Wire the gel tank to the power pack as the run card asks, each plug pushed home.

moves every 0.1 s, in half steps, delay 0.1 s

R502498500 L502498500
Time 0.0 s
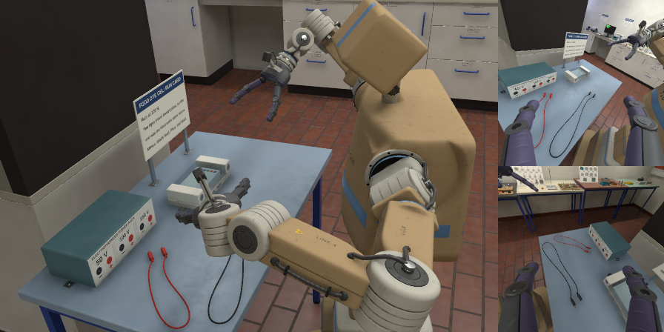C530 R496628552437558448433494574126t500426646i500574647e560604635 L475631447484538591591470528126t500575646i500426647e542615361

R502494500 L502494500
R504488501e492498499 L504488501e496494501
R504478501e488492498 L504476501e494488501
R504468501e488482498 L504468501e494476501
R502458500e488472498 L502458500e494468501
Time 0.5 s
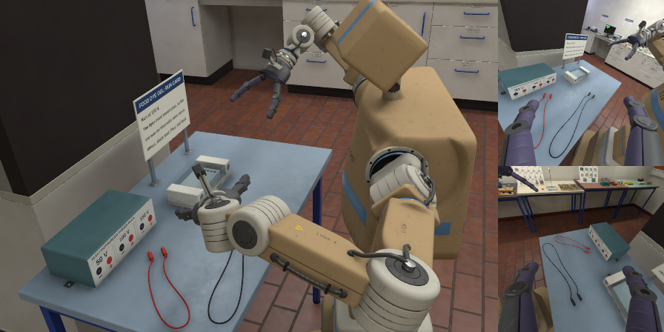C530 R496626551437558448433494574126t500426646i500574647e559604634 L475628447484538591591470528126t500575646i500426647e541614361

R502452500e486468496 L502450502e493464503
R502450500e488466496 L502448502e493464503
R504458503e490470496 L504458501e494466501
R504458503e492466499 L504458501e496464501
R502452500e492460497 L502452500e496456501
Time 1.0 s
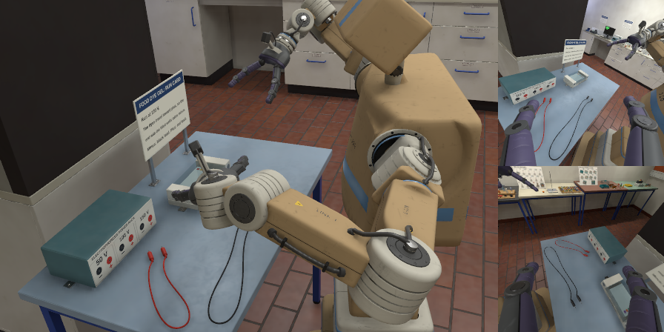C530 R496615552438558448433494574126t500426646i500574647e557596634 L475618447484538591591470528126t500575646i500426647e541606361

R502454500e492462497 L502454500e496458501
R502454500e492464497 L502454500e496460501
R504460501e494468499 L502460502e496464501
R504462501e494468499 L504460503e496466501
R504462501e494466499 L504460503e496464501
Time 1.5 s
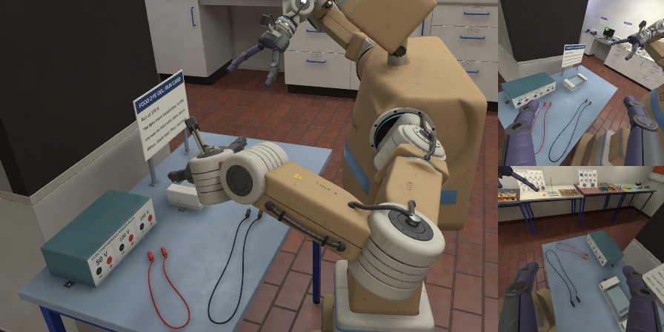C530 R496604551438558448433494574126t500426646i500574647e555586633 L475607447484538591591470528126t500575646i500426647e540596361

R502454502e494462497 L504454501e496460501
R502454502e494464497 L502454500e496460501
R502460500e494468497 L502460500e496464501
R504470501e494474499 L504468503e496470501
R504462501e494468499 L504462503e496466501
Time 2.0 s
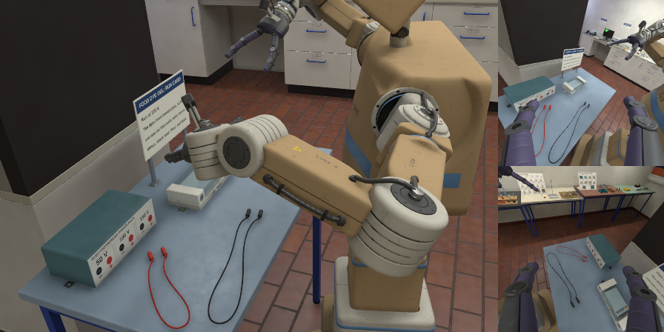C530 R496594552438558448433494574126t500426646i500574647e554577633 L475597447484538591591470528126t500575646i500426647e540586362

R504458501e494464499 L504458501e496462501
R502456500e494462497 L504454501e496460501
R502458500e494464497 L502458500e496462501
R504464501e494470499 L502464502e496466501
R504460501e494468499 L502462502e494466501
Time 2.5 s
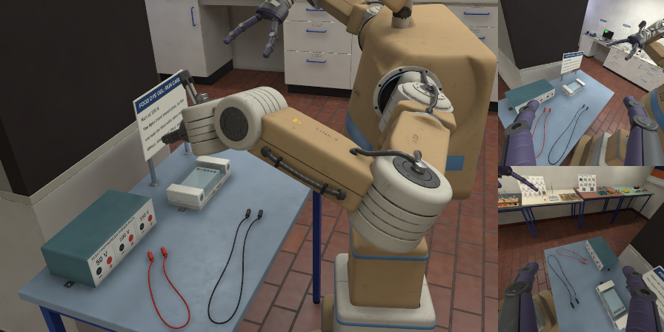C530 R496584551437558448433494574126t500426646i500574647e553568632 L475587447484538591591470528126t500575646i500426647e540577362

R504460503e494468499 L504460501e494466501
R504454503e492462497 L504454501e494462501
R504454501e492460497 L504452501e496458501
R502456500e492462497 L504454503e493460503
R502456500e492464497 L504454503e494460501
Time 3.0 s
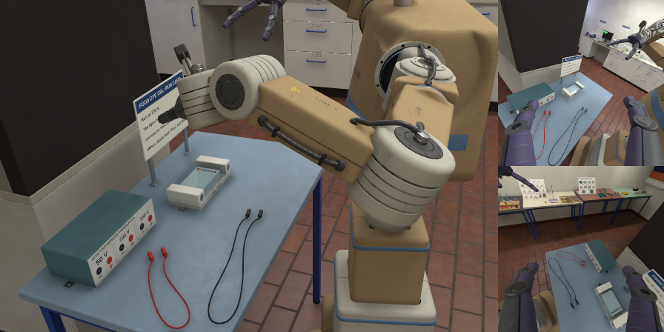C530 R496574552437558448433494574126t500426646i500574647e552559632 L475577447484538591591470528126t500575646i500426647e539568362

R502462500e492470499 L502464500e496466501
R504472501e494476499 L502472500e496472501
R504482501e494486499 L504482501e496482501
Re494498499 Le494494501
hold
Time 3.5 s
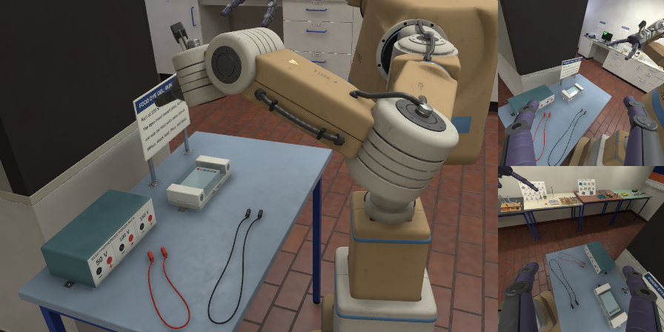C530 R496567551438558448433494574126t500426646i500574647e551551632 L475570447484538591591470528126t500575646i500426647e539560362

hold
hold
hold
B501501504
B503502512
L502496500 B507504523
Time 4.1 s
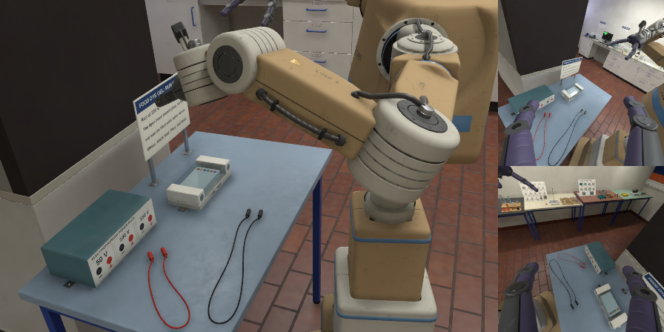C530 R495567551438558448432494573126t500426646i500574647e550552631 L475570447483538591591470529126t500575646i500426647e539560362

B510507534
B513510545
B515511554
B518513562
R506496501 B520515572
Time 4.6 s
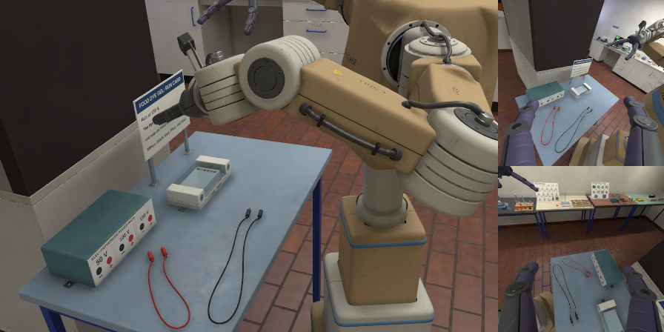C530 R482567534446558439422494563126t500426646i500574647e527552623 L477570428470538588586470542126t500575646i500426647e551560354

B522517578
B523517581
B524518584
B523518584
B523519585
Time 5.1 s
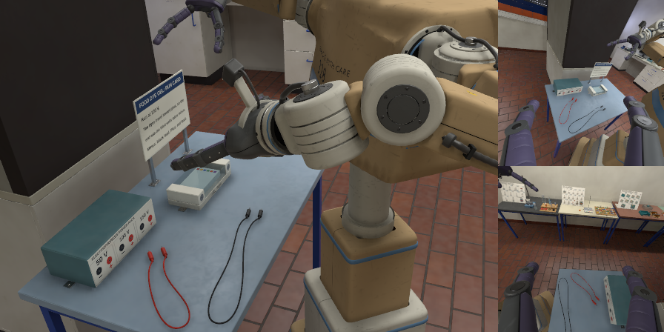C530 R464567497465558427408494539126t500426646i500574647e484552597 L489570394447538576571470564126t500575646i500426647e579560344

B523518582
B522516578
B521516575
B518514565
B517513559
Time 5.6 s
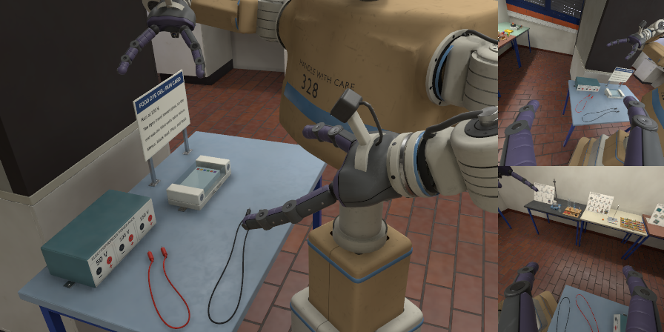C530 R457567457487558420401494511126t500426646i500574647e448551558 L510570365428538558550470581126t500575646i500426647e611560342

B514510548
B511508539
B508505528
B505503516
hold
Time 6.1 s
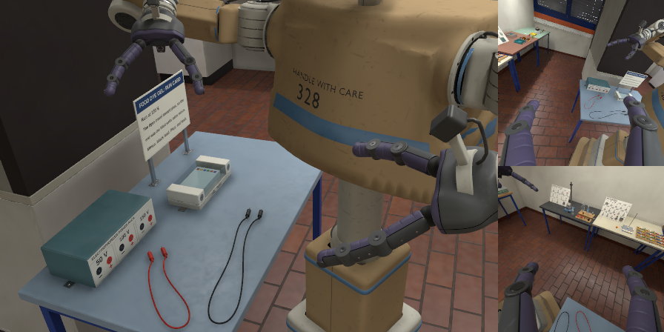C530 R458567436499558419400494497126t500426646i500574647e433551531 L524570352420538547538470588126t500575646i500426647e629560345

hold
hold
hold
hold
hold
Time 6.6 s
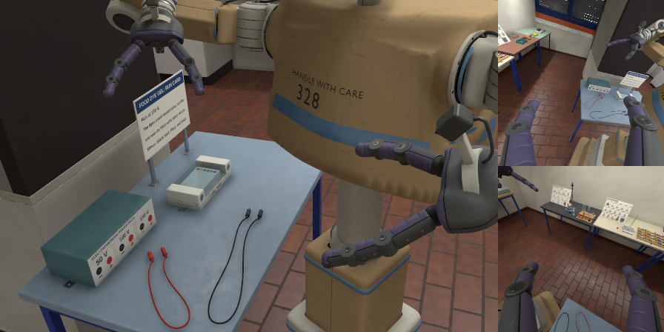C530 R458567436499558419400494497126t500426646i500574647e432552529 L524570352420538547538470588126t500575646i500426647e630560345

hold
hold
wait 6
R485512492503504494500t500509500i500491500e500502500
R469528479508508487500t500512500i500488500e500500502
R452544470511510482500t500511500i500489500e499504504
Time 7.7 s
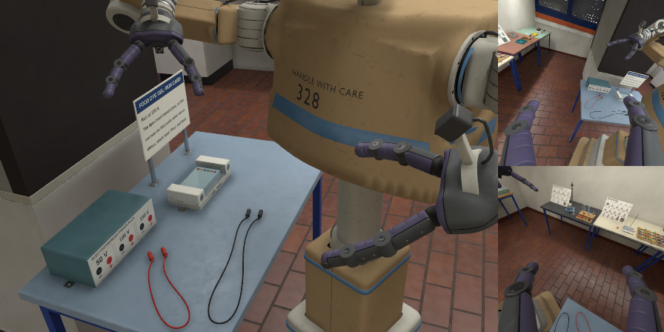C530 R457568435499559419400495498126t500428646i500572647e432552529 L524570352420538547538470588126t500575646i500426647e630560345

R442554468509514479500t500508499i500490499e498512498
R434568469510518477500t500506500i500489500e496524489
R431578473510522477500t500505500i500489500
R430588481510526477500t500506500i500488500
R435590492507530479500t500507500i500489497
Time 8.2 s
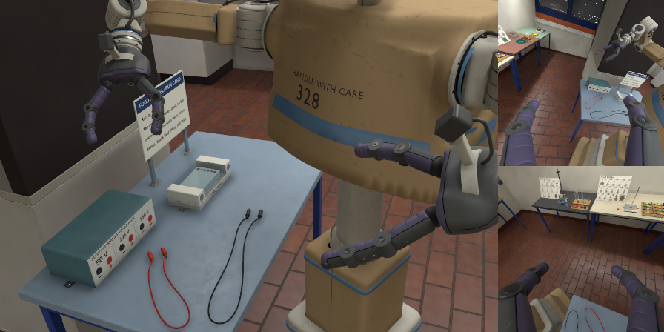C530 R442583427501567425402514511094t500442646i500553647e432556528 L524570352420538547538470588126t500575646i500426647e630560345

R439598502505532483500t500508500i500489493
R441600513503534484500t500508500i500488486
R448602524500536488500t500508498i500488487
R453600531499538492500t500508495i500489491
R459602540499540494500t500508491i500490496
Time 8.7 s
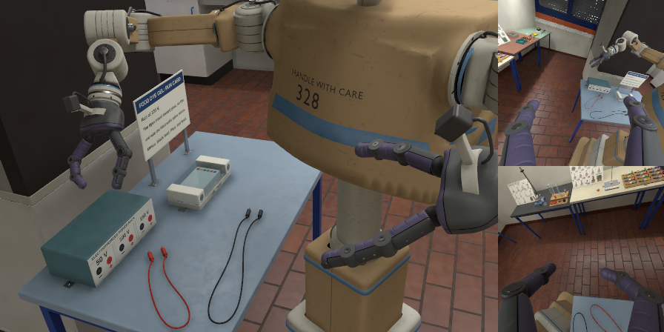C530 R426608427492570429411528537062t500454646i500533635e432567530 L524570352420538547538470588126t500575646i500426647e630560345

R464600547499542496500t500510488i500491498
R469600554498542500500t500511489
R475596557500542502500t500509493i500495500
R478594559500542502500t500507497
R480592562499542504500t500505499
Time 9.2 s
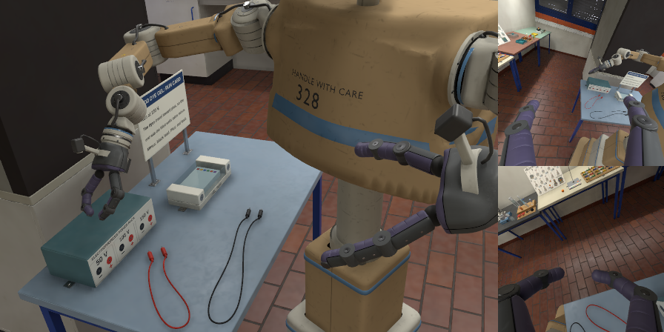C530 R417634439470570435430530565035t500470631i500522630e436578540 L524570352420538547538470588126t500575646i500426647e630560345

R484588562501540506500t500505500
R486586563503542507500t500504500
R488582563503542505500t500505499i500495498e514536502
R489578559503542505500t500504500i500499500
R491574555503540505500t500503499i500494498
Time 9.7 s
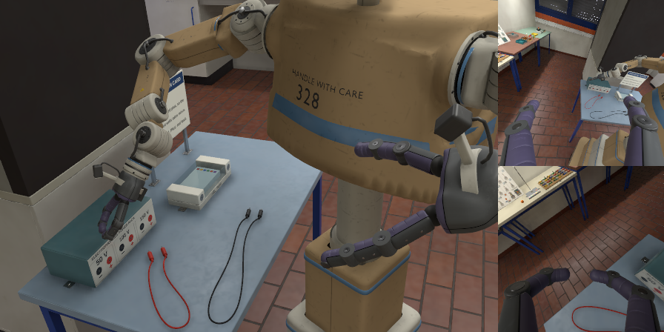C530 R412657455448570452457527586025t500477630i500519630e440587544 L524570352420538547538470588126t500575646i500426647e630560345

R493572554504542503500t500501500i500502501
R495568554504542503500
R496564550506542503500
R499558546506540501500
R501554545506540501500
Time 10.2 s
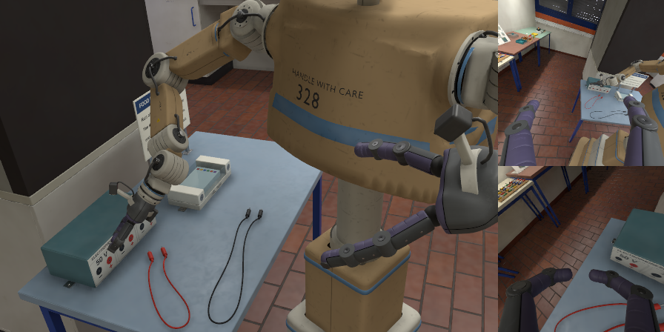C530 R409675469433571476490523597022t500480630i500519631e444598540 L524570352420538547538470588126t500575646i500426647e630560345

R504548541506542499500
R504544539506542499500
R506540537507540497500
R508536536507540495500
R511528534505540495500
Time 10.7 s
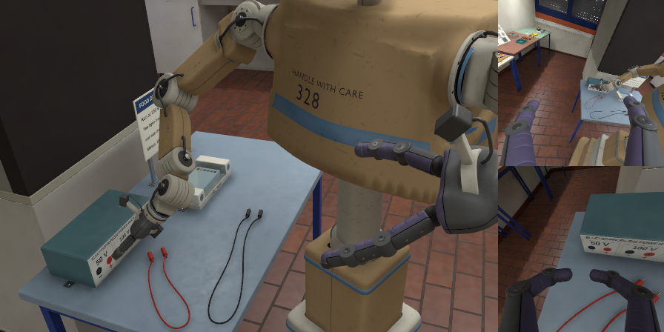C530 R410688480431572505525518595023t500480630i500519631e450609535 L524570352420538547538470588126t500575646i500426647e630560345

R513524532505540495500
R516518529505540495500
R516514525505540493500
R519510523503540492500
R520510526504540490500
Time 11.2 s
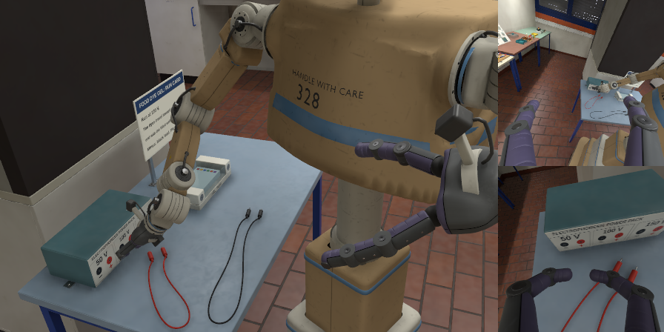C530 R413694487441575531557511581023t500480630i500519631e460620530 L524570352420538547538470588126t500575646i500426647e630560345

R518510525501538492500
R518512525501538492500
R516516525501538492500
R516518525501538492500
R512518524499534492500
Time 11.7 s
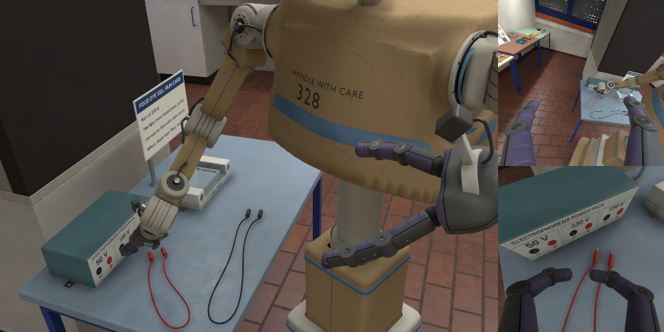C530 R419698494462578549582504557023t500480630i500519631e467626523 L524570352420538547538470588126t500575646i500426647e630560345

R511518522499528494500
R507520521499520496500
R505520517500514498500
R502514511
R501504504500502500500
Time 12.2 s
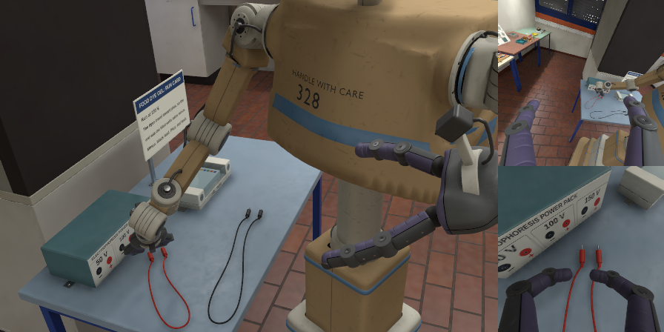C530 R421703499478580556593500537023t500480630i500519631e469628518 L524570352420538547538470588126t500575646i500426647e630560345

hold
R499498504
R499502506
R494514515501498496500
R490528527502496490500
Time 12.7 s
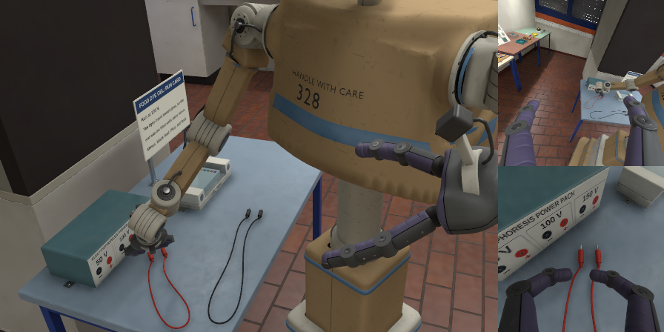C530 R421705500478580556593500536023t500480630i500519631e469628517 L524570352420538547538470588126t500575646i500426647e630560345

R486542536504496488500
R484548538504496490500
R487542530
R490532525
R492520513
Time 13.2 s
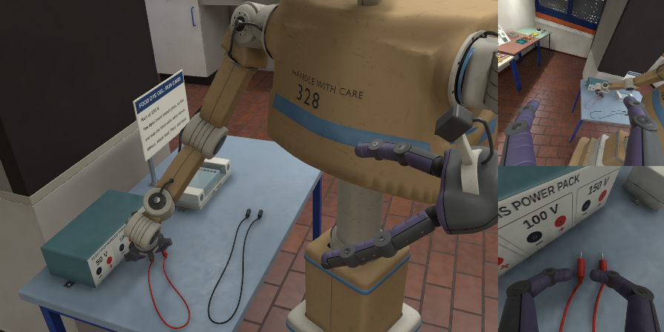C530 R418715507483580558592492538023t500480630i500519631e467627511 L524570352420538547538470588126t500575646i500426647e630560345

R491510503497500504500
R488504496495500507500
R488502496494500509500
R488504498496500510500
R490504496497498508500
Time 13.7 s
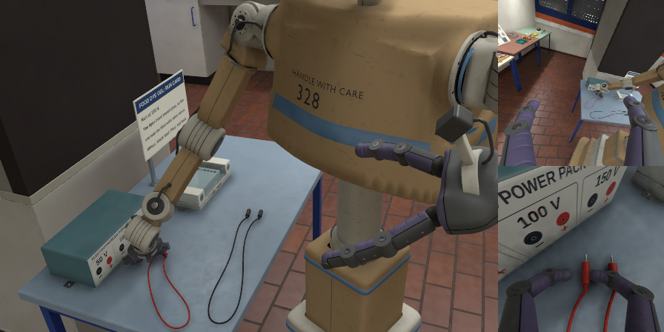C530 R415718508480580556592496538023t500480630i500520631e466626508 L524570352420538547538470588126t500575646i500426647e630560345

R494502499
hold
hold
hold
Rt500505500i500495500
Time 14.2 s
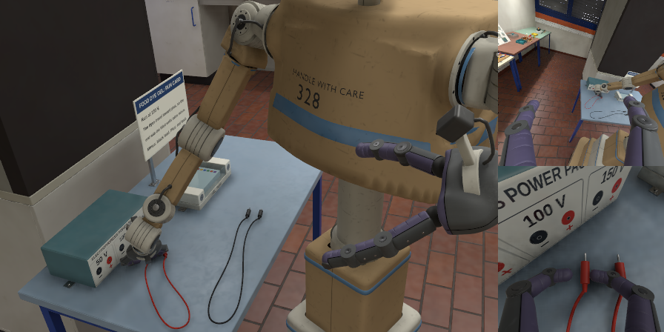C530 R414719507477580555592500539023t500480630i500520630e466626507 L524570352420538547538470588126t500575646i500426647e630560345

hold
hold
Rt500503500i500495500
hold
Rt500502501i500496501
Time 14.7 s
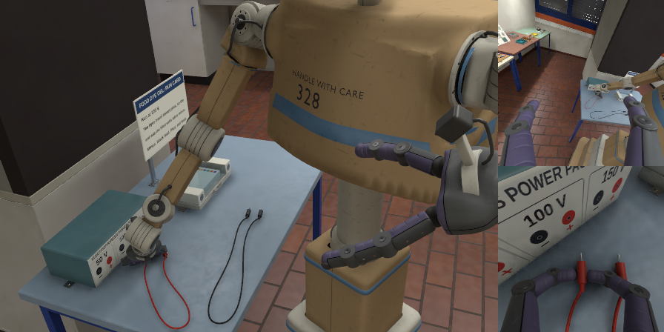C530 R414719507477580555592500539013t500485629i500515630e465626507 L524570352420538547538470588126t500575646i500426647e630560345

Rt500498500i500499500
Rt500505496i500490494
Rt500512492i500480486
Rt500515490i500478484
R500488500t500511494i500484490
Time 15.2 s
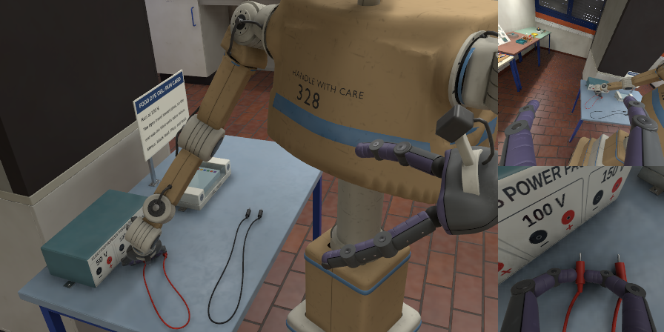C530 R414719507477580555592500539008t500486629i500511629e466626507 L524570352420538547538470588126t500575646i500426647e630560345

R501470496498498500500t500509496i500487494e509508532
R498460498496490501500t500508496i500488494
R493462503494480499500t500509495i500486492
R484476512494470499500t500511494i500483490
R477494519492466499500t500512492i500481487
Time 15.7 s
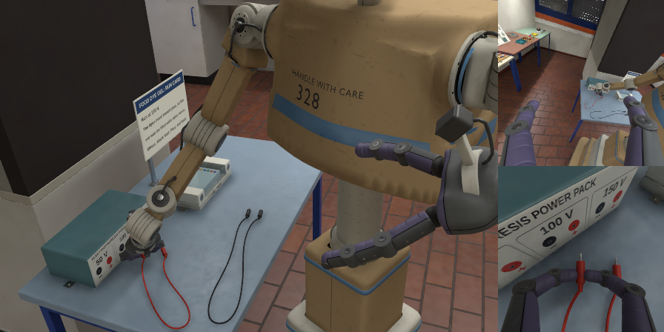C530 R413713506473582551589501545007t500487629i500511630e468627518 L524570352420538547538470588126t500575646i500426647e630560345

R474510522492462499500t500511494i500484490
R476516523492462497500t500509495i500486492
R486514522494460499500e492484549
R499506520494460499500t500510493i500483490e489478557
R526496516498462502500t500512491i500481487e493474568
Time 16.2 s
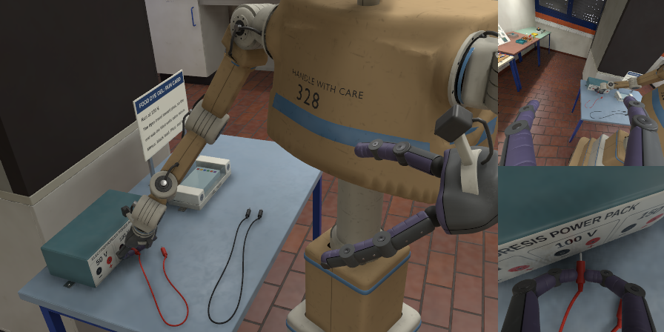C530 R407715510460584536570503572007t500487630i500511630e467625530 L524570352420538547538470588126t500575646i500426647e630560345

R553480511501462506500t500514490i500478485
R567472509503466509500t500516489i500476483
R559472511504472511500t500517487i500474480
R530482517505482509500
R495494519503490505500t500519487i500472479
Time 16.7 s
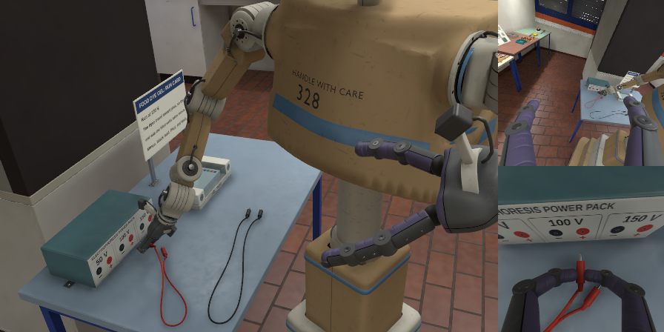C530 R418711513447582522544505589007t500487630i500511630e466617547 L524569352420538547538470588126t500575646i500426647e630560345

R481500515t500518488i500474481
R487500508t500514491i500479486
Rt500510493i500483490
R502498502t500509494i500486492
hold
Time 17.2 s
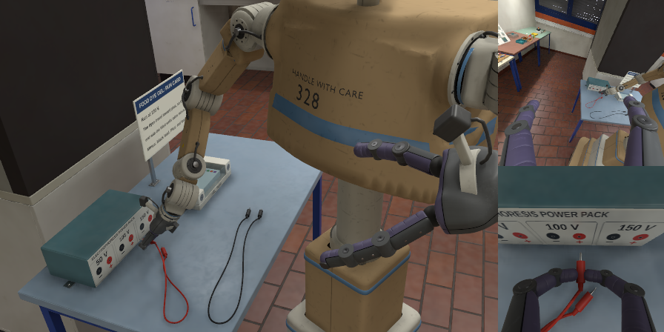C530 R416711515444580521540504591007t500488630i500511631e464615549 L524570352420538547538470588126t500575646i500426647e630560345

hold
hold
R500496502
hold
R502496502
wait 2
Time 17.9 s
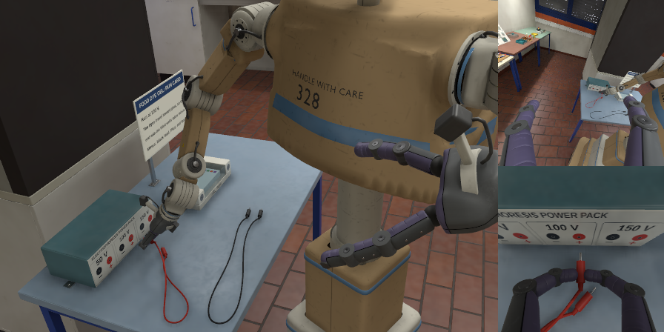C530 R416710516444580521540504591007t500488630i500511631e464615549 L524570352420538547538470588126t500575646i500426647e630560345

R485498504498502498500
R473498506497504495500
R470498507
R478498509498502498500
R485498508
R489498506
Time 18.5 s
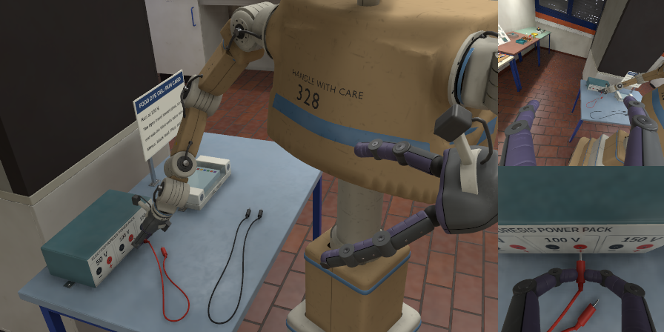C530 R411711517447582521542504590007t500488630i500511631e464615548 L524570352420538547538470588126t500575646i500426647e630560345

R493498505
R493498505
R493496505
R493496505
R495498505t500511493i500483490
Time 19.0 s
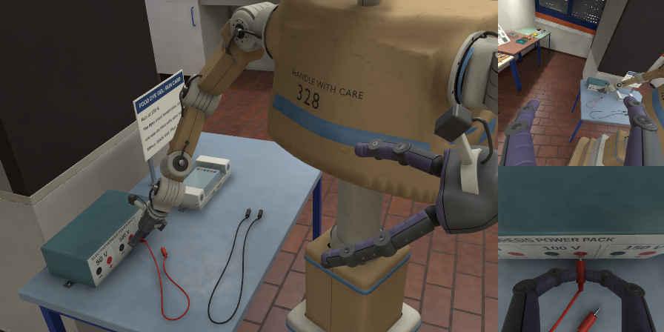C530 R409711518447582521543504590007t500488630i500511631e463615548 L524570352420538547538470588126t500575646i500426647e630560345

R495498505t500513491i500480487
Rt500515490i500478485
Rt500516488i500475482
Rt500518487i500473480
Rt500519486i500472478
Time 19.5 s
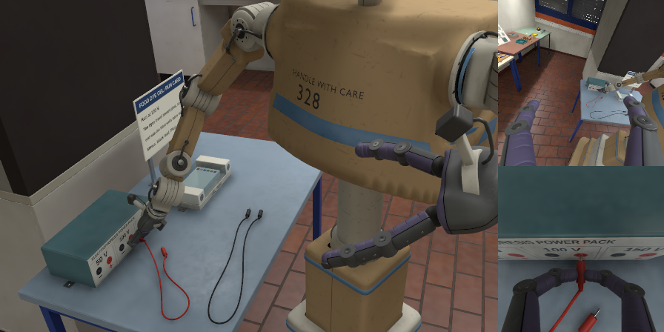C530 R409711518447582521542505590007t500488630i500511630e463615548 L524570352420538547538470588126t500575646i500426647e630560345

hold
hold
R495498505
R491498507
R489496508
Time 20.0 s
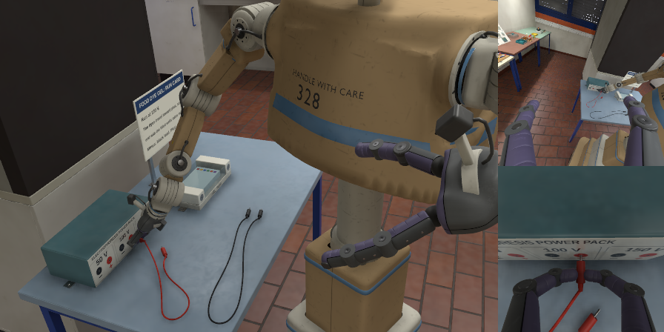C530 R408711518447582521542504590007t500488630i500511630e463615548 L524570352420538547538470588126t500575646i500426647e630560345

R489496508
R489496508
R489496508
R487496508
R486498510
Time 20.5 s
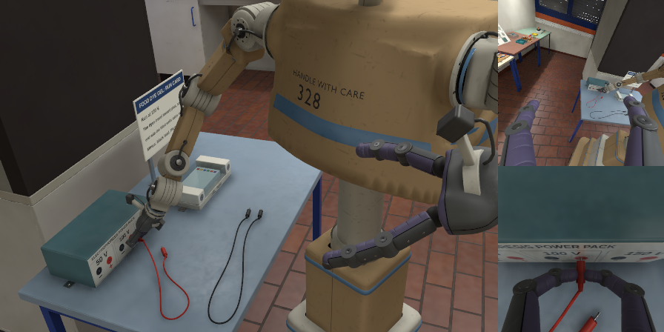C530 R407711518447582521542504591007t500488630i500511630e463615548 L524570352420538547538470588126t500575646i500426647e630560345

R484496510
R484496510
R482496511
R482496511
R484496510
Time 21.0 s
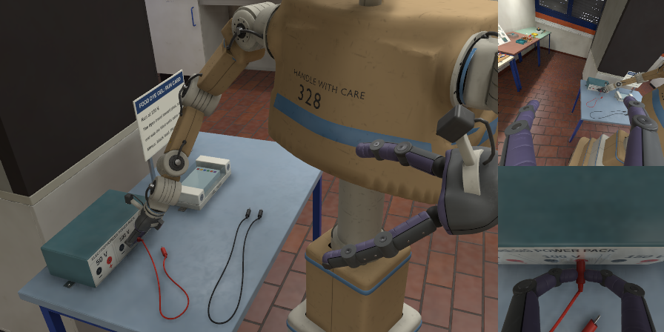C530 R406711519447582521542504591007t500488630i500511630e463615548 L524570352420538547538470588126t500575646i500426647e630560345

R486496510
hold
hold
R487496508
hold
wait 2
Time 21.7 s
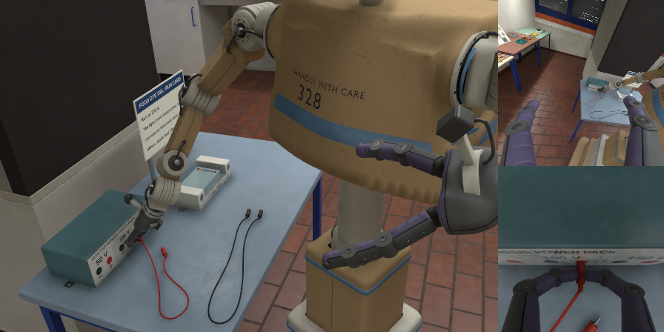C530 R406711519447582521542504591007t500488630i500511630e463615548 L524570352420538547538470588126t500575646i500426647e630560345

R489496508t500510494i500484491
R491496507t500501500i500499500
R493496507t500498500i500502500
R495496505t500495500i500504500
R504498501t500491500i500509500
R510496500t500492500
R519486495t500497500i500505500
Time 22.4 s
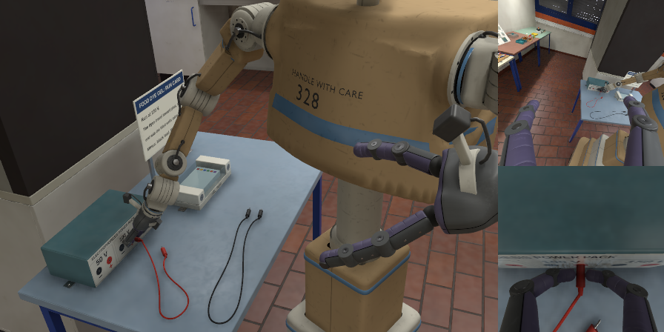C530 R405710519447582521543504590015t500483630i500515631e462614548 L523570352420538547538470588126t500575646i500426647e630560345

R528474490500502500500
R544464481502508500500
R557462473502516502500
R560476467504526503500
R558494467506536503500
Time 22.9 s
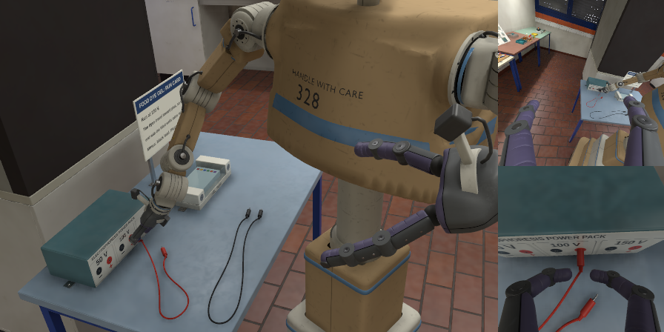C530 R414704515447582524547504588023t500480630i500520631e464614550 L524570352420538547538470588126t500575646i500426647e630560345

R547508469506540503500
R541516472506540503500
R535514473504540501500
R532504475502540498500
R528486476497540495500
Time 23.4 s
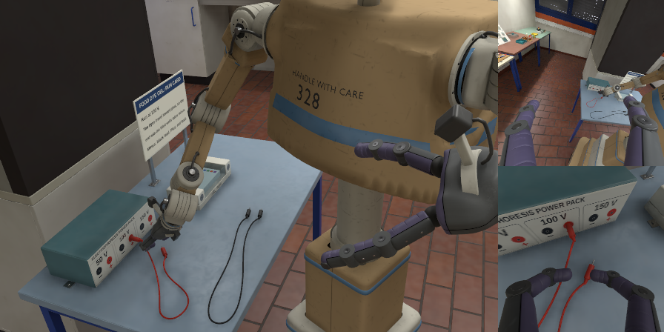C530 R426706508457579543573502568023t500480630i500520631e470624538 L524570352420538547538470588126t500575646i500426647e630560345

R522472479491536492500
R514466486489530490500
R509472493489524492500
R502492500493516495500
R499510508494510497500
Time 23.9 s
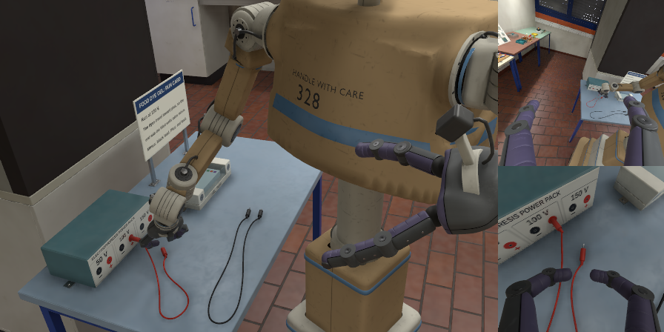C530 R431701503476585548590501544023t500480630i500520631e477630531 L524570352420538547538470588126t500575646i500426647e630560345

R497512508
hold
hold
hold
R496512510
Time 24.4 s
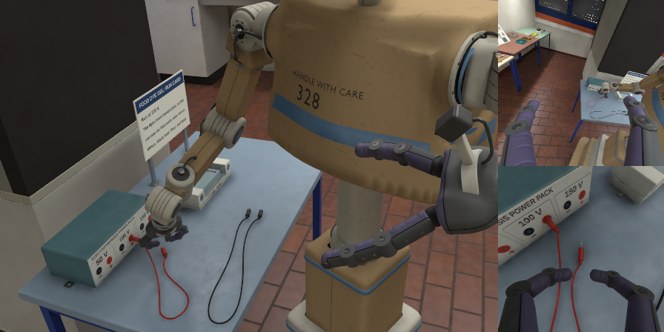C530 R431702503480586547592500540023t500480630i500520631e478630530 L524570352420538547538470588126t500575646i500426647e630560345

R493526517
R490540525
R489546529
R489546529
R489544529e500502486
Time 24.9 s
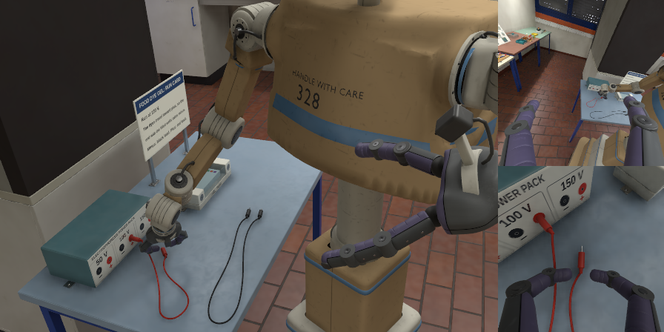C530 R429711508480586547592500539023t500480630i500520631e477630530 L524570352420538547538470588126t500575646i500426647e630560345

R493534521e500502486
R495524517
R496516512
R499510508
R499506504
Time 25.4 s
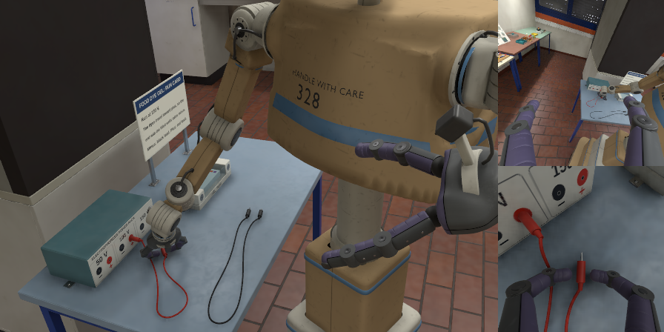C530 R427719512480586547592500540023t500480630i500520631e477630527 L524570352420538547538470588126t500575646i500426647e630560345

hold
hold
Rt500505500i500495500
hold
hold
R502498502t500503500i500495500
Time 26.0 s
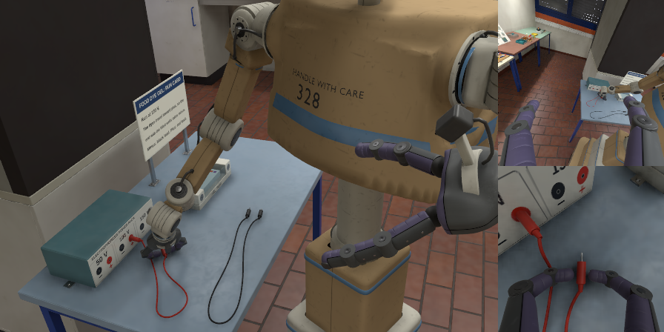C530 R427719513479586547592500540017t500483630i500517630e476630527 L524570352420538547538470588126t500575646i500426647e630560345

Ri500495500
Rt500503500
Rt500504500i500498500
Rt500506496i500490494
Rt500513491i500479486
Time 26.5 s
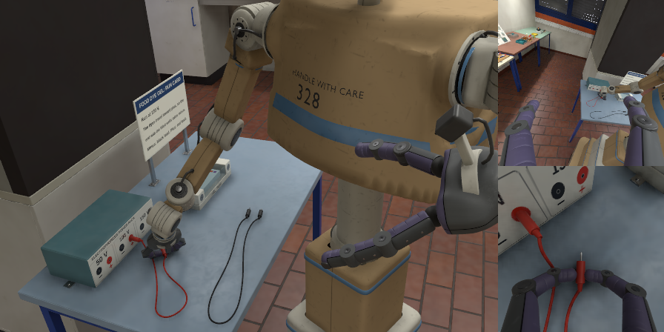C530 R427719512479586547592500540009t500486630i500512631e477630527 L524570352420538547538470588126t500575646i500426647e630560345

Rt500518487i500472478
R502496502
R504482501t500516489i500474481
R506464503500498500500t500514491i500478485
R514450516499492504500t500510494i500483490
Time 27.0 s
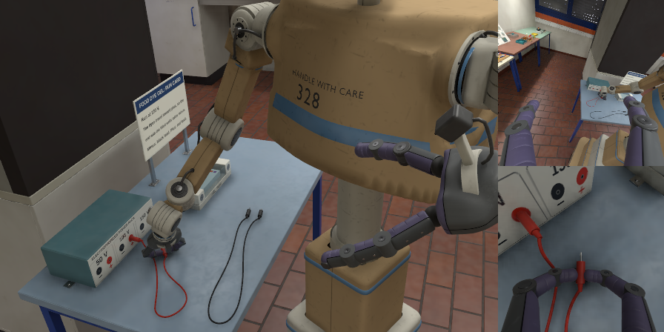C530 R427718512479586547592500540007t500488630i500511630e477630528 L524570352420538547538470588126t500575646i500426647e630560345

R520448538501484508500
R528460567500476512500t500512492i500480487
R533476586500470512500t500514490i500477484
R544490594498466510500t500516489i500475482
R556496592499464506500t500518487i500473479e475420591
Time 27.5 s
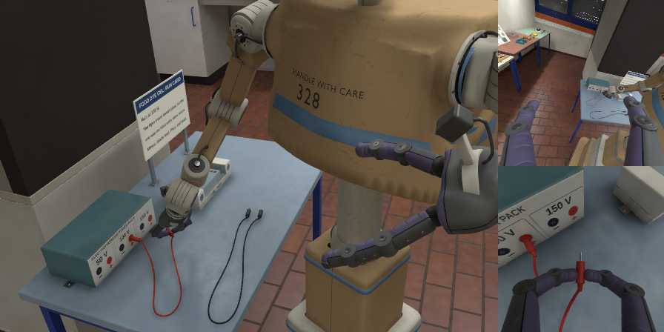C530 R432708524466584542584507554007t500487630i500511631e480623550 L524570352420538547538470588126t500575646i500426647e630560345

R572500584500464502500t500515490i500477484e465422567
R579500575503466496500t500512492i500481487e463438539
R588500571505468493500t500509494i500485491e472458524
R589500563506470491500e492480513
R591500563508470489500t500510494i500484490
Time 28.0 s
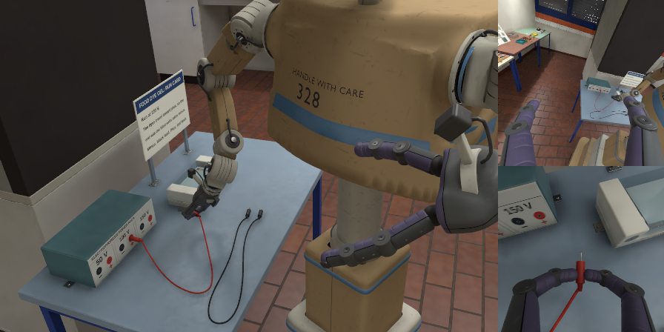C530 R450708543454584530564507577007t500487630i500511631e473606565 L524570352420538547538470588126t500575646i500426647e630560345

R583502562510470489500t500509494i500485491
R562506558509472491500
R536510554507478493500
R505510543505486495500
R489508531
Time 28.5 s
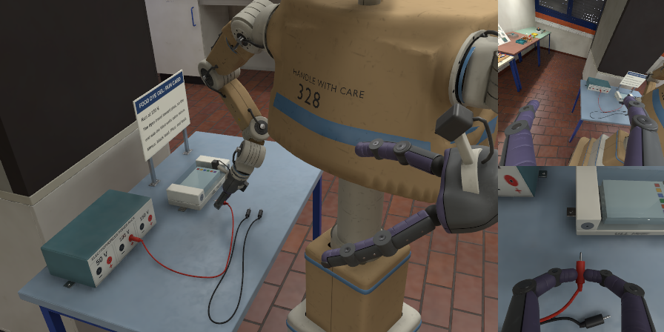C530 R468709558455586525543497590007t500487630i500511631e475605568 L524570352420538547538470588126t500575646i500426647e630560345

R486504514t500510494i500484490
R495500505500500500500t500509494i500485491
hold
hold
hold
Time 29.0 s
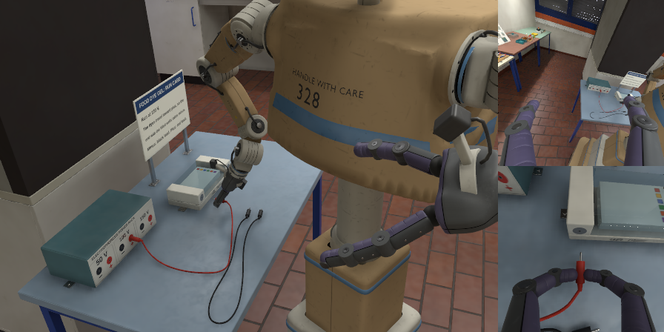C530 R466711561455586524541495591007t500487630i500511631e474603569 L524570352420538547538470588126t500575646i500426647e630560345

R479500507499500496500
R462500512497500493500
R461498514497500493500t500510494i500484490
R474496512t500512493i500481488
R484496510t500513492i500480487
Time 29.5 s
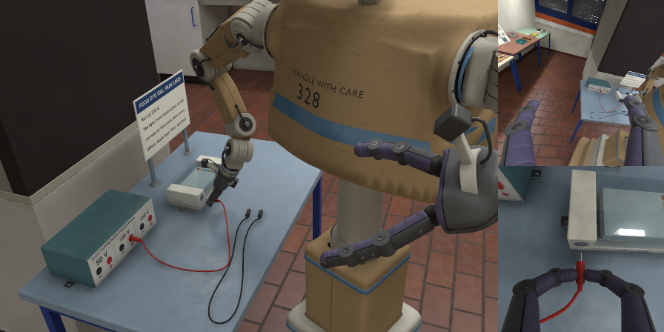C530 R459711564458588523541495591007t500487630i500511631e470599569 L524570352420538547538470588126t500575646i500426647e630560345

R489498506t500511493i500482488
R493498505t500509495i500485491
R493498503
R493498503
R493498505t500509494
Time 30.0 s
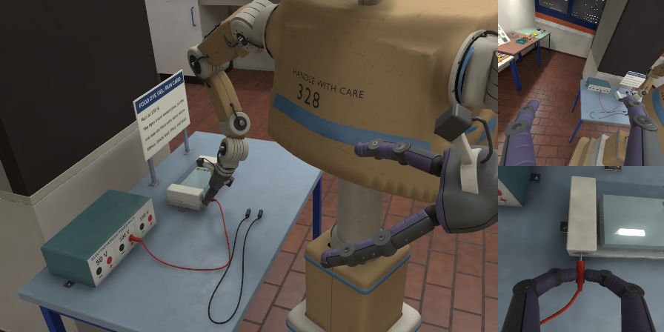C530 R457711565459588523541495591007t500487630i500511631e468597569 L524570352420538547538470588126t500575646i500426647e630560345

Rt500510494i500484490
Rt500512492i500481487
Rt500514491i500479485
Rt500515489i500476482
Rt500518487i500473478
R493498505t500519486i500472477
R491498507
R489498506
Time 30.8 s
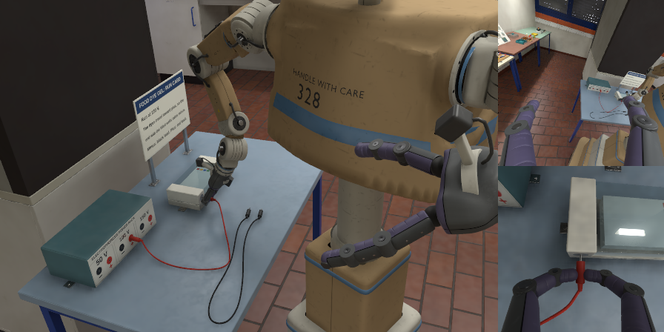C530 R456711565459588523541495591007t500488630i500511631e468596569 L524570352420538547538470588126t500575646i500426647e630560345

R489498506
R489498506
R487498506
R487498508
R485498508
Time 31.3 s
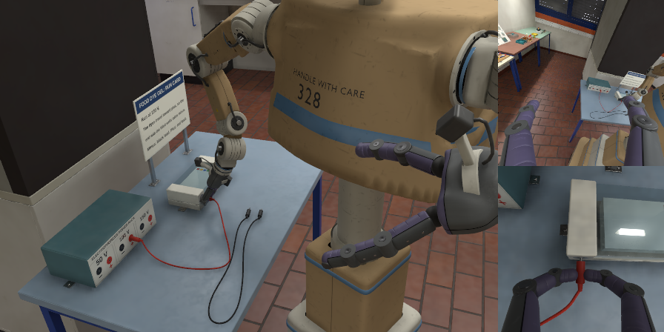C530 R455711565459588523540495591007t500488630i500511631e468596569 L524570352420538547538470588126t500575646i500426647e630560345

R484498510
R482498509
R482498509
R482498509
R480498509
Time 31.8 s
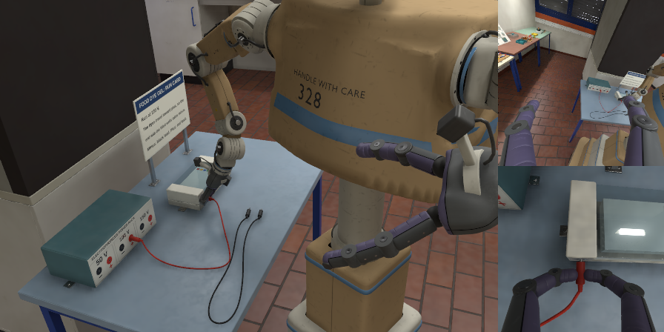C530 R455711566459588523540495591007t500488630i500511631e467596569 L524570352420538547538470588126t500575646i500426647e630560345

R480498511
R487498508
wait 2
R491498507t500510494i500484490
R491498505t500499500i500499500
R493498505t500498500i500502500
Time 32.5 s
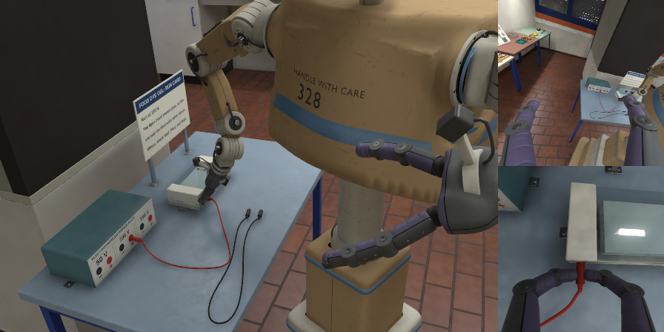C530 R454711566459588523541495591007t500487630i500511631e467595569 L524570352420538547538470588126t500575646i500426647e630560345

R495498503t500496500i500504500
R502500500t500492500i500510500
R509496497t500492500i500509500
R517484495t500497500i500506500
R526472492500504502500i500501500
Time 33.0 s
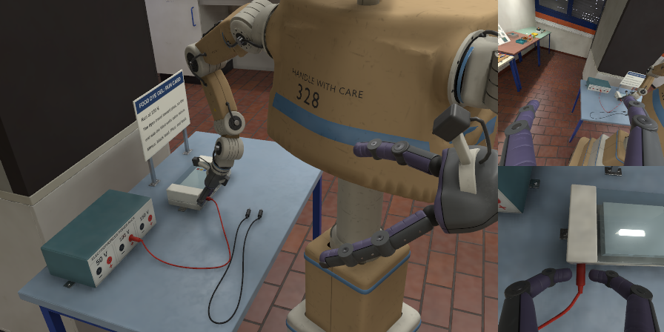C530 R454710566458588523541495591024t500479630i500519631e467595569 L523570352420538547538470588126t500575646i500426647e630560345

R531464485500512502500
R537460482499522504500
R531472483499530506500
R525486486499534508500
R516500490501538508500
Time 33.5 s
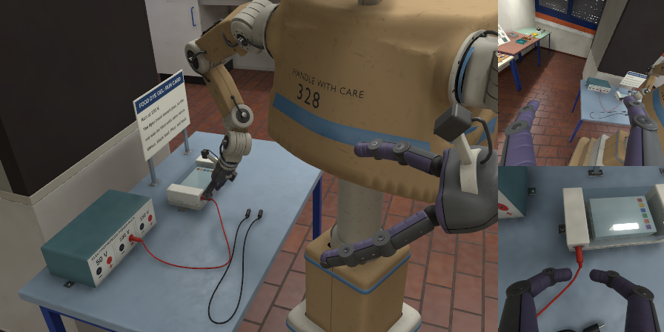C530 R461703562460587530555497583023t500480630i500519631e467593571 L524570352420538547538470588126t500575646i500426647e630560345

R513508494501540508500
R509512493501540506500
R507514493501538506500
R509512493503540507500
R511508492503540505500
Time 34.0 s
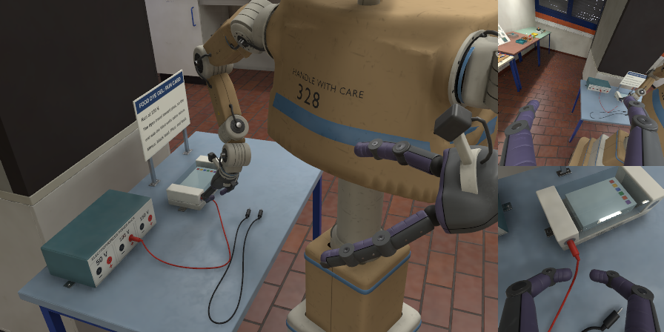C530 R464705560467584543580501560023t500480630i500519631e472598570 L524570352420538547538470588126t500575646i500426647e630560345

R516504488504540503500
R521500485504540503500
R524496479502540502500
R526490474502540502500
R533484469502540500500
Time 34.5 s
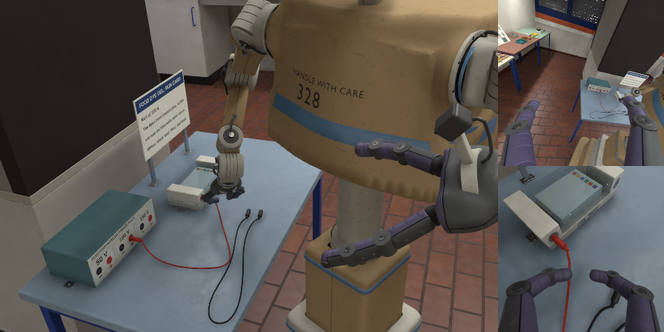C530 R469706556483583554596502528023t500480630i500519631e491609571 L524570352420538547538470588126t500575646i500426647e630560345

R540478464500538500500
R545476461500538500500
R547478461500538500500e554526468
R542486466500532498500e539522472
R536494475498528498500e530516474
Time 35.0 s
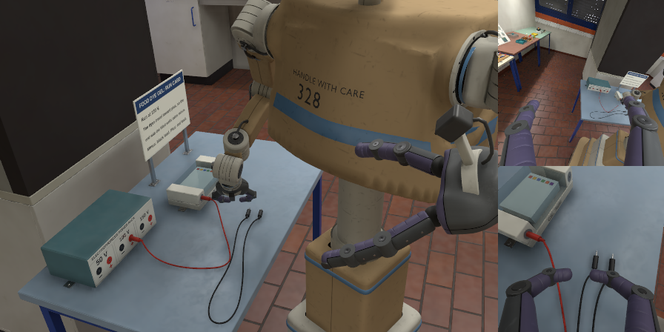C530 R480701546503583556600501494023t500480630i500519631e510618562 L524570352420538547538470588126t500575646i500426647e630560345

R524506488498520500500
R517516497500512500500
R510514502
R504504503500502500500
hold
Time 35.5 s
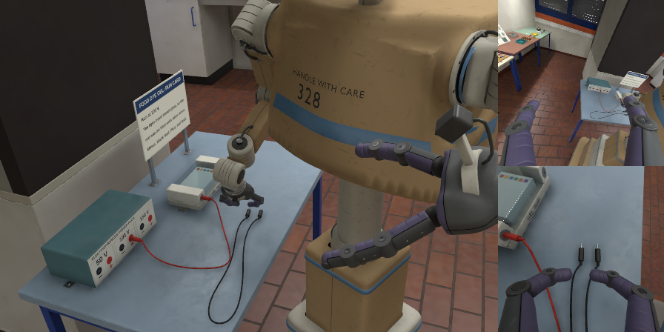C530 R486703543510583555598500482023t500480630i500519631e515621558 L524570352420538547538470588126t500575646i500426647e630560345

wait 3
R499500504
hold
R499500504
hold
hold
R502516514499500496500
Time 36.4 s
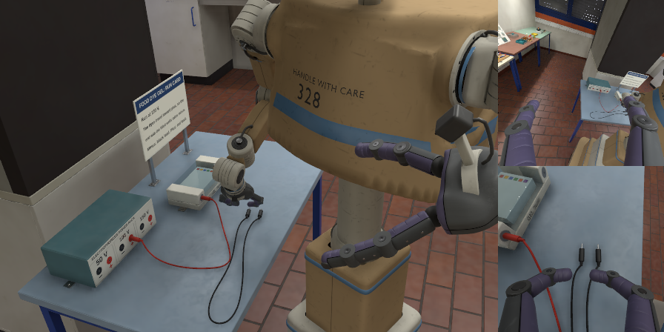C530 R485703543510583555598500481023t500480630i500519631e515621558 L524570352420538547538470588126t500575646i500426647e630560345

R503536529497500491500
R506552541498500488500
R507556544498500489500
R506548535497500493500
R504538527498500498500
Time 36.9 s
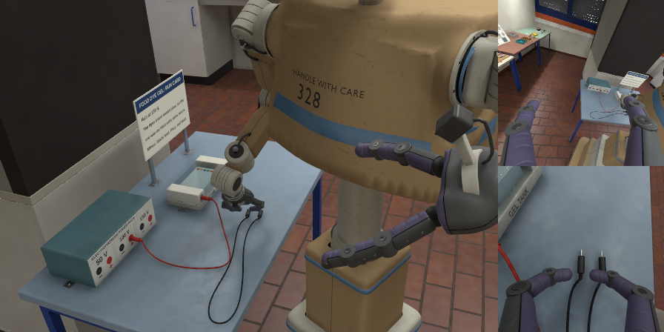C530 R487714551517582554598492481023t500480630i500519631e516623555 L524570352420538547538470588126t500575646i500426647e630560345

R497522516500500502500
R491510509501500506500
R487504506501500508500
R487504504501500508500
R487506504501500508500
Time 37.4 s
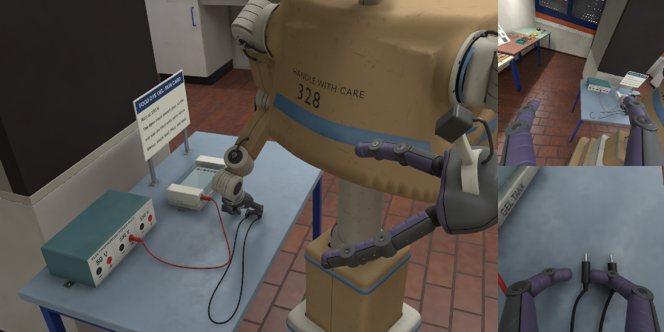C530 R485719554515583554598495481023t500480630i500519631e513623555 L524570352420538547538470588126t500575646i500426647e630560345

R489504504501500508500
R493502503
hold
hold
Rt500505500i500495500
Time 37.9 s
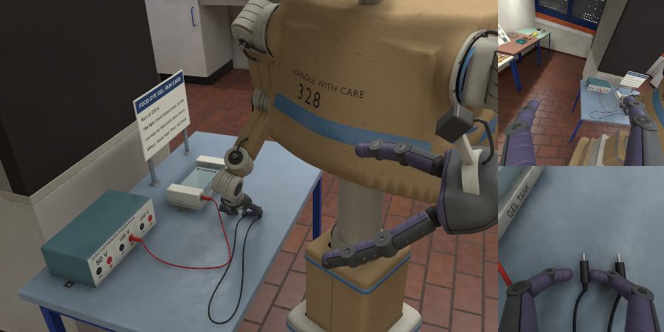C530 R483719554511583555598500481022t500480630i500519631e511623556 L524570352420538547538470588126t500575646i500426647e630560345

hold
Ri500495500
Rt500503500i500495500
Ri500495500
Rt500502500i500495500
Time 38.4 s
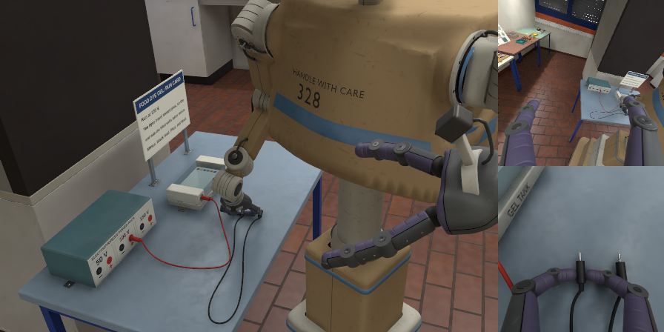C530 R483719554511583555598500481011t500486630i500513630e511623556 L524570352420538547538470588126t500575646i500426647e630560345

Rt500501499i500496498
Rt500508495i500486491
Rt500515489i500477482
Rt500513491i500480486
R500496502t500511494i500484491
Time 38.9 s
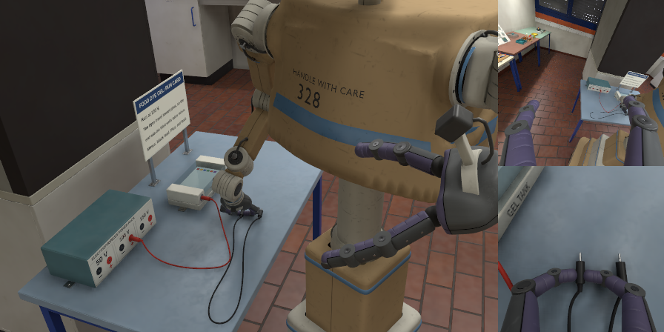C530 R483719554511583555598499481007t500487629i500511629e511623556 L524570352420538547538470588126t500575646i500426647e630560345

R500480502500496500500t500508496i500487494
R497464506500492500500
R493458517502484500500i500487493
R491460531502474500500t500510494i500485491
R489468543502466500500
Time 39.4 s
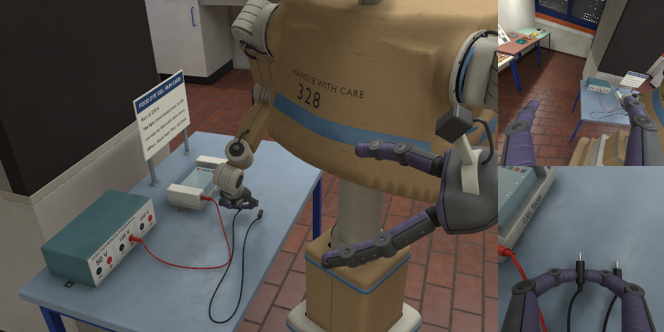C530 R482713556506583556599500489007t500487630i500511630e512620560 L524570352420538547538470588126t500575646i500426647e630560345

R490478551502462498500t500508495i500488493
R489488555502462498500
R487492559502462498500
R489496559500462498500e428448533
R491498559500460498500e428456521
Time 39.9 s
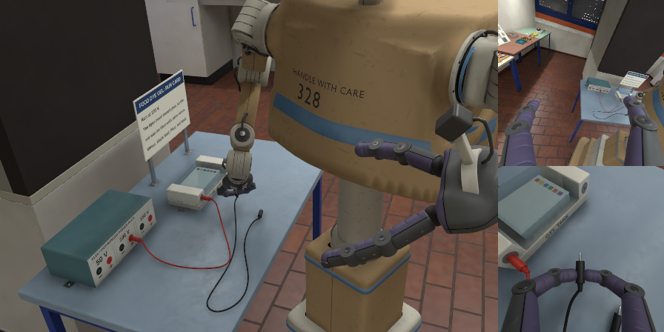C530 R478709569488581557598499522007t500487629i500511630e500607573 L524570352420538547538470588126t500575646i500426647e630560345

R494498562502460500500
R494498562502460500500
R498498562502460500500
R503498559500462498500
R507496558500460498500t500509494i500486491
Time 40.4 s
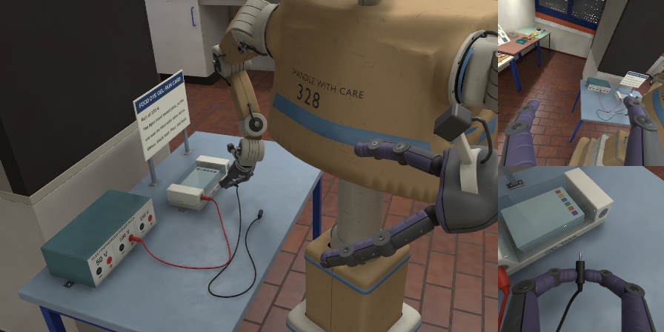C530 R477709584469581551584498554007t500487629i500511630e484599575 L524570352420538547538470588126t500575646i500426647e630560345

R513498557500460500500t500508495i500488492
R522498554500460500500t500509495i500486492
R530498551500462498500t500511493i500483489
R541498549501460496500t500513492i500481487
R543500545501462496500t500510494i500486491
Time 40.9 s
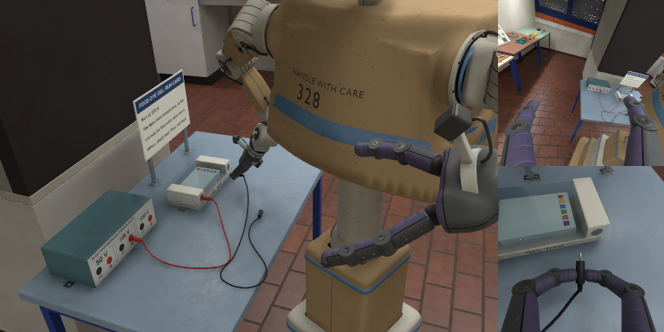C530 R481708598456582537560496580007t500487629i500511630e487600576 L524570352420538547538470588126t500575646i500426647e630560345

R527504545501466496500t500509495i500486492
R505508545500474498500t500508495i500488493
R484510536498484498500t500510494i500485491
R476508524t500512492i500482488
R482504511t500514491i500480486
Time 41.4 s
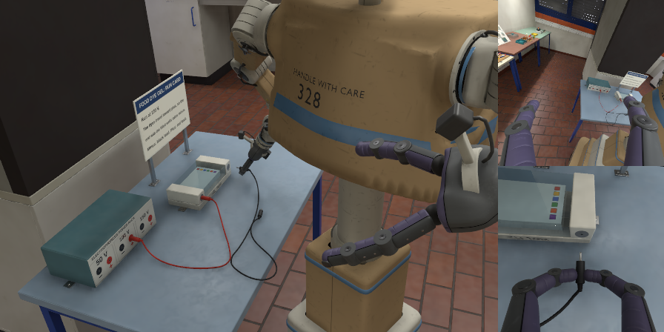C530 R484710607451583525540495592007t500487629i500511630e497604575 L524570353420538547538470588126t500575646i500426647e630560345

R493500505502500500500t500510493i500484490
Rt500508495i500488493
hold
R500498500
hold
R496498501498502498500
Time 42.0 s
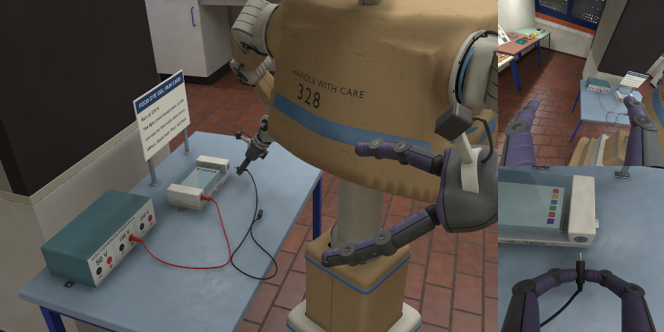C530 R482711608450583526540495592007t500487629i500511630e497604575 L524570353420538547538470588126t500575646i500426647e630560345

R489498504497504491500
R483498505495504491500
R481498507
R485498508498502498500
R487498506
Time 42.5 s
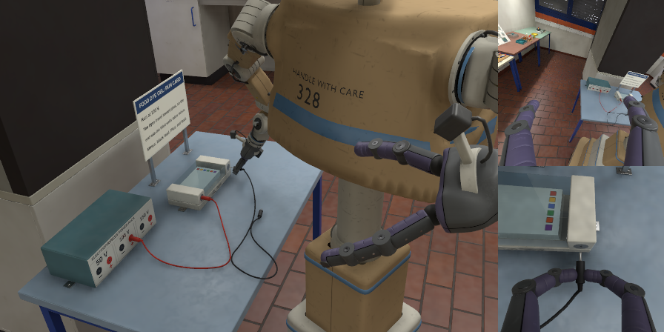C530 R479711610455585525541495591007t500487629i500511630e492602576 L524570353420538547538470588126t500575646i500426647e630560345

R491498505
R491498505
R491498505
R491498503
R493498503t500509495i500486492
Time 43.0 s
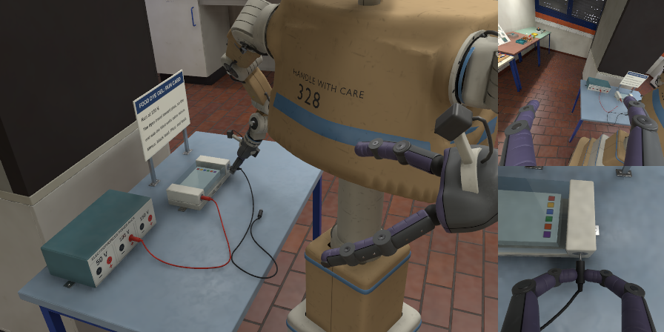C530 R477711611455586525542495591007t500487629i500511630e491601576 L524570352420538547538470588126t500575646i500426647e630560345

R493498503t500511493i500483489
Rt500513491i500481487
Rt500514490i500478485
Rt500516489i500476483
Rt500518487i500474480
R495496503
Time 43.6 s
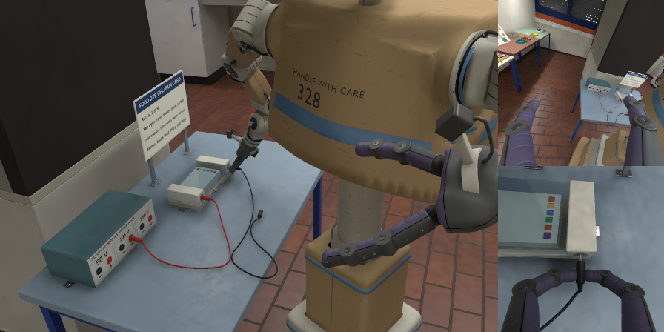C530 R476711611455586525542495591007t500487629i500511630e491601576 L524570352420538547538470588126t500575646i500426647e630560345

R491496505
R489496506
R487498508
R489498506
R487496506
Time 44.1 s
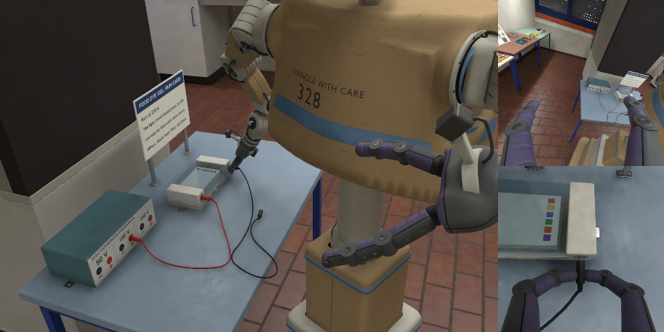C530 R475711611456586525542495591006t500487629i500510630e490601576 L524570352420538547538470588126t500575646i500426647e630560345

R487496506
R485496508
hold
R483496507
R482498509
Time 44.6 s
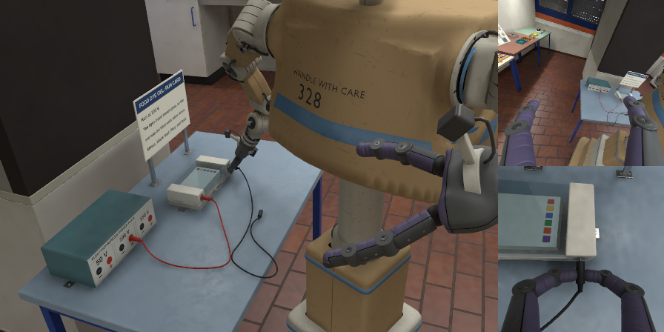C530 R475711611456586525542495591006t500487629i500510630e490601576 L524570352420538547538470588126t500575646i500426647e630560345

R480496509
R480496509
R478496509
hold
hold
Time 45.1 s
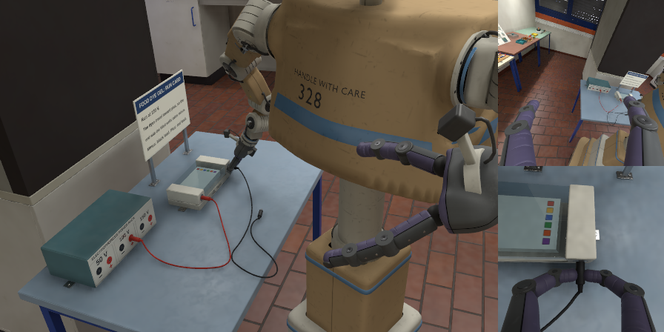C530 R474711612456586525542495591006t500487629i500510630e489601576 L524570352420538547538470588126t500575646i500426647e630560345

R487496506
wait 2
R489496506t500510494i500485492
R491496505t500501500i500499500
Rt500498500i500502500
R493498503t500496500i500504500
R502500500t500492500i500508500
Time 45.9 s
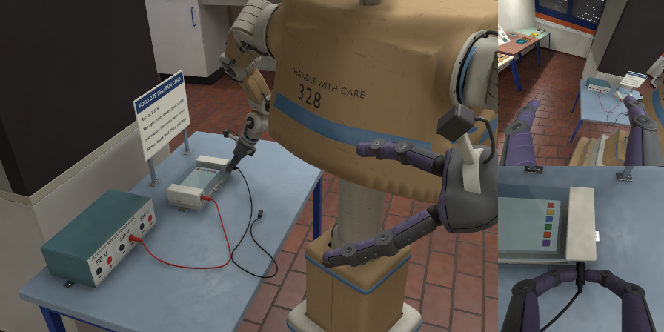C530 R473710612455586526542495591008t500486630i500511630e489601576 L524570352420538547538470588126t500575646i500426647e630560345

R509498497t500493500i500509500
R517484493t500497500i500506500
R525472486500502500500i500502500
R532462475500510502500
R540458466499518504500
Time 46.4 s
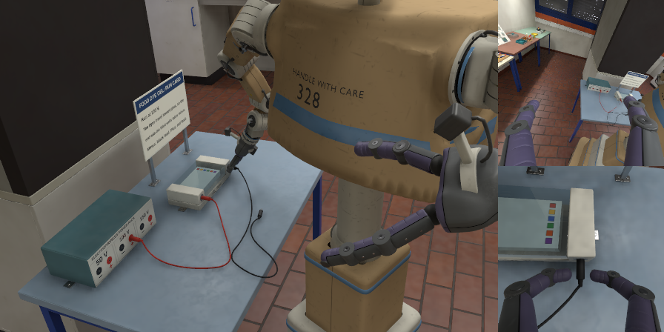C530 R476708611455586526542495590024t500479630i500520630e488599577 L524570353420538547538470588126t500575646i500426647e630560345

R537466461497528506500
R529480460497534508500
R518496462497538508500
R514504464499540508500
R508508463499540508500
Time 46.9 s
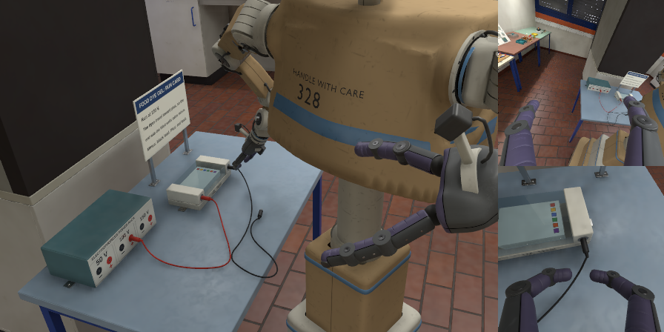C530 R484702601459584535564499577023t500480630i500520630e485594578 L524570352420538547538470588126t500575646i500426647e630560345

R509508459499538508500
R508506451501540506500
R511504441501540504500
R512500435502540502500
R514498427500540500500
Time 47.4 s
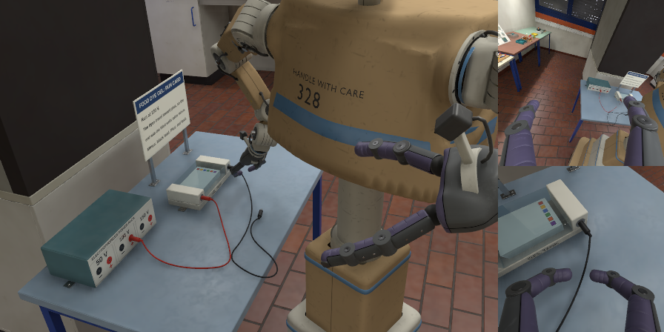C530 R486703590469582549586503550023t500480630i500519630e484596577 L524570352420538547538470588126t500575646i500426647e630560345

R513494417500540500500e530514501
R514490411500538500500e559524501
R517488404500540498500e580538493
R516486399500540498500
R516486399500538498500
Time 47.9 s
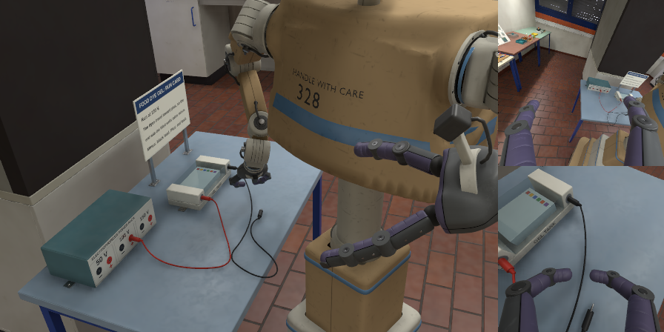C530 R490702568488582557598503517023t500480630i500519630e494602576 L524570352420538547538470588126t500575646i500426647e630560345

R516490399498538498500
R515496409498534498500
R511504429500528498500
R510514453500520498500
R508520475500514498500
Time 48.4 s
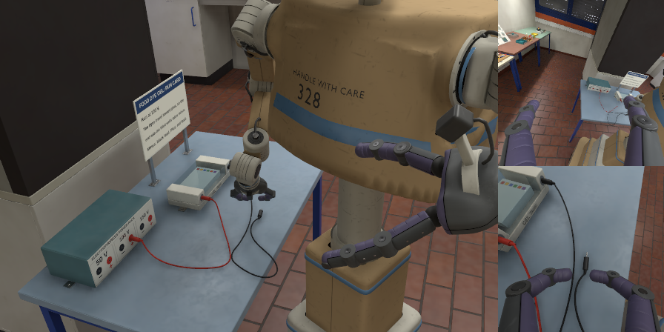C530 R494700544507582557599501487023t500480630i500519630e508616565 L524570352420538547538470588126t500575646i500426647e630560345

R506514491
hold
hold
hold
R500512512
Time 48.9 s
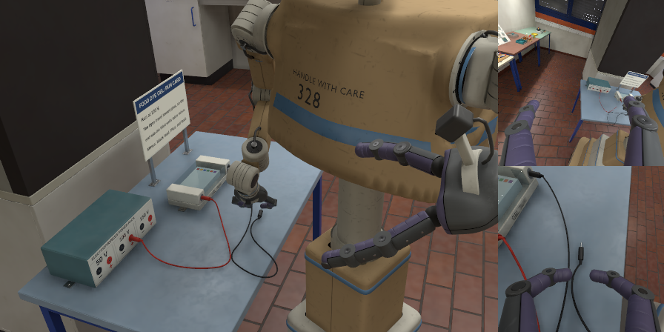C530 R495703540511581557598500480023t500480630i500519630e510620560 L524570352420538547538470588126t500575646i500426647e630560345

R502526523
R505538531498502500500
R506544535
R506546535
R507542533
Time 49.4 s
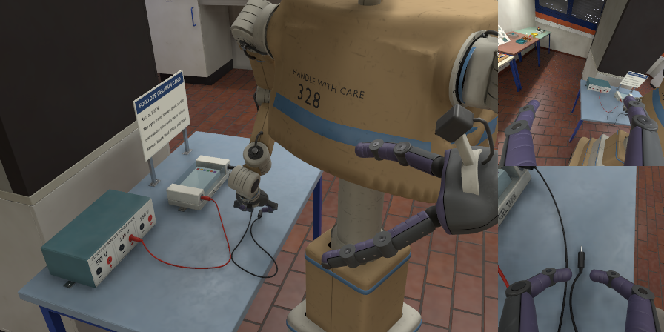C530 R496712547512582556598500479023t500480630i500519630e513620559 L524570352420538547538470588126t500575646i500426647e630560345

R504534527
R503526521
R502516512
R501510508
hold
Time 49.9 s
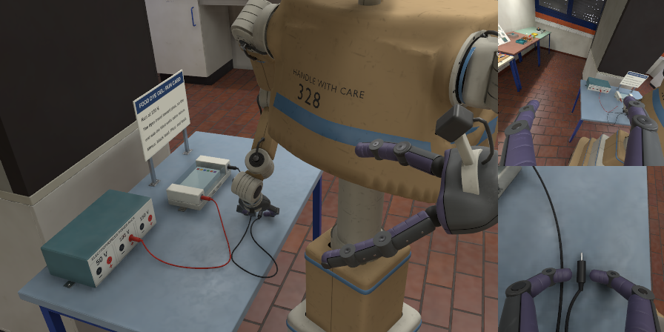C530 R497719552512582556598500480023t500480630i500519630e515621557 L524570352420538547538470588126t500575646i500426647e630560345

hold
Rt500500501i500500501
hold
Rt500505501i500496501
Ri500495500
hold
Rt500503500i500495500
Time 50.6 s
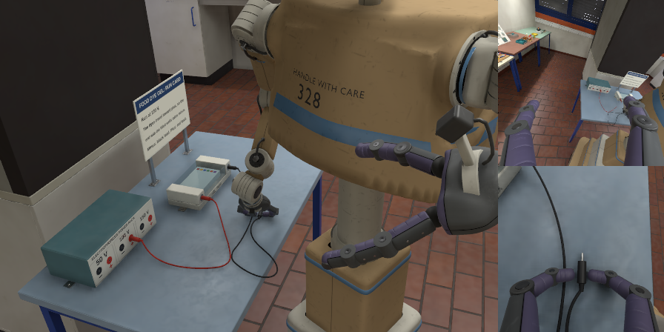C530 R497719552512582556598500480015t500484630i500516630e515621557 L524570352420538547538470588126t500575646i500426647e630560345

Ri500495500
Rt500503500i500495500
Rt500501500i500500501
Rt500506496i500489494
Rt500513492i500479486
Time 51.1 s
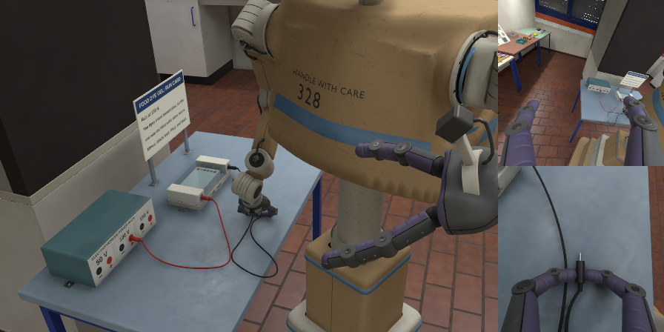C530 R497719552512582556598500480009t500486630i500512631e515621557 L524570352420538547538470588126t500575646i500426647e630560345

Rt500518487i500472478
R500498502t500516490i500475482
R497484495500498500500t500518488i500473479
R488468488500494500500i500474481
R470458475502484502500t500514491i500478485
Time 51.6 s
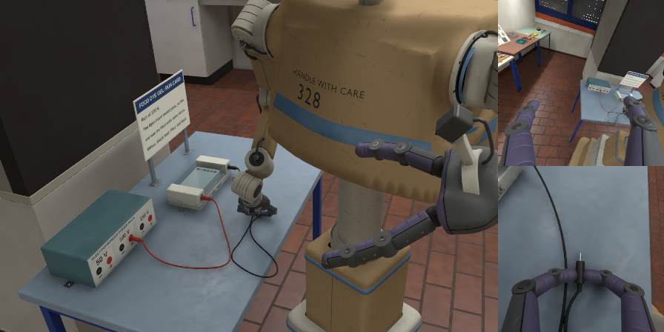C530 R496717551511582556598500481007t500487630i500511630e515621558 L524570352420538547538470588126t500575646i500426647e630560345

R451460466504476503500t500513492i500480487
R434466459504470503500t500515490i500478484
R428476458504466501500t500516489i500475482
R422482457504462503500t500513492i500479486
R423488459504460503500t500510495i500484491
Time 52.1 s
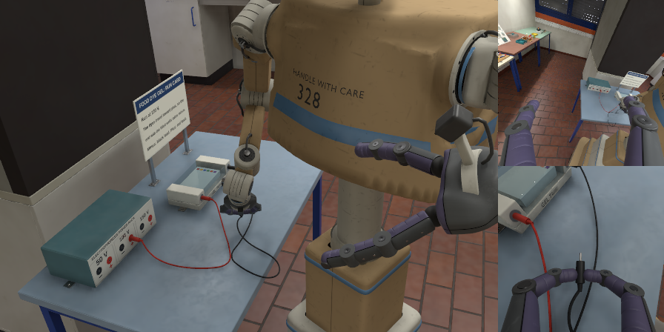C530 R481709541495580559600502505007t500487630i500511631e501621559 L524570352420538547538470588126t500575646i500426647e630560345

R423494459504462503500t500510494i500484490
R423496459504462503500
R423498459502462502500t500512492i500481487
R423498461500460502500t500514491i500479485
R423498459500462502500t500516489i500476482
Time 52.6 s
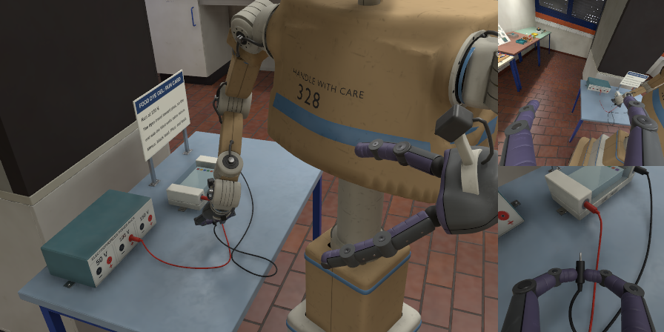C530 R461708531473578556592504539007t500487630i500511631e484622553 L524570352420538547538470588126t500575646i500426647e630560345

R424498457502462500500t500517488i500474480
R426498458502462498500t500519486i500472477
R426498456503460496500
R430498456503462494500
R432498455506464491500e472498475
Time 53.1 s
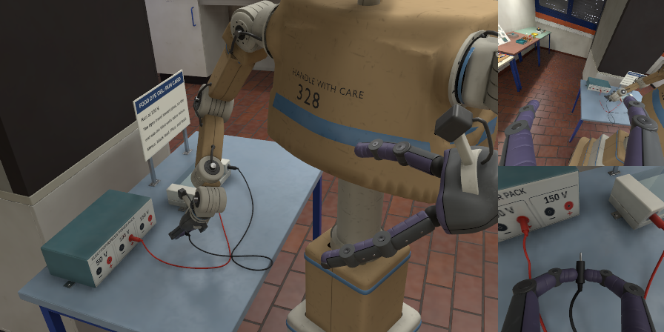C530 R440708520456577546574502568007t500487630i500511631e471621547 L524570352420538547538470588126t500575646i500426647e630560345

R439498452508466487500e484504471
R441498450511466483500
R439500454513468484500
R440502460513472484500
R435504473512476486500
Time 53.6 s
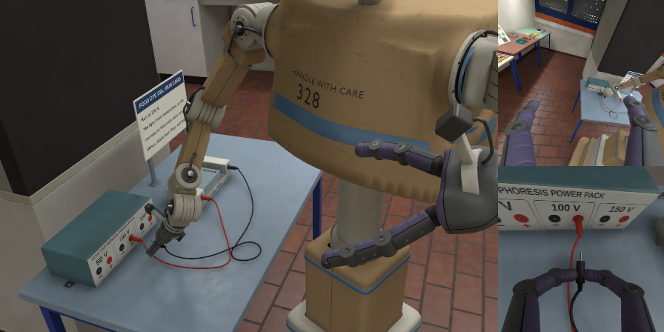C530 R424709508454579540550486586007t500487630i500511631e466622538 L524570352420538547538470588126t500575646i500426647e630560345

R435508486510482489500
R447508500505490493500
R461506506
R479502507500498500500
Rt500516489i500475482
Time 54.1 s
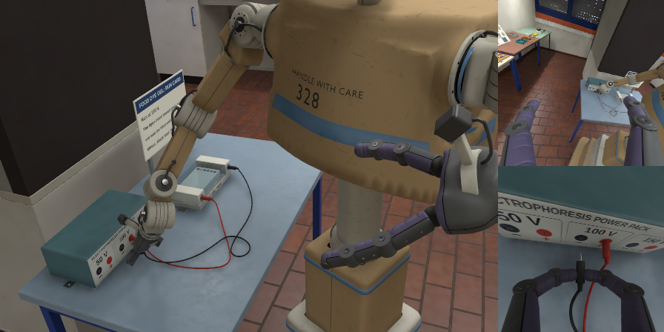C530 R410711505455580540539477589007t500487630i500511631e460621529 L524570352420538547538470588126t500575646i500426647e630560345

Rt500512492i500480487
Rt500509494i500485491
hold
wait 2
R502496502
hold
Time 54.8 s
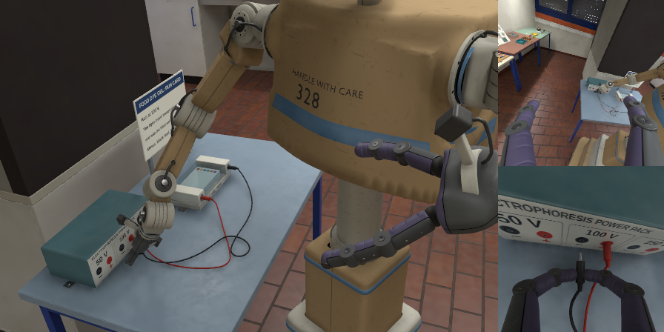C530 R410711505455580540539478589007t500487630i500511631e460621528 L524570352420538547538470588126t500575646i500426647e630560345

R502498502
hold
hold
R493496505499504496500
R487496508495506491500
R482498509
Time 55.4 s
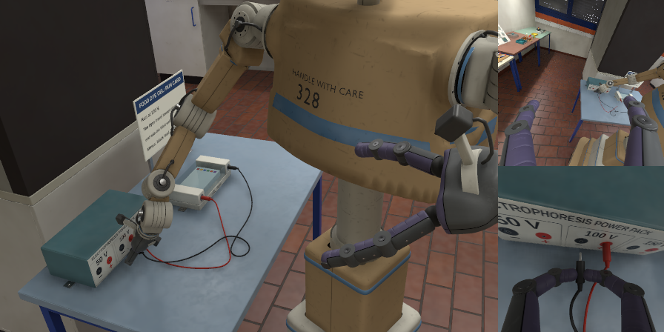C530 R409711506457581540540477589007t500487630i500511631e460621528 L524570352420538547538470588126t500575646i500426647e630560345

R484498510
R487498508500500498500
R489498506
R491498505
R493496505
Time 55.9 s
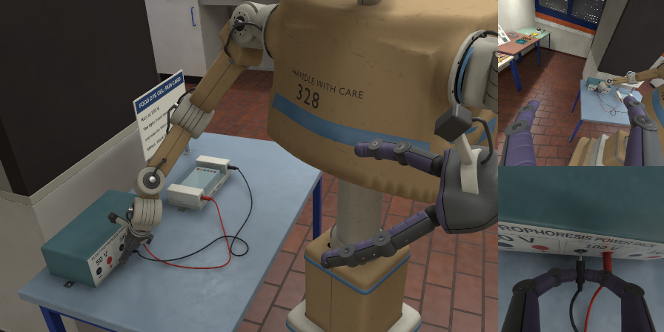C530 R405711508460583539540477589007t500487630i500511631e459620527 L524570352420538547538470588126t500575646i500426647e630560345

R493496505
R491498507t500510494i500484490
Rt500509494i500485491
Rt500511493i500482489
Rt500513492i500480487
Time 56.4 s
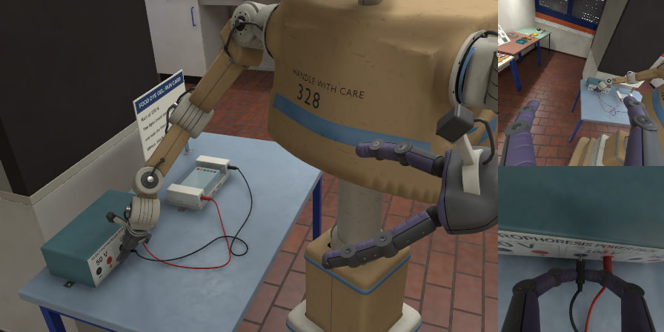C530 R404711508460583539540477589007t500487630i500511631e458620527 L524570352420538547538470588126t500575646i500426647e630560345

Rt500515490i500477484
Rt500517488i500474480
R495498505t500519486i500472477
R491498507
R489498508
R491498507
R491496507
R489498508
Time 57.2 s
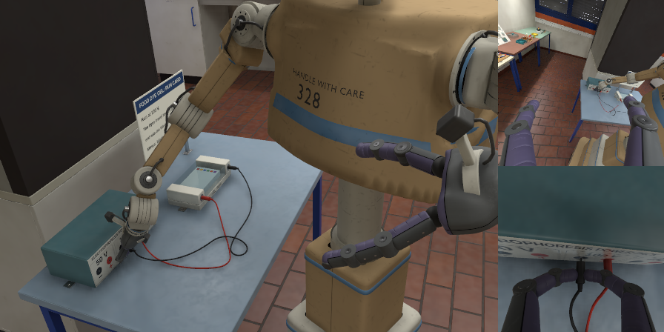C530 R403711508460583539540477589007t500488630i500511631e458619526 L524570352420538547538470588126t500575646i500426647e630560345

R487498508
R487498508
R486496510
R484496510
R484498510
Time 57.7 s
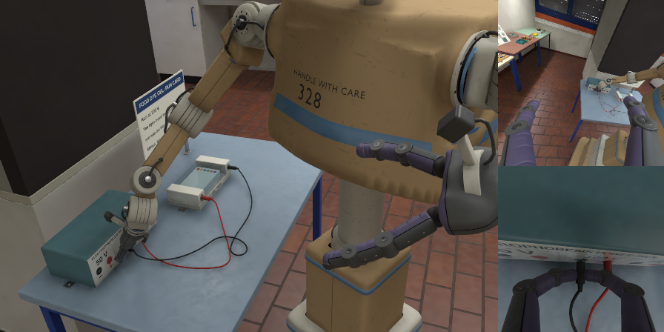C530 R402711509460583539540477589007t500488630i500511631e457619526 L524570352420538547538470588126t500575646i500426647e630560345

R489498508
R487496508
R486496510
hold
hold
hold
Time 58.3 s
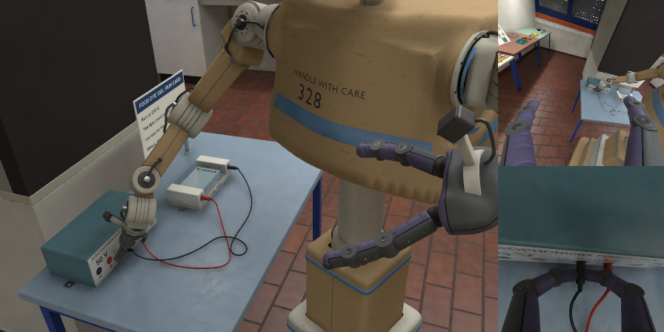C530 R402711509460583539539477589007t500488630i500511631e457619526 L524570352420538547538470588126t500575646i500426647e630560345

R489496508t500510494i500484490
R491496507t500500501i500499500
R493498505t500498500i500502500
R497498506t500495500i500504500
R504498503t500490500i500510500
R508496499t500491500i500510500
R513486494t500496500i500506500
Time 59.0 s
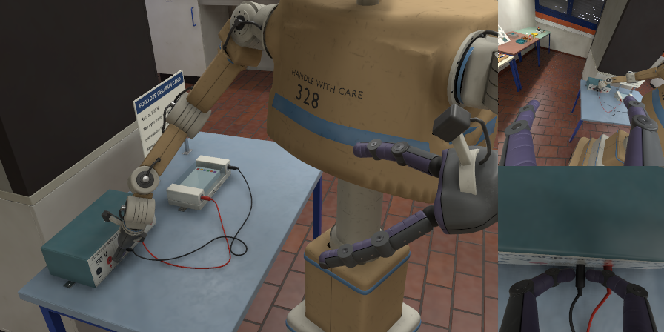C530 R401711509460583539540477589016t500482630i500515631e457619526 L523570352420538547538470588126t500575646i500426647e630560345

R520478489500500502500
R529466484498500502500
R538456480495500503500t500501500i500499500
R547446475493500505500
R555438472491500507500
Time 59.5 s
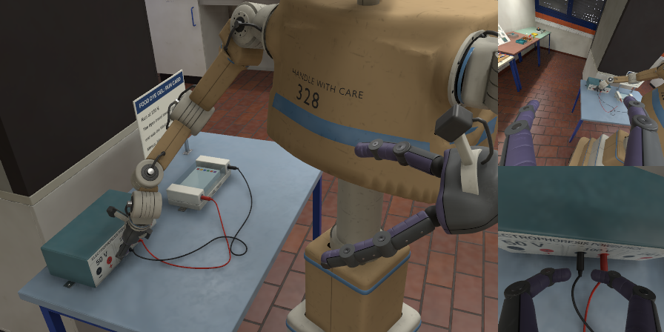C530 R407704505458583538540480589026t500478630i500521631e459619531 L524570352420538547538470588126t500575646i500426647e630560345

R559436471487500508500
R561436473486500510500
R554446478486500510500
R547456483488500510500
R534468487491502509500
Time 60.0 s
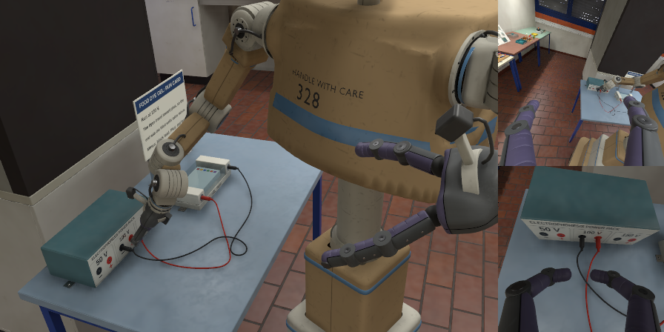C530 R421689498452583528540493591025t500479630i500520631e470623540 L524570352420538547538470588126t500575646i500426647e630560345

R526476492493502505500
R515486496495500503500
hold
hold
hold
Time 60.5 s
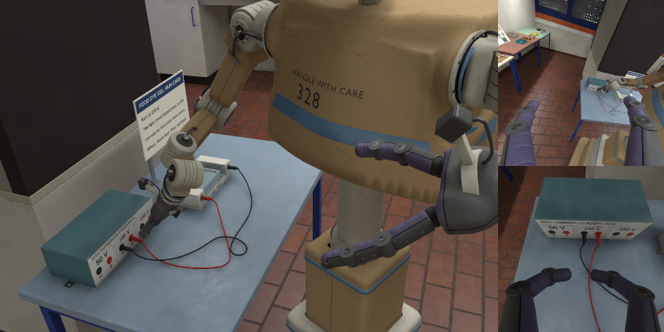C530 R426684495447582523541500591025t500479630i500520631e472623543 L524570352420538547538470588126t500575646i500426647e630560345

hold
hold
hold
hold
hold
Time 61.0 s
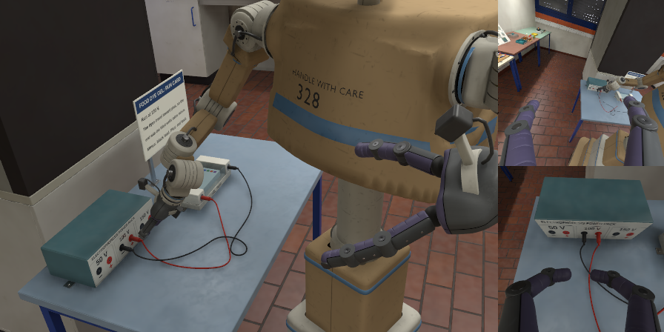C530 R426684495448582523541500591025t500479630i500520631e472623543 L524570352420538547538470588126t500575646i500426647e630560345

hold
hold
hold
hold
hold
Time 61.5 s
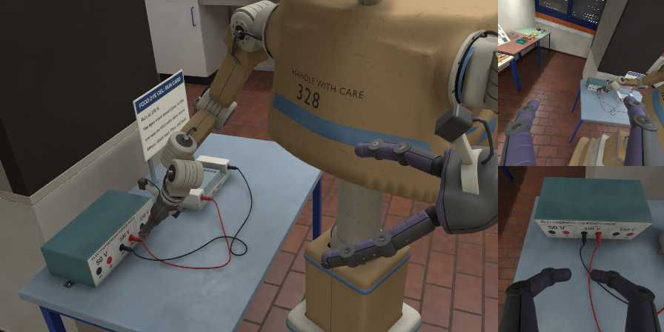C530 R426684495448582523541500591025t500479630i500520631e472623543 L524570352420538547538470588126t500575646i500426647e630560345

done
